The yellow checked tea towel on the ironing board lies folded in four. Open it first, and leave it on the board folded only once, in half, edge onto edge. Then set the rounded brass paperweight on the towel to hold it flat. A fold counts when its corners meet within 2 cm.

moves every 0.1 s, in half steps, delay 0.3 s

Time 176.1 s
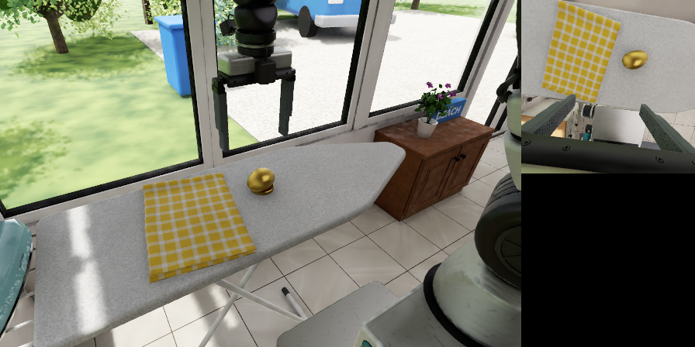C535 R499577391500600500586500551128e558474334

hold
R502506507500506500500
R503514516500516500500
R504526529500528500500
R506536541500538500496
R506542547500546500500
R507546550500548500500
R507546550500550500500
R507546550500548500497
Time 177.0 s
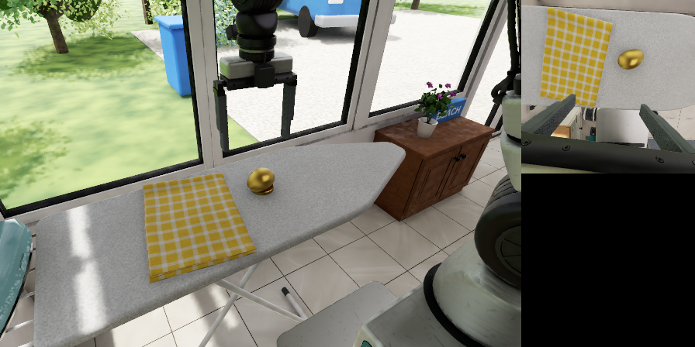C535 R500581395500600500592500539123e556476336

R509546550502550501500
R507546550502548501500
R507546550502548501500
R507546550500548500497
R509546550500550500500
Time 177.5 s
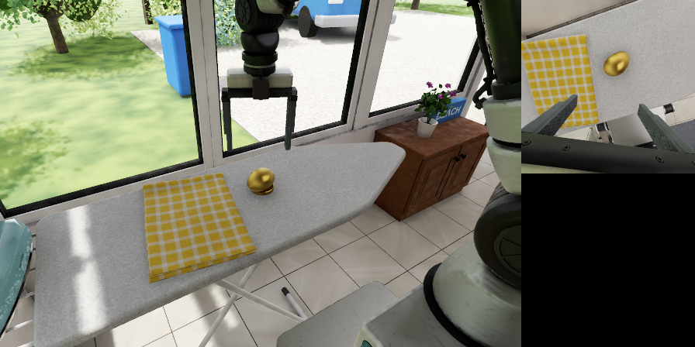C535 R501590405500600499600500505121e550480343

R506546552500550500500
R506546552500548500500
R507546550502548501497
R508542546502544501500
R507536539502540501500
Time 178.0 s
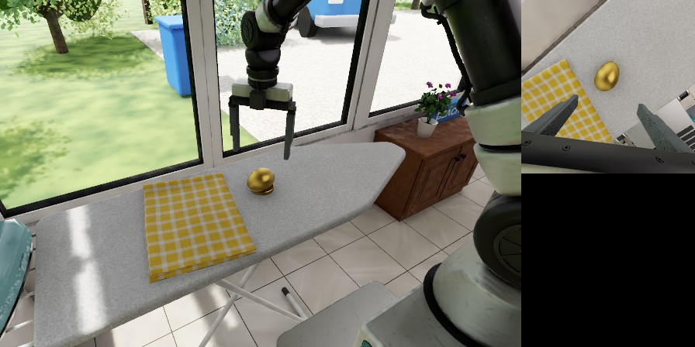C535 R503600416500600500595500470118e544486351

R504526529500528500500
R502514518500516500500
hold
hold
hold
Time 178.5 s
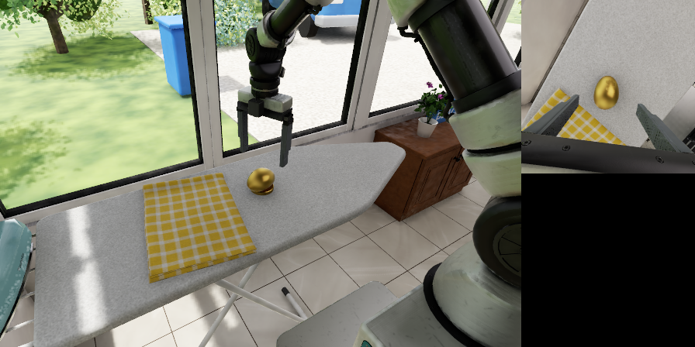C535 R504608425500600500581500442115e539493357

R496520499500500500496
R494540498500502500491
R492564499
R490576498500502500487
R492576499
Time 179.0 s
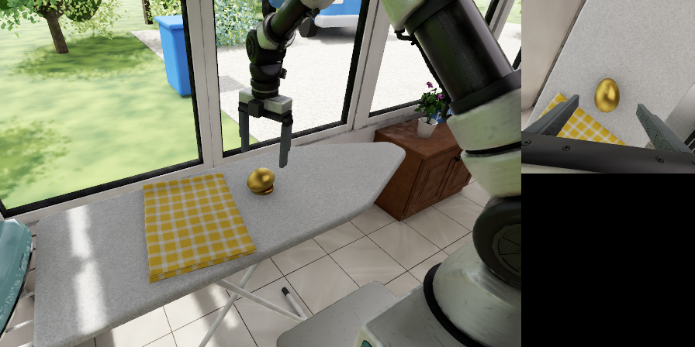C535 R504609426500600500580500440115e539494358

R494570500502502501485
R498554499
R500540500
R500524500
hold
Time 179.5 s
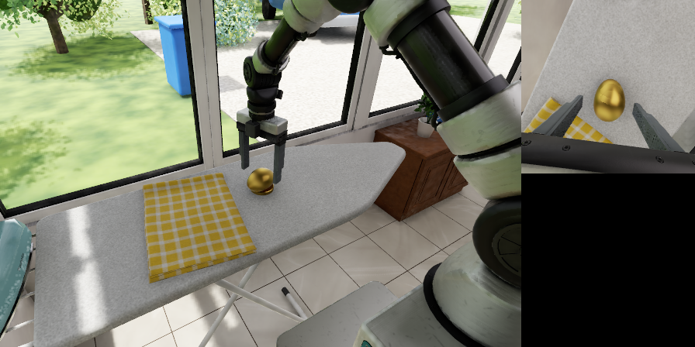C535 R503624426500600500579500439100e534500362

hold
hold
R500500500500500500460
R500500500500500500460
R500500500500500500460
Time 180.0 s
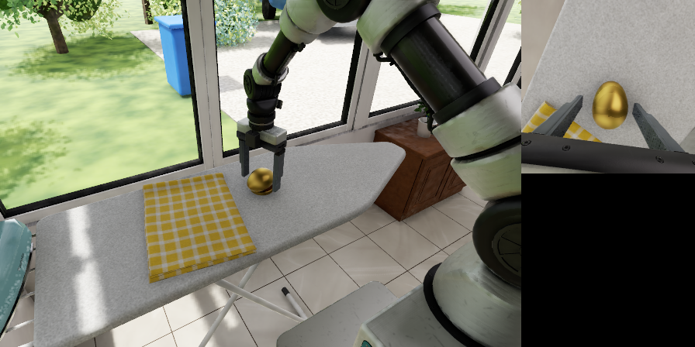C535 R502629426500600500579500438100e533503364

R500500500500500500460
R500498500500500500490
R500498500500500500490
R500496500500500500490
R504480501
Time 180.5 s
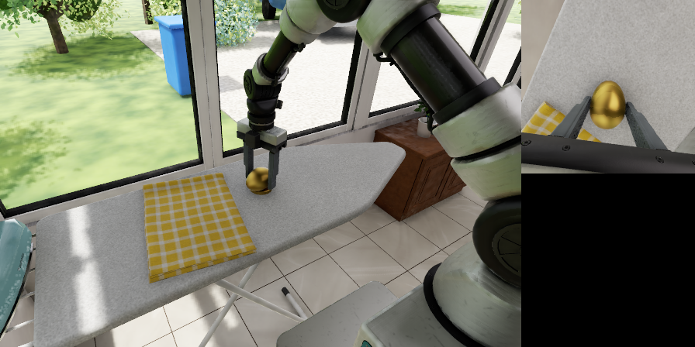C535 R503629425500600500579500438069e533503364

R509460505
R523442513
R541436522
R569450537
R593468548
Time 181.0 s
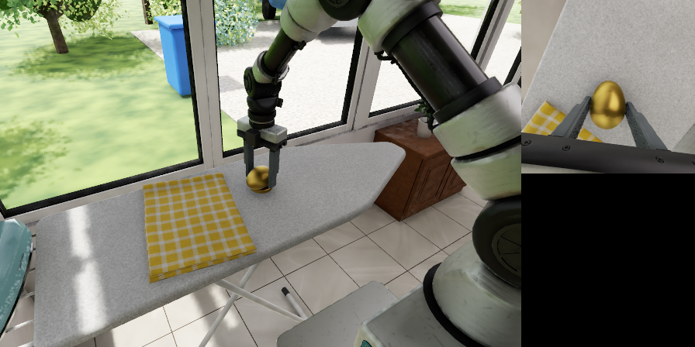C535 R503627426500600500579500438069e534501363

R611486557
R618492562
R621496563
R623498564
R623500564
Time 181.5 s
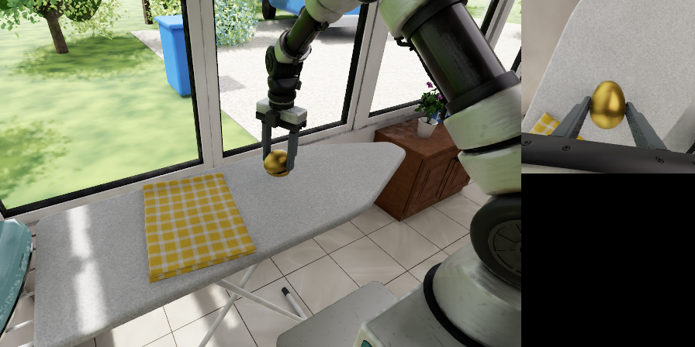C535 R517618433500600500579500438069e542497365

R623498564
R621498563
R620498563
R620498563
R621498563
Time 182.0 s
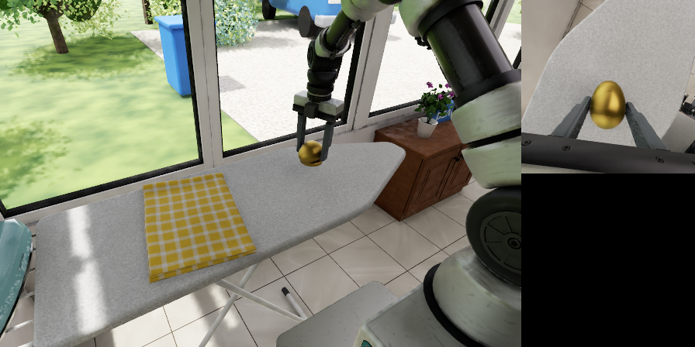C535 R542618447500600500579500438069e553499373

R623498564
R622500561
R611508557
R599520550
R575536539
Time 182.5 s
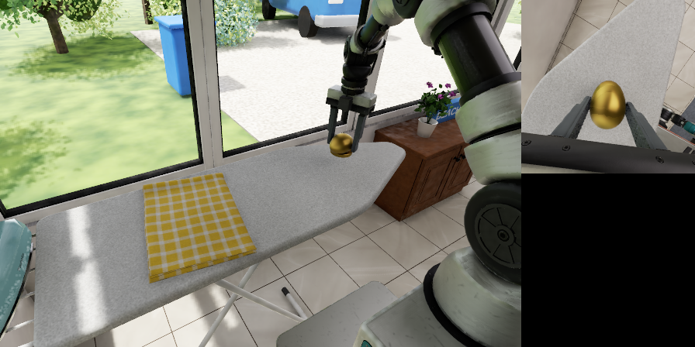C535 R568618460500600500579500438069e565504382

R553546529
R532546517
R517538511
R509526504
R504516501
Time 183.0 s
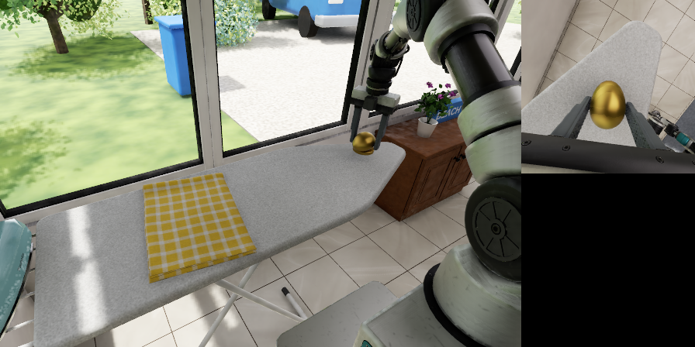C535 R587623470500600500579500438069e575515391

R502508501
hold
hold
hold
R500500500500500500536
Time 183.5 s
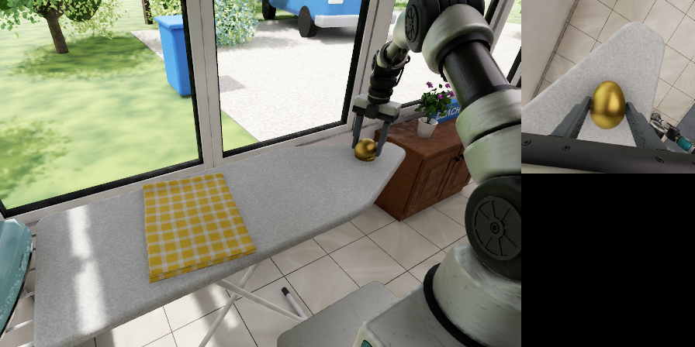C535 R589629471500600500579500438069e577518393

hold
hold
hold
R500496500
R500472500
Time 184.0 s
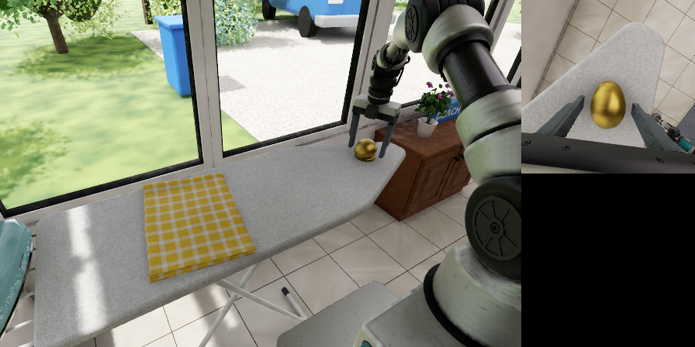C535 R589629471500600501579500438104e577519393

R498442499
R492412493500502500500
R482402480500504500495
R461420457500506500500
R440448432499510502491
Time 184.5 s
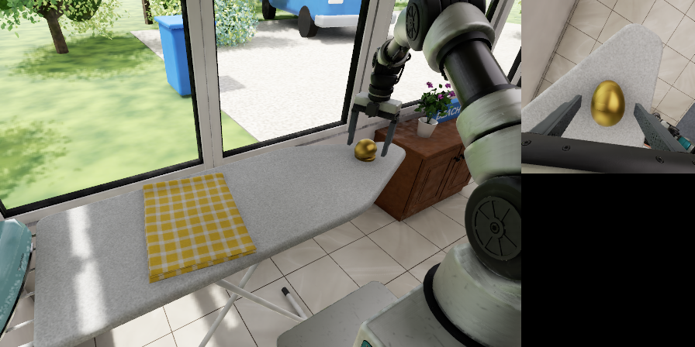C535 R589625471500600501579500438105e577517392

R421476410499512502500
R411492398501516503495
R404500391502516501500
R404504391502516501496
R404504393499516502500
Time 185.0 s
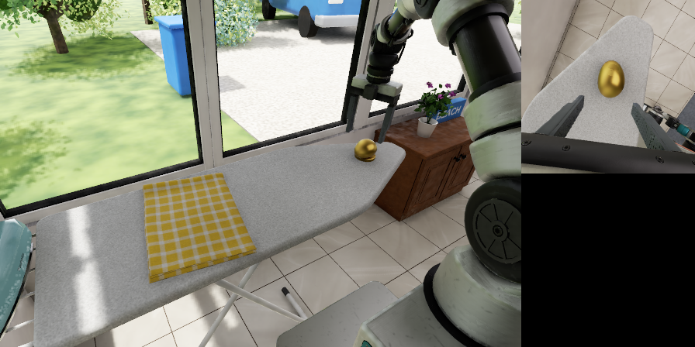C535 R581611462499600501576501435095e571502382

R406504394499516502495
R404502393501516503500
R404502393501516503495
R404502391501516503500
R404504393501516503495
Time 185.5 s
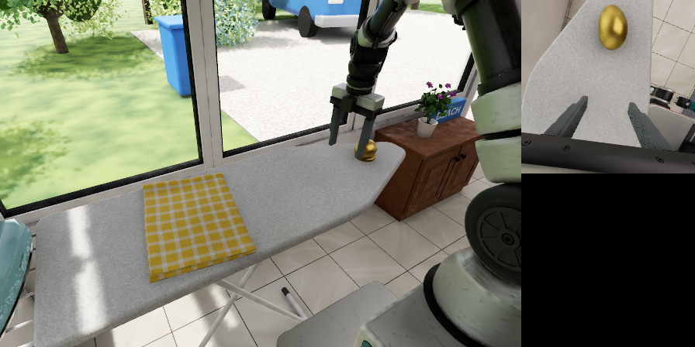C535 R561611439499600503567503426081e562489366

R403504390502516501500
R403502390502516501495
R404502391501516503500
R404502391501516503495
R404504393501516503500
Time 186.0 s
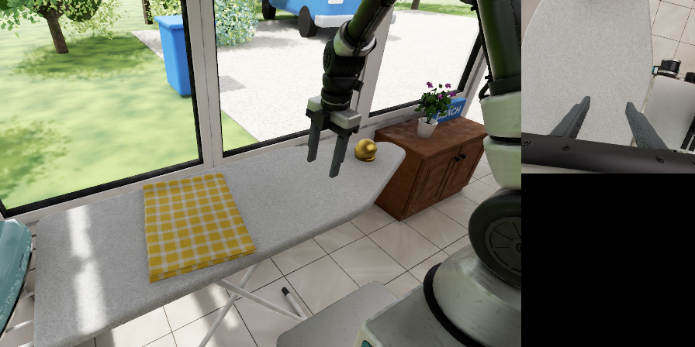C535 R541612417498600505558505419071e556481350

R404504393499516502496
R406506394499516502500
R407508396501516503495
R413520403501514503500
R419536409501512503497
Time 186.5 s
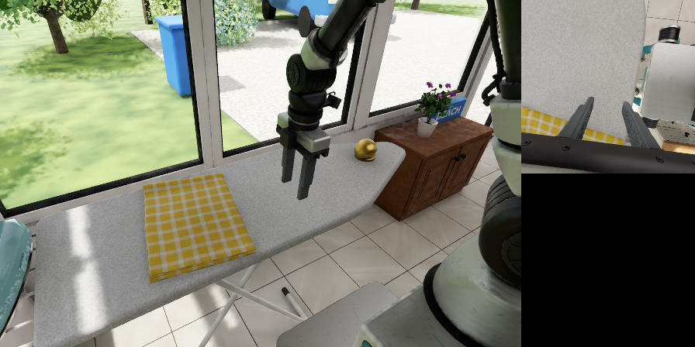C535 R521612394497600507548507413057e551477337

R430554420499510502500
R436566426500508500497
R446564439500508500500
R456556451
R473536470501504503500
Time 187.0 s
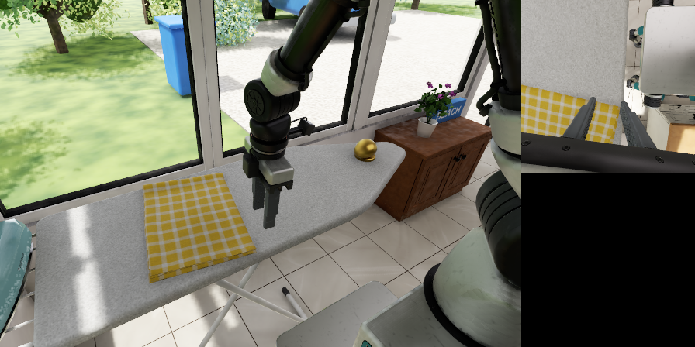C535 R503618374497600508539508408049e543479328

hold
R496504494
hold
hold
R500500500
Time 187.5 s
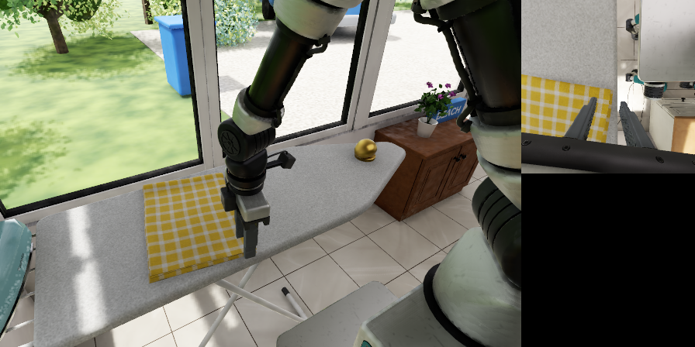C535 R495628365497600508535509407046e533484326

R499502502
R500504506498500499500
R498508510
R498510512
R498510512
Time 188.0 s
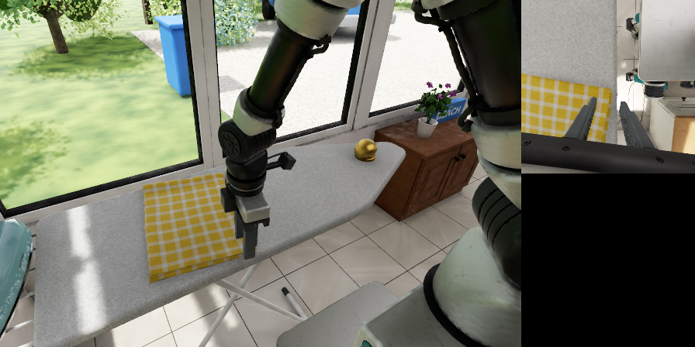C535 R495628365497600508535509407046e533484326

R498510510
R499510508
R500512506
R499514504
R499514502
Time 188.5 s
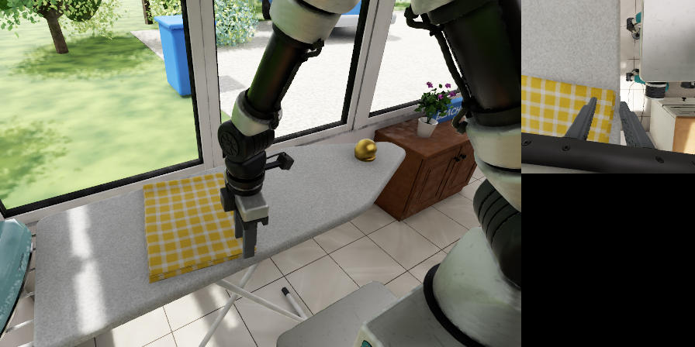C535 R494630367497600508535508407046e531485328

R500514500
R500514500
R500516500
R500516500
R500514500
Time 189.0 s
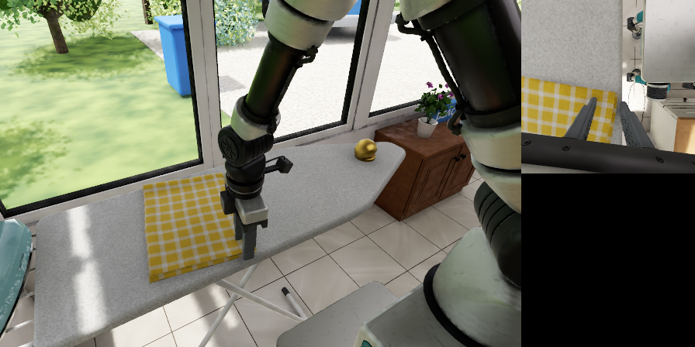C535 R494632368497600508536508407046e529487330

R500500500
hold
hold
hold
hold
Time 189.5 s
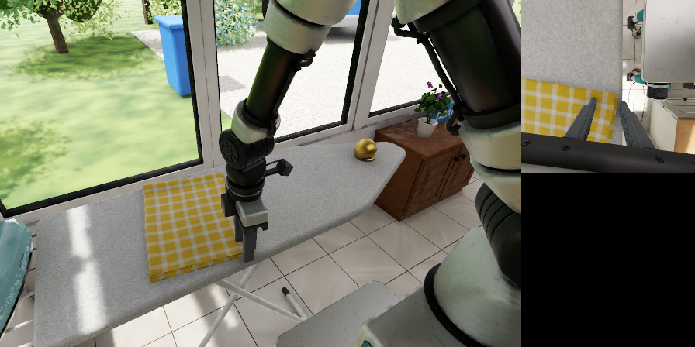C535 R494634368497600507535508407045e529488331

hold
R500502500500502500500
R500506500500502500494
R499506502
R497506507502502501494
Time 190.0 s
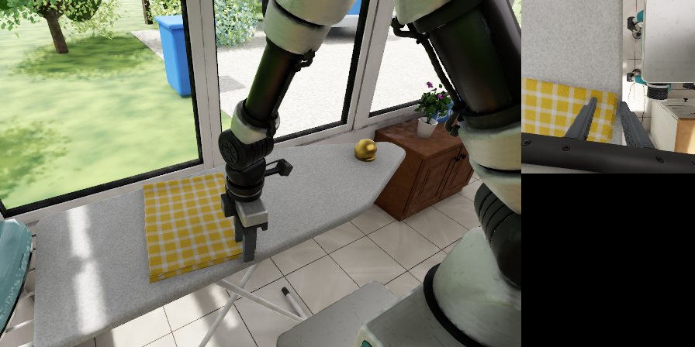C535 R494634368497600508535508407046e529488330

R496506509504502501500
R496504509504500500494
R495504513506500502500
R496504511506500502494
R495504513500500500500
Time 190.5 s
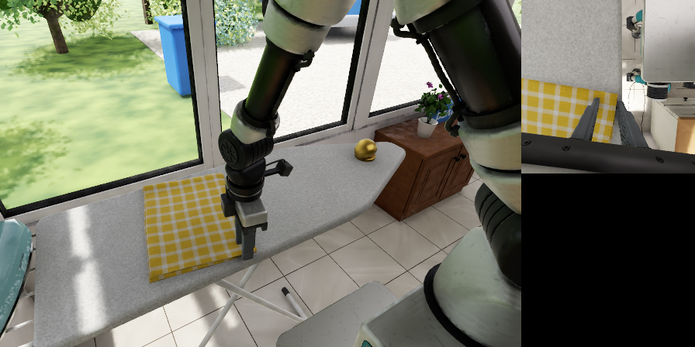C535 R494634368497600507535508406035e528488330

R498502512493500497494
R498502512481500493500
R498500510470500489491
R496498511464500487500
R496496511464500487494
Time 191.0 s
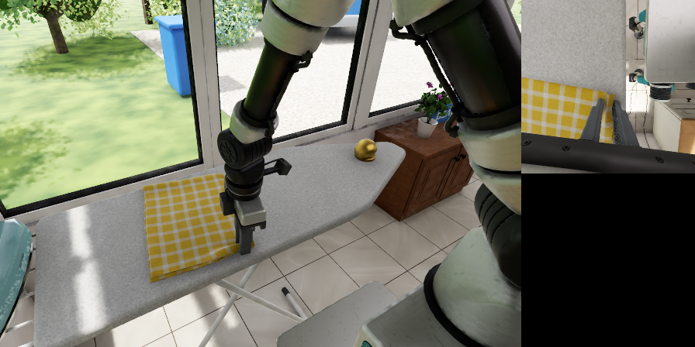C535 R493634370497600508535509407018e528488331

R495498513470500489495
R495500513478500491500
hold
R498502506493500497500
hold
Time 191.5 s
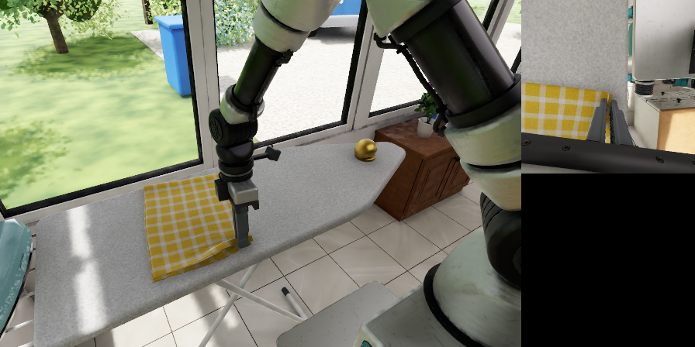C535 R493633372505599487534486407007e526493342

hold
hold
hold
hold
hold
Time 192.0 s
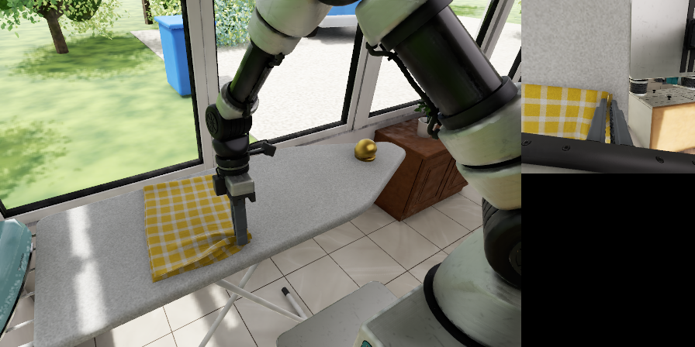C535 R492633373508598480534479408007e525496345

R510500508504494501500
R521498517506488502500
R540498530506478502500
R555498542504470501500
R566500551502464501500
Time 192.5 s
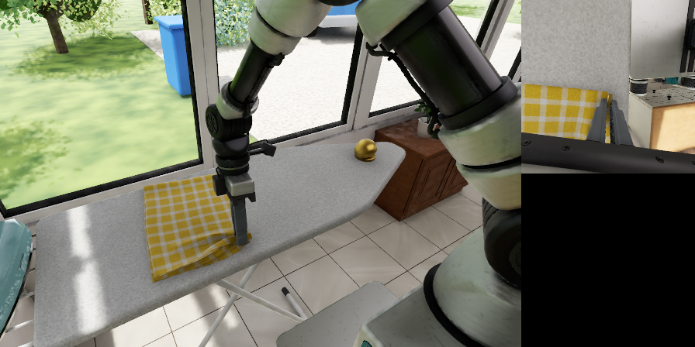C535 R492633373508598481534479408007e526496345

R571500555502460501500
R575500556500460500500
R576500554500462500500
R576500553500466500500
R577502551501468498500
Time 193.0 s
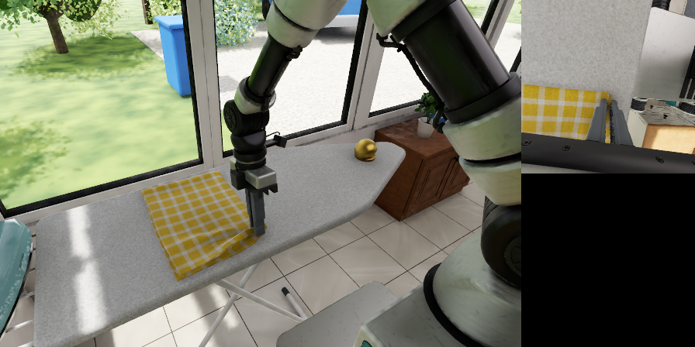C535 R503632381509598485553483417007e530494349

R580502549501470498500
R580502548501472498500
R580500548500474500500
R580500548500474500500
R580502549500476500500
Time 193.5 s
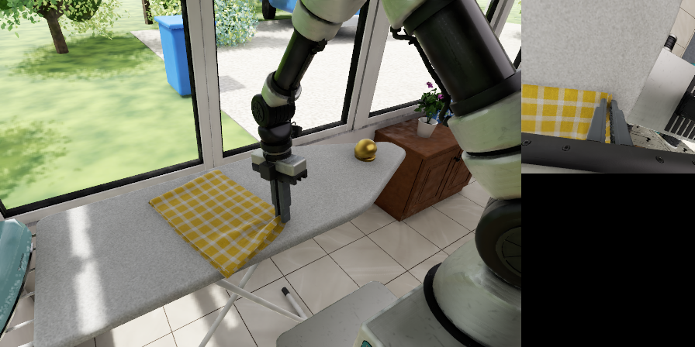C535 R519632392513598488572483433007e537492355

R579502551501476498500
R576502554501476498500
R572500559501474498500
R568500564501472498500
R562500568500472500500
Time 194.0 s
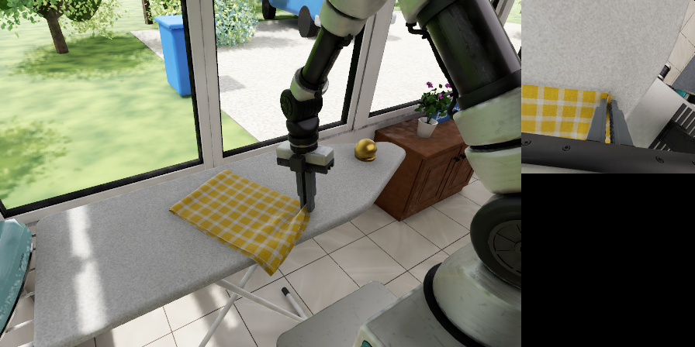C535 R535632402514599491583483447007e545492360

R556502573500470500500
R547502578500468500500
R537502583501466498500
R525502586503464499500
R513500590503462499500
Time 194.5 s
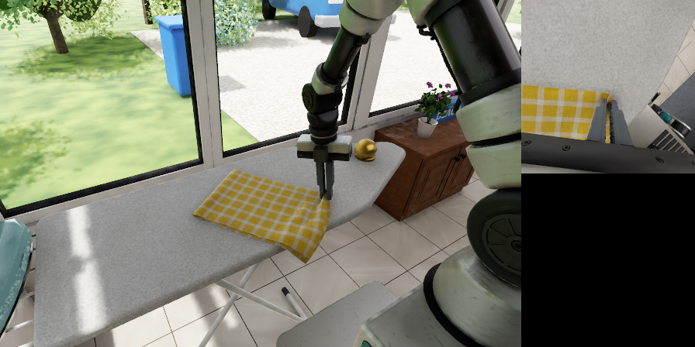C535 R549632416516598493592483464007e551494367

R504500591502460501500
R492500593500458500500
R487502591500458500500
R477502590502456501500
R471502587502456501500
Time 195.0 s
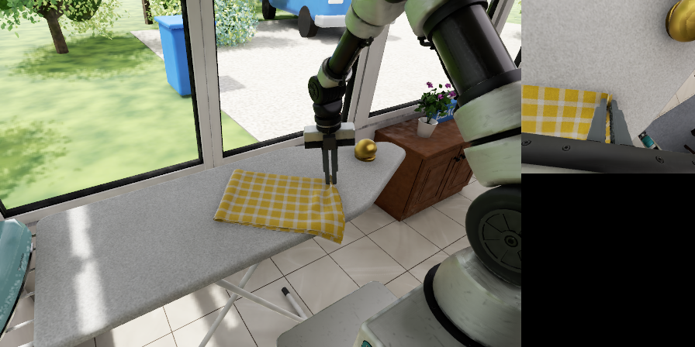C535 R554632433517598498598482490007e555499375

R465500587502456501500
R460502583502458501500
R454502581502458501500
R452502576502458501500
R454502566500462500500
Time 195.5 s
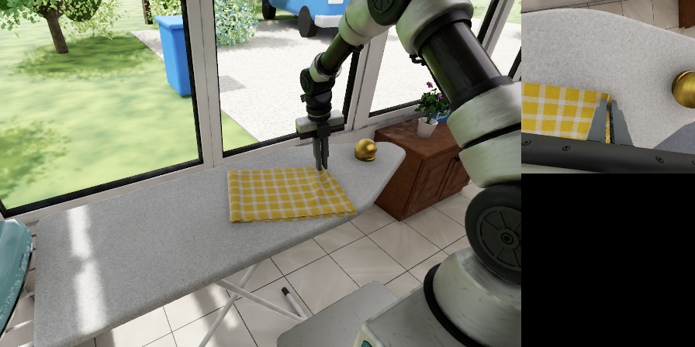C535 R550632452517598503596483520007e556508383

R460502555502468501509
R477500538501480503500
R495500524500490504520
R513498516496496509500
R521496512492498514508
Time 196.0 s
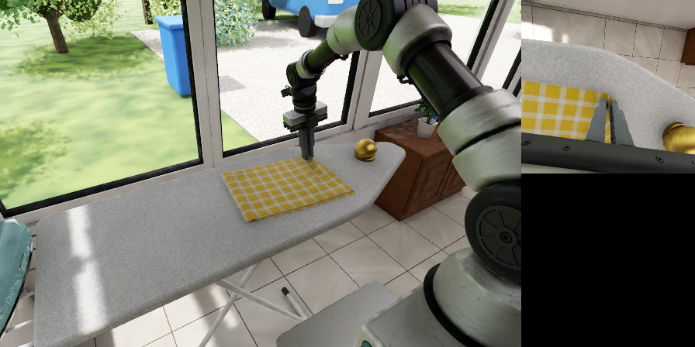C535 R540632467515599508587483547016e555519389

R527486497491500514500
R532474478494500511500
R544474446495500509500
R560482420494500511500e564418467
R568496410494500511500e569424464
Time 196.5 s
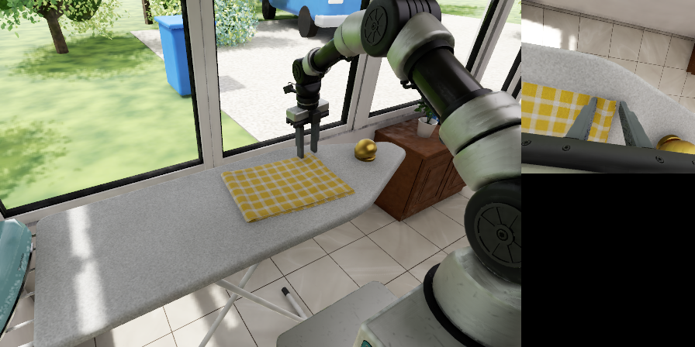C535 R542632471509599505585490551044e560522392

R564502417494500511503
R541502443
hold
hold
R501502498
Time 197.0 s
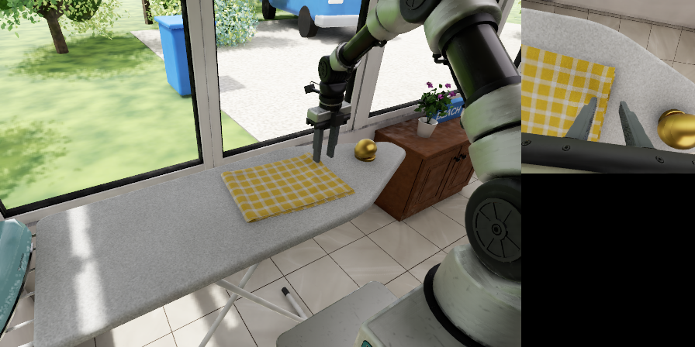C535 R553629456501600502586498551047e572507386

hold
hold
hold
hold
R495504492500506500500
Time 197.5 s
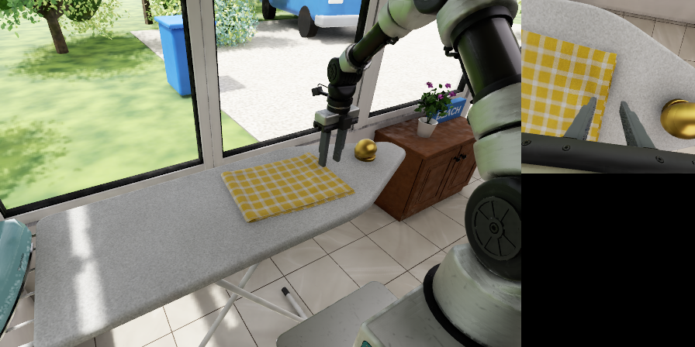C535 R556629453500600501586500551047e575505384

R490510481501510498500
R485512473501514498500
R483514470501516498500
R488516481501512498500
R493518489
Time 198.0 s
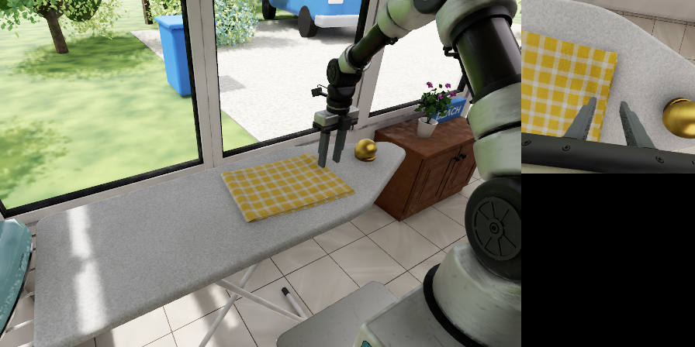C535 R555630452500600501587499549047e574505384

R497516497
R501512498
R504506501
R509502504
R517502506
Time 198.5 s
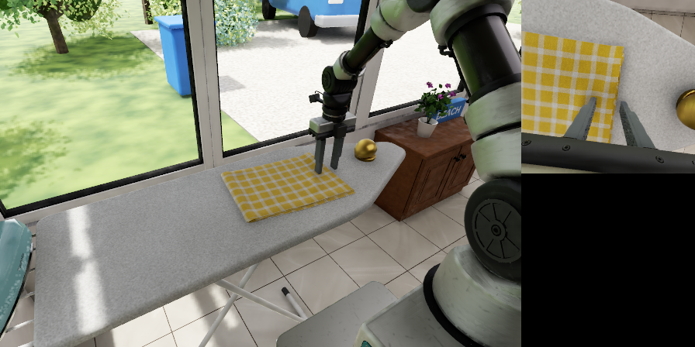C535 R553633448502600501590498543047e571504383

R520502510
R522502510
R518502509
R514502508
hold
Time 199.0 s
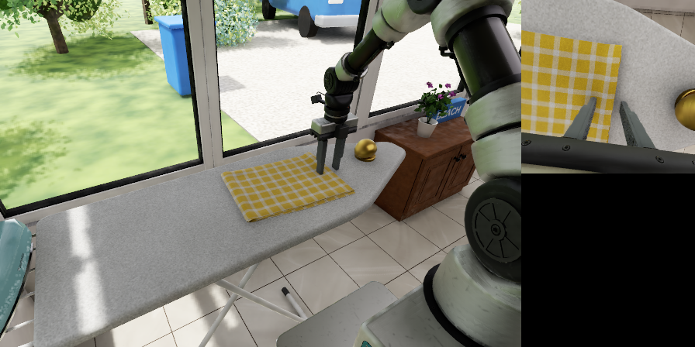C535 R555633448501600501590498543047e572505384

R504502501
hold
hold
R496504499496500509494
R493506497492500516487
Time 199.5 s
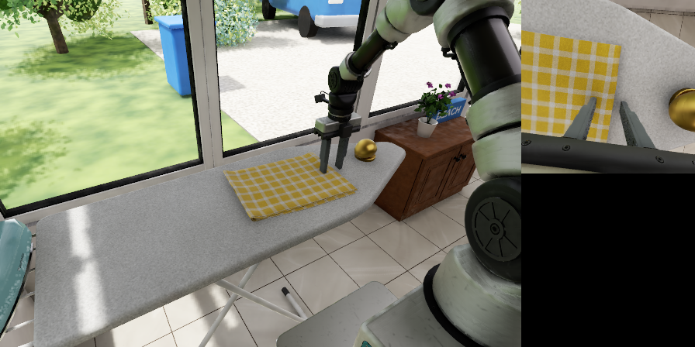C535 R557633450501600501590499543047e573505384

R491506496492500516500
R489504496495500509492
R487502495
R489502496500500500497
R489502496505500493500
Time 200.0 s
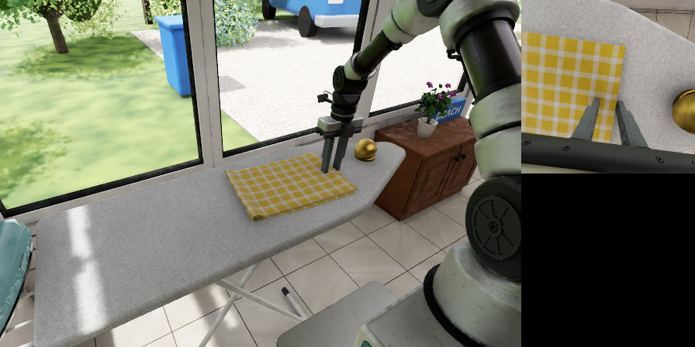C535 R557634449495600498590506543034e577507386

R491500496509500482496
R489498494513500471500
R491496495515500465497
R491496496518498464500
R493496497518498464495
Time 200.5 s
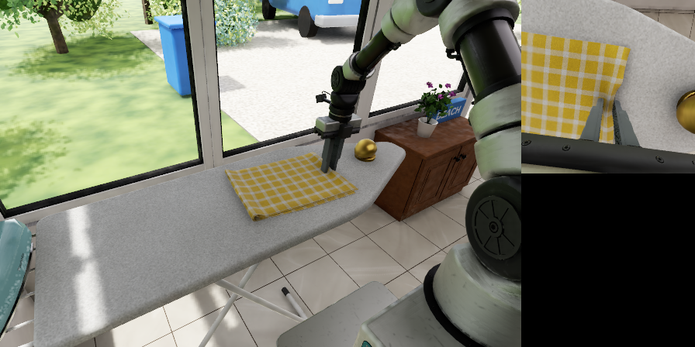C535 R555634449497600499590504543019e575506385

R491496496517500466500
R491496496517500466497
R491498496514500469500
R491498496513500473495
R491500496510500480500
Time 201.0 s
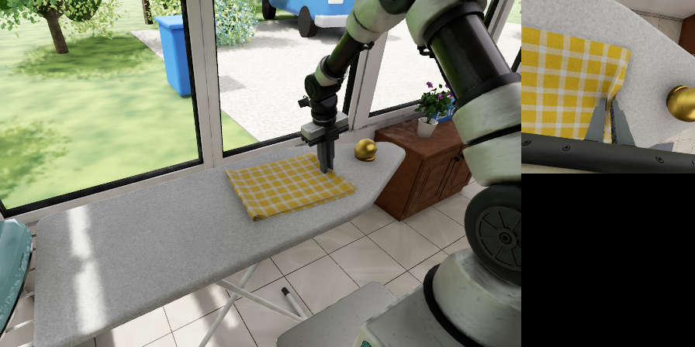C535 R554633448521597510588477542011e557503379

R491500496508500486500
R494502498505500491500
R496502499
hold
hold
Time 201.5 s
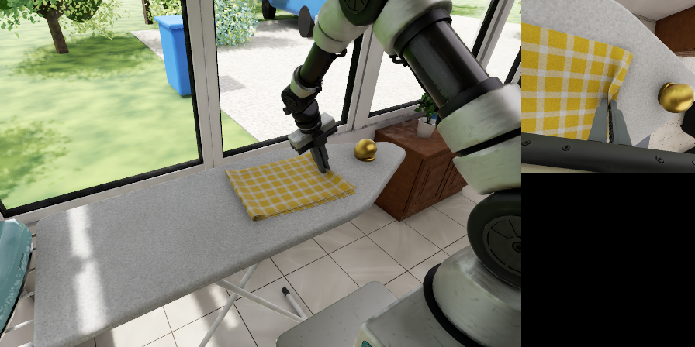C535 R552632447538591518582458539005e543506374

hold
hold
R493494497503500493500
R484484492506500485500
R473474487510500478500
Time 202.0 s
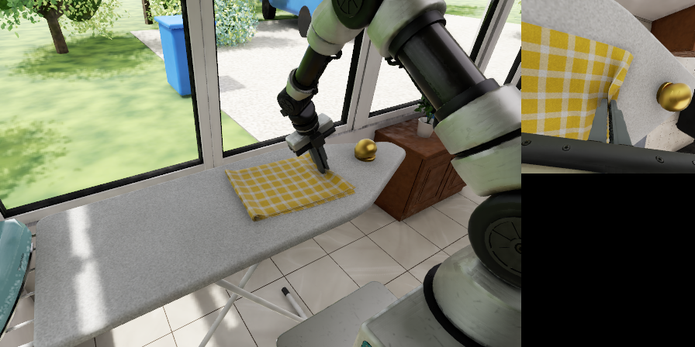C535 R552632447540590520581456538005e541506373

R466468483510500478500
R458470480509500482500
R453474478505500487500
R447482476503500493500
R444488472502500494500
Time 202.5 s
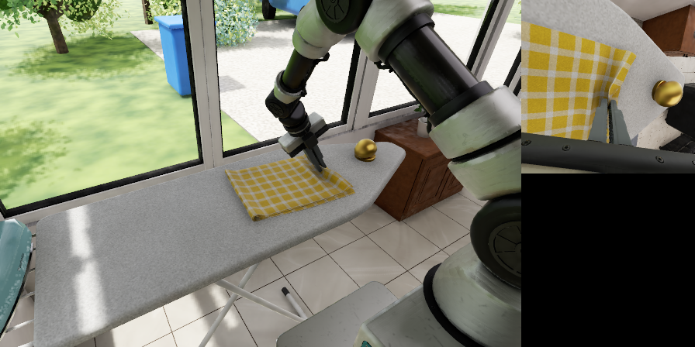C535 R548629445548585523577447536005e534507369

R441494469501500498500
R437496468500500500500
R435498469496500509500
R435500469492500516500
R436500471487500527500
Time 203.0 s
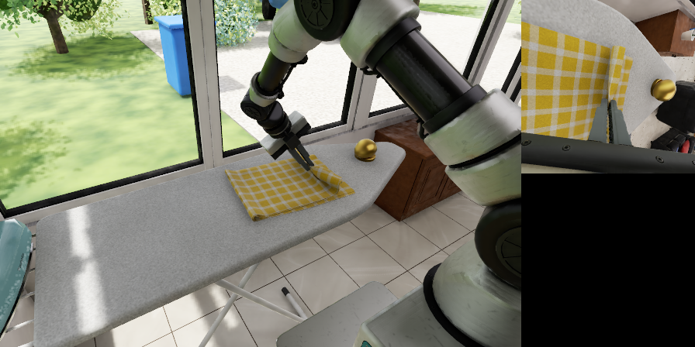C535 R537625440553581526573441535005e527508363

R437502470482500536500
R437504470480500542500
R436504467477500545500
R433506468479500545500
R429506467479500545500
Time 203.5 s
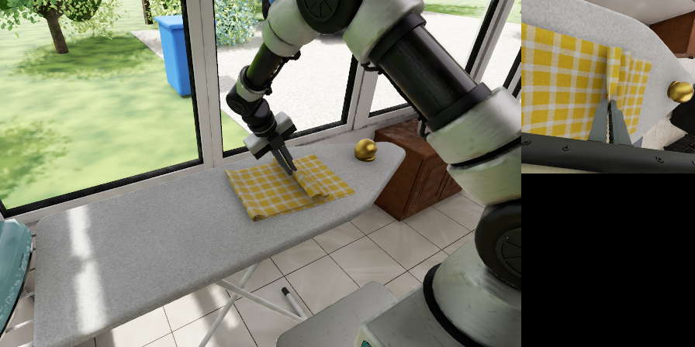C535 R524625434542588521580453538005e529505362

R425506465478500547500
R422506462478500547500
R419504461479500543500
R411504458481500538500
R399504451484500530500
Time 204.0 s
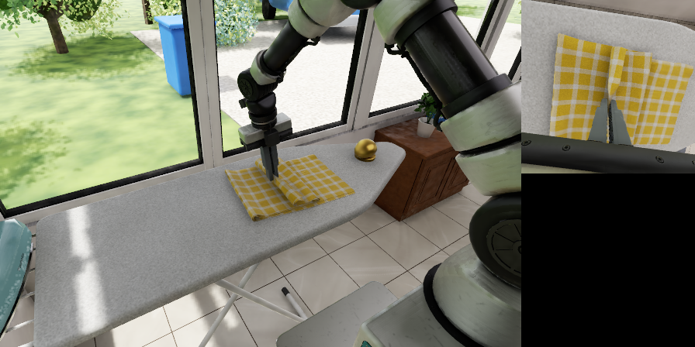C535 R510626426512599506589486543004e541500367

R388504445489500524500
R382504440492500516500
R377506436496500511500
R374510437497500507500
R374512437
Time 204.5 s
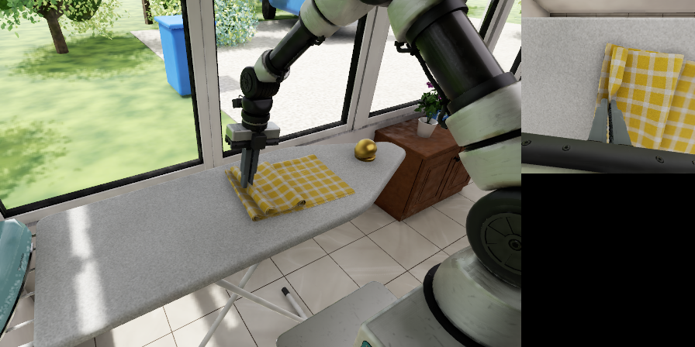C535 R491627417487599494589515543004e546501372

R374514437499500504500
R372512437
R373512435
R375508435
R374508437
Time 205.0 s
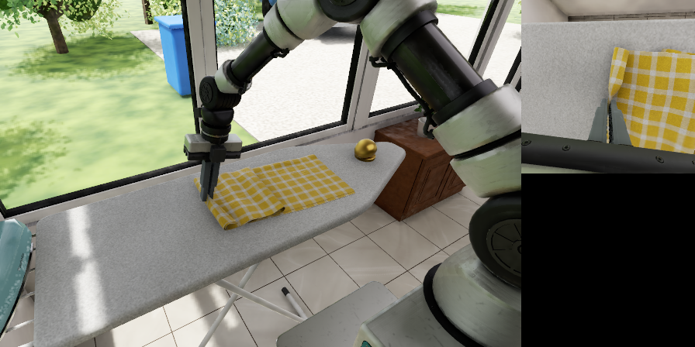C535 R465629404482598491588520542004e534506368

R376506438
R378506439
R385506443
R400506449
R415508459
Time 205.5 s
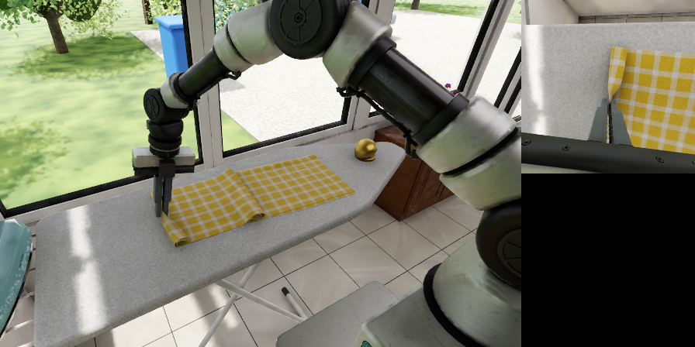C535 R439631391482598491588520542004e518517361

R434508466
R448508474
R468508483
hold
hold
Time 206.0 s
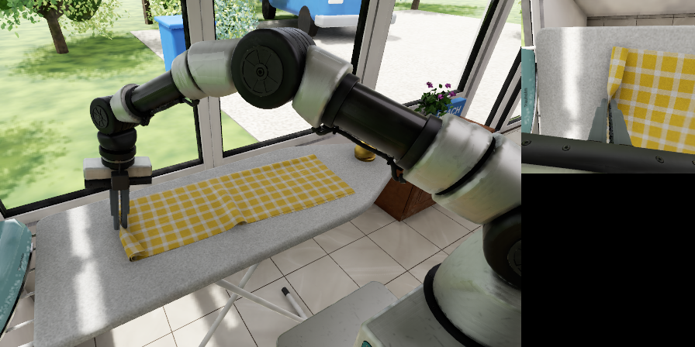C535 R418631381482598491588520542005e506530354

R498506499
hold
hold
R493506497500500500510
R486506492500500500515
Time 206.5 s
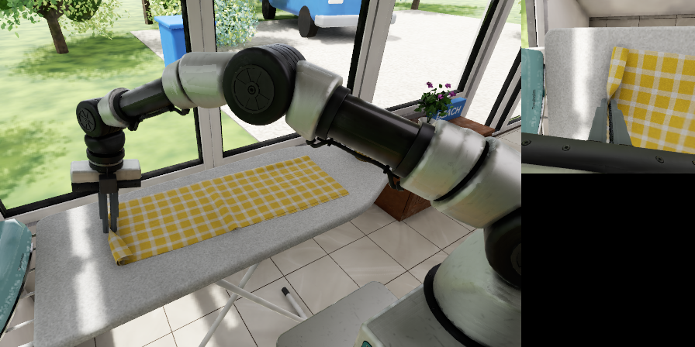C535 R414631379482598492588520542005e504534352

R472504485
R463498484499500502500
R455494479498500506500
R453490478495500509511
R470466489
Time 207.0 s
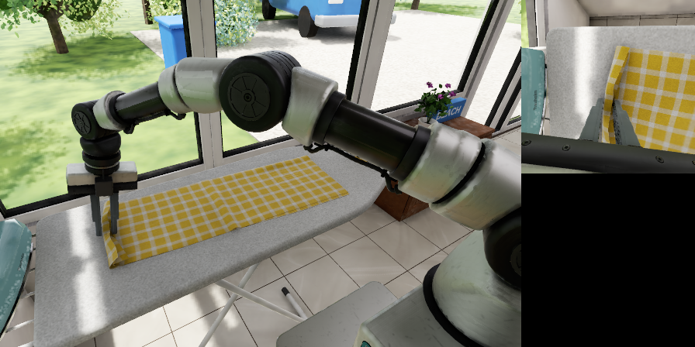C535 R412632378482598492588520542020e503537351

R494442498498500506509
R511420506
R518414509
R514438508
hold
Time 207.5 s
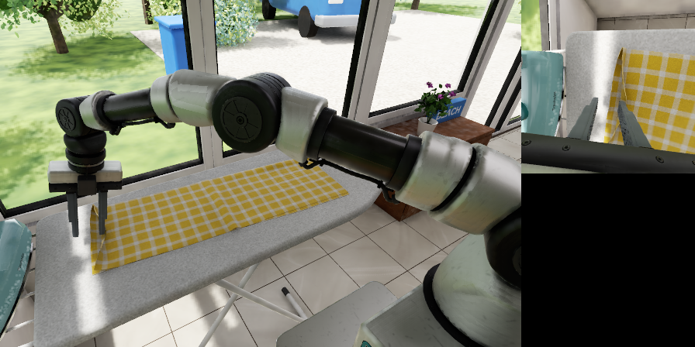C535 R405628374478597489588524542040e501541350

hold
hold
R523486513500500500503
R548472525500500500508
R578454542
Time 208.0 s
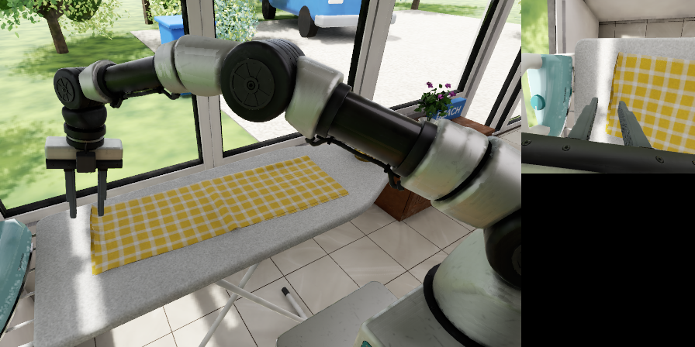C535 R407616376477597490587525542040e504532350

R599448550498502499505
R613454558499506497500
R621464563500512496505
R625478565500516494500
R627490565498520493505
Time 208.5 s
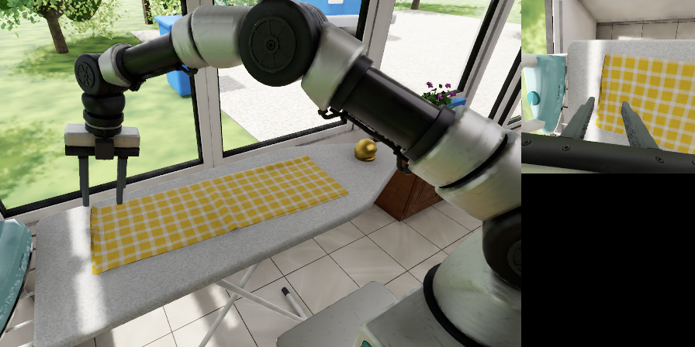C535 R418610381477597490587525542053e512519353

R629496566498524493500e571442521
R631498567498524493504e570450518
R630498569500524494500
R631500567498524493505
R628500568498524493500
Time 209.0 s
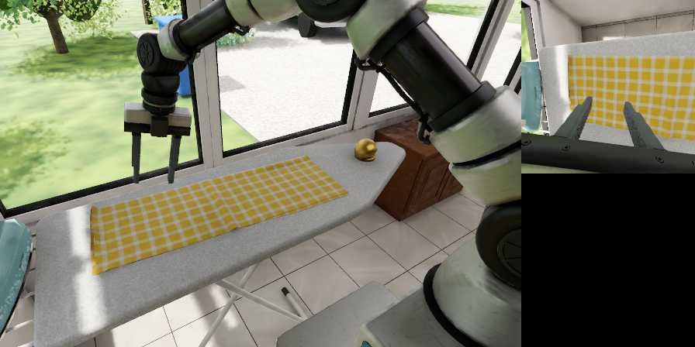C535 R443606395479597492592523531063e527502357

R629498566498524493505
R628498568500524494500
R629498566500524494505
R630500569498524493500
R631500567498524493504
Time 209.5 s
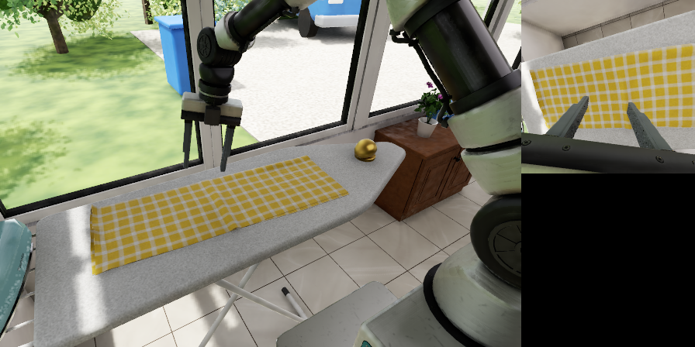C535 R470605409482598494597519514077e541494360

R630500569498524493500
R629498566500524494505
R628498568500524494500
R629498566500524494505
R631498567498526493500
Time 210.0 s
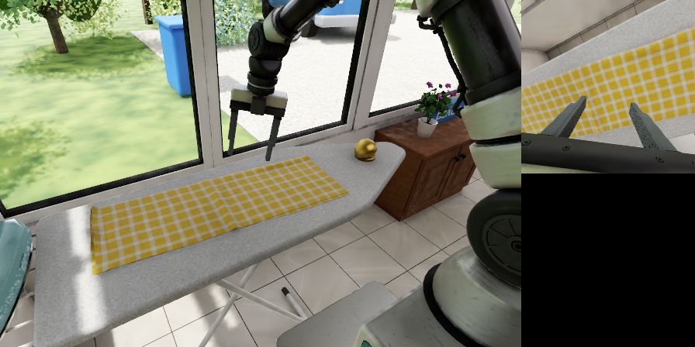C535 R497605423485599497599515497086e551490362

R629500566498526493504
R628500568498524493500
R626500567500524494505
R629500566500524494500
R628498568500524494505
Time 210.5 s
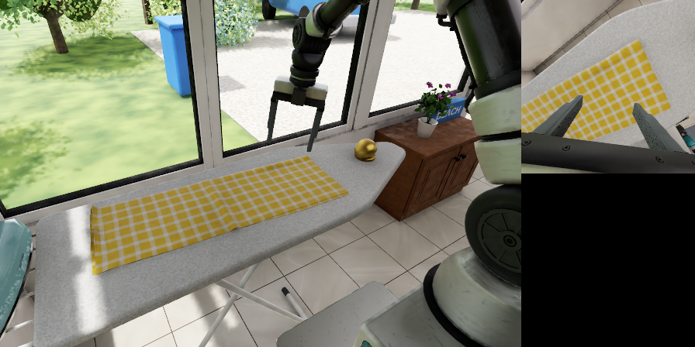C535 R524605437489599499597511479100e559490366

R630498569500524494500
R630500569498524493504
R631502567500524494500
R627506565500526494500
R625516565501526492500
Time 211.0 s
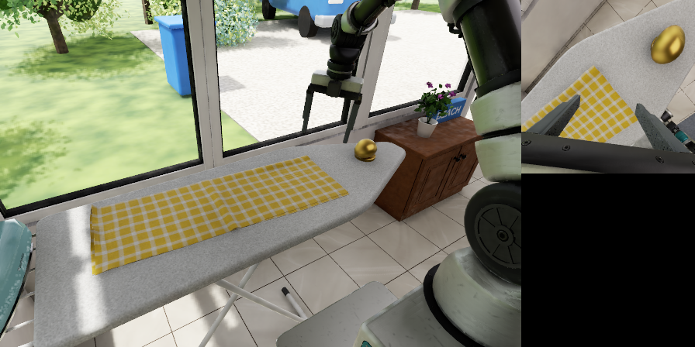C535 R551604451493600500592507462110e566494373

R621524563499528491500
R609532556500524494500
R589530547500522496500
R558522528
hold
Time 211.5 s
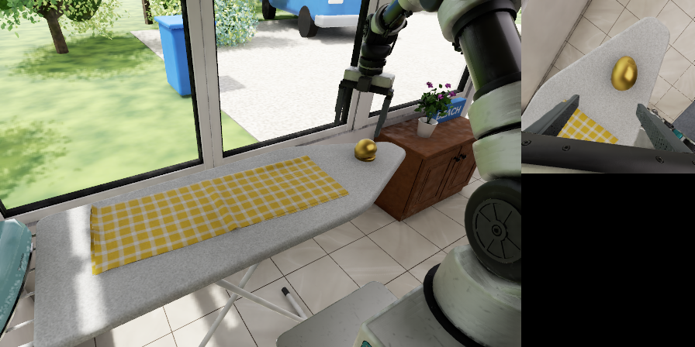C535 R578606465498600500584502446114e574503383

R507504505501502498500
hold
hold
hold
R499518502500500500497
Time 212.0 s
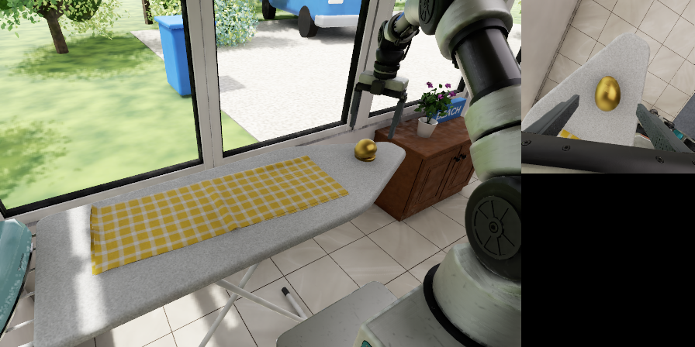C535 R590610471500600500578500438114e579511389

R499540504500498500492
R496566505
R496578505500498500496
R497576503
R497570501
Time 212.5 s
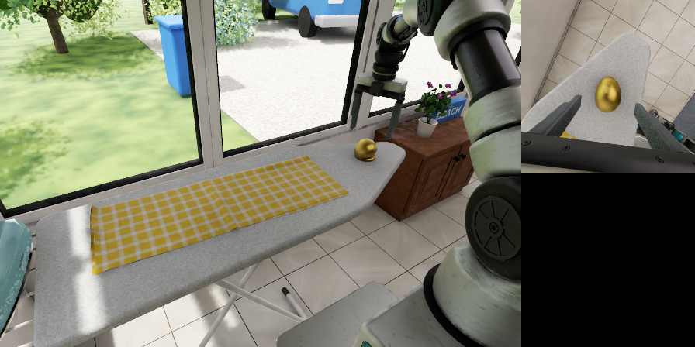C535 R589613471500600500578500438106e578512389

R499554502
R500540500
R500522500
R500510500500500500497
hold
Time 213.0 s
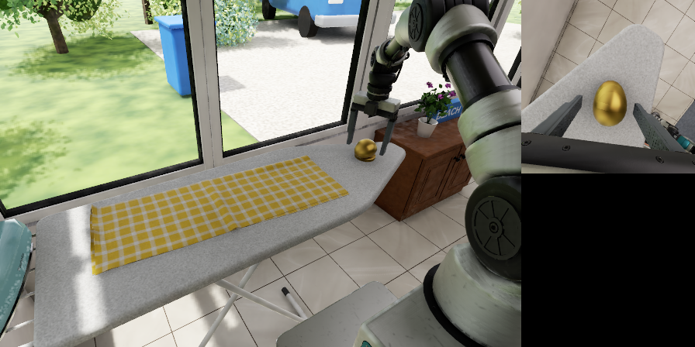C535 R589628472500600499579500439102e578519393

hold
R500500500
hold
hold
hold
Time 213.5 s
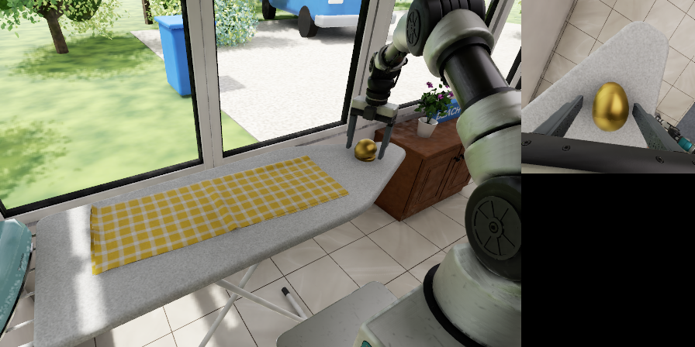C535 R589630472500600500579500439099e578521394

R500500500502500501460
R500500500502500501460
R500500500500500500460
R499500502500500500460
R500500500500500500490
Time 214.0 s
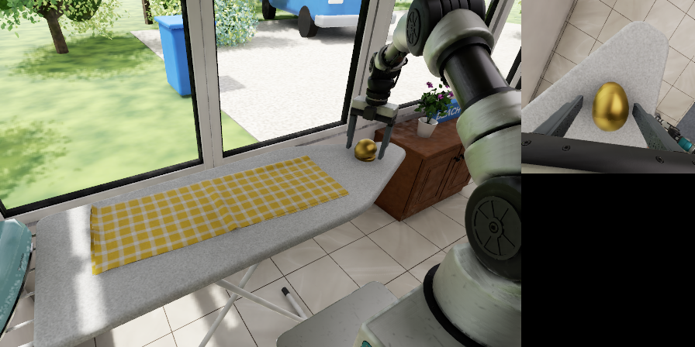C535 R589630472500600500579500439096e578520394

R500500500500500500490
R496490499500500500490
R493470497
R480452490
R463442479
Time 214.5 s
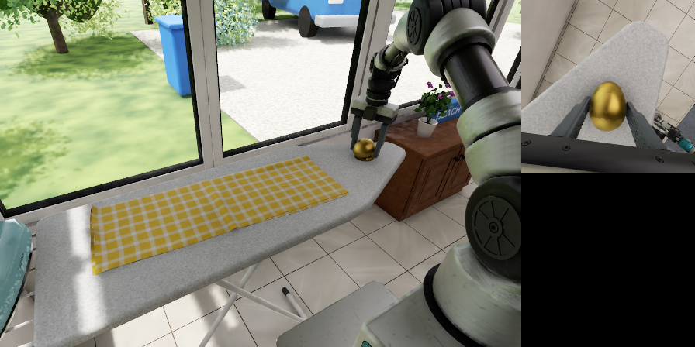C535 R589630472500600500579500438069e578520394

R437448463
R412464450
R394480441
R384492434
R381496431
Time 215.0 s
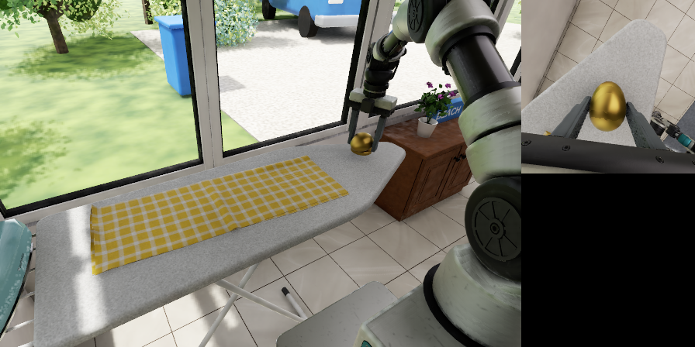C535 R583623469500600500579500438069e575513390

R379498430
R379498430
R379498430
R379496430
R379496430
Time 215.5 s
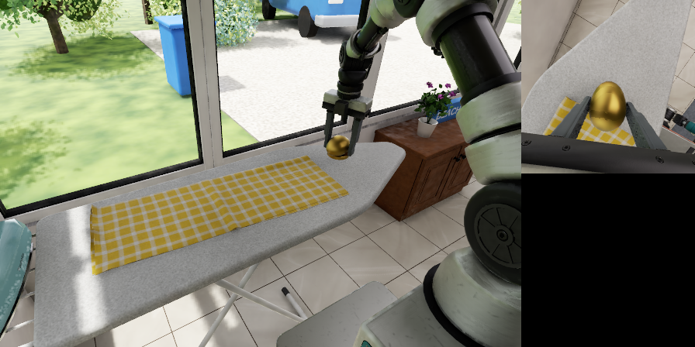C535 R560620456500600500579500438069e563503381

R378496432
R378498432
R381498431
R381498431
R381498431
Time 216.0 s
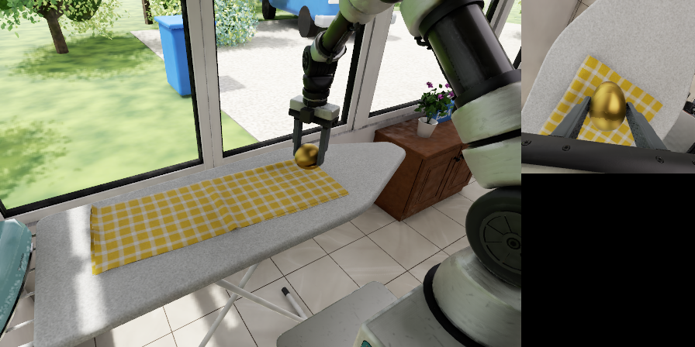C535 R535620441500600500579500438069e551498371

R379498430
R377498430
R377498430
R382502434
R390506439
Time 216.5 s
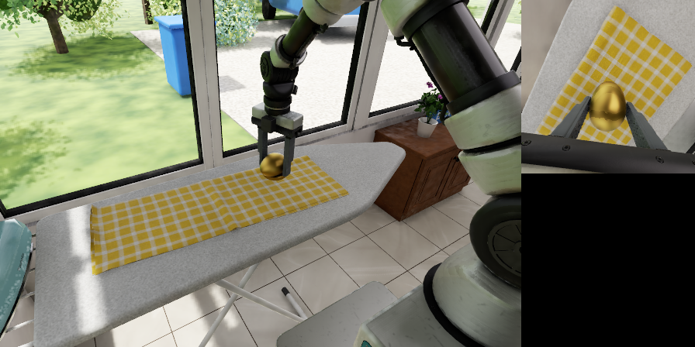C535 R510620427500600500579500438069e540497363

R407518447
R428532458
R451540471
R470540484
R484532492
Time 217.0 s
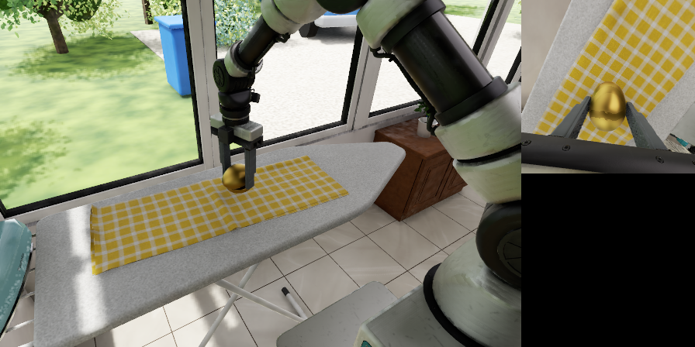C535 R486621414501600500579500438069e529500356

R493524495
hold
R500506500
hold
hold
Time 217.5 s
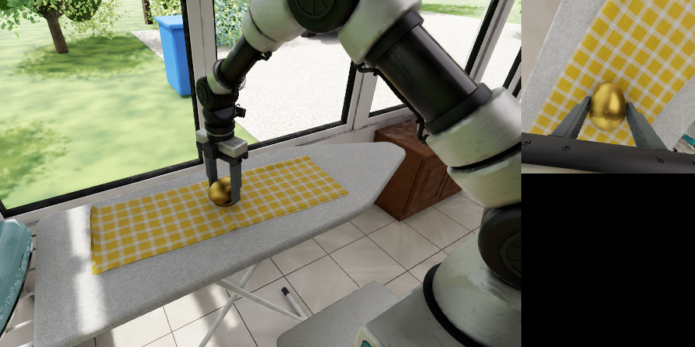C535 R479629410500600500579500439069e524505356

hold
R500500500500500500536
hold
hold
hold
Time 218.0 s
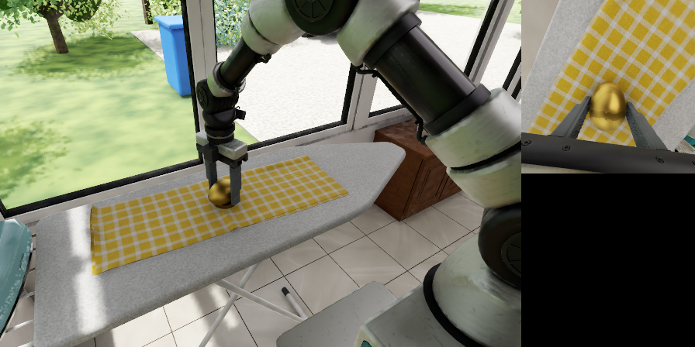C535 R479630410500600500579500438069e524505356

R500496500
R500474500
R501446498
R503414497
R506394489
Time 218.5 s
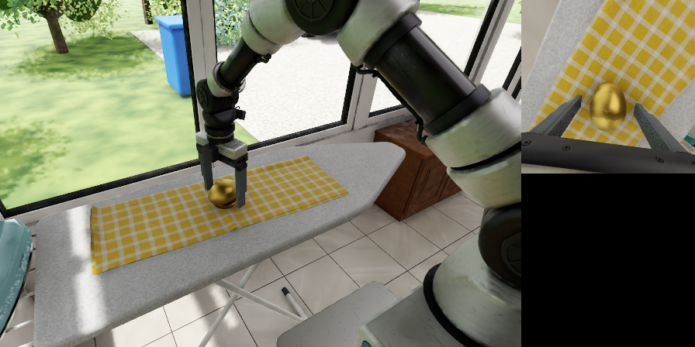C535 R479630410500600500579500438105e524505356

R515388478
R524388460
R533394446
R539402436
R538416440
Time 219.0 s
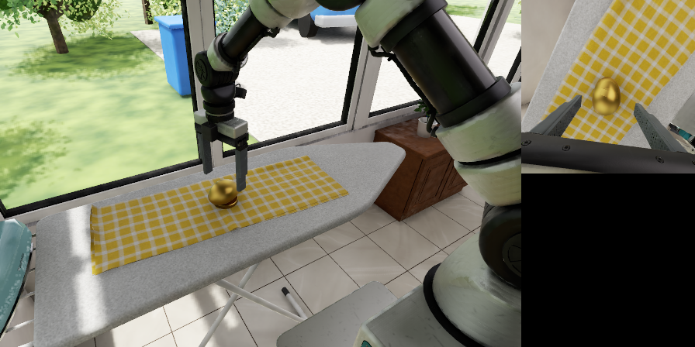C535 R480613408500600500579500438105e529496351

R533432448
R519458467
R508480484
hold
hold
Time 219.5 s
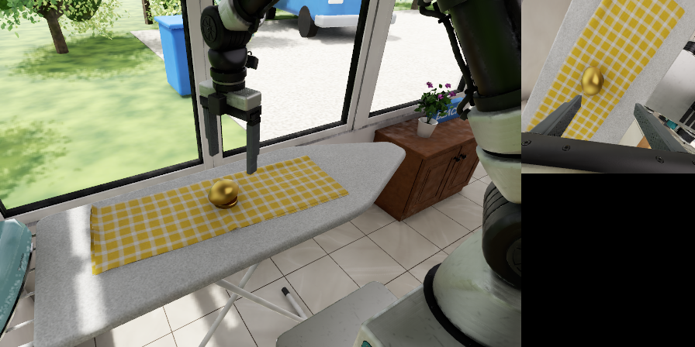C535 R487594397500600501579501439105e541483339

R500500500
hold
hold
hold
hold
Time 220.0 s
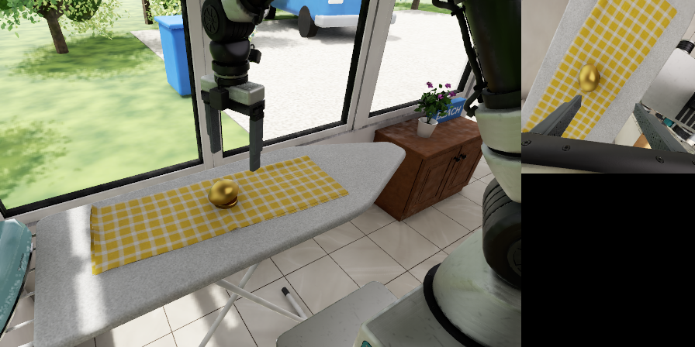C535 R488591395500600500579500438105e543481337

hold
hold
hold
hold
hold
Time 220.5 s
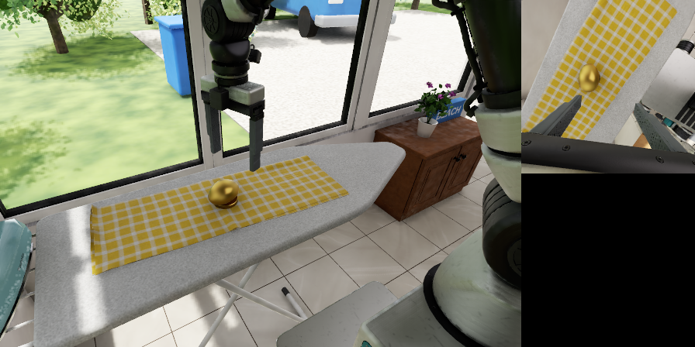C535 R488591395500600500579500438105e543481338

hold
hold
hold
hold
hold
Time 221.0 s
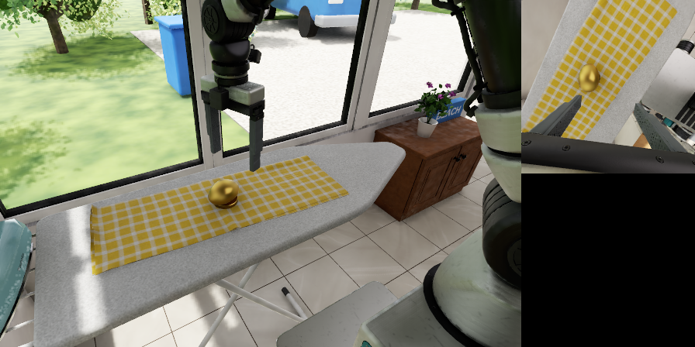C535 R488591395500600500579500438105e543481338

done
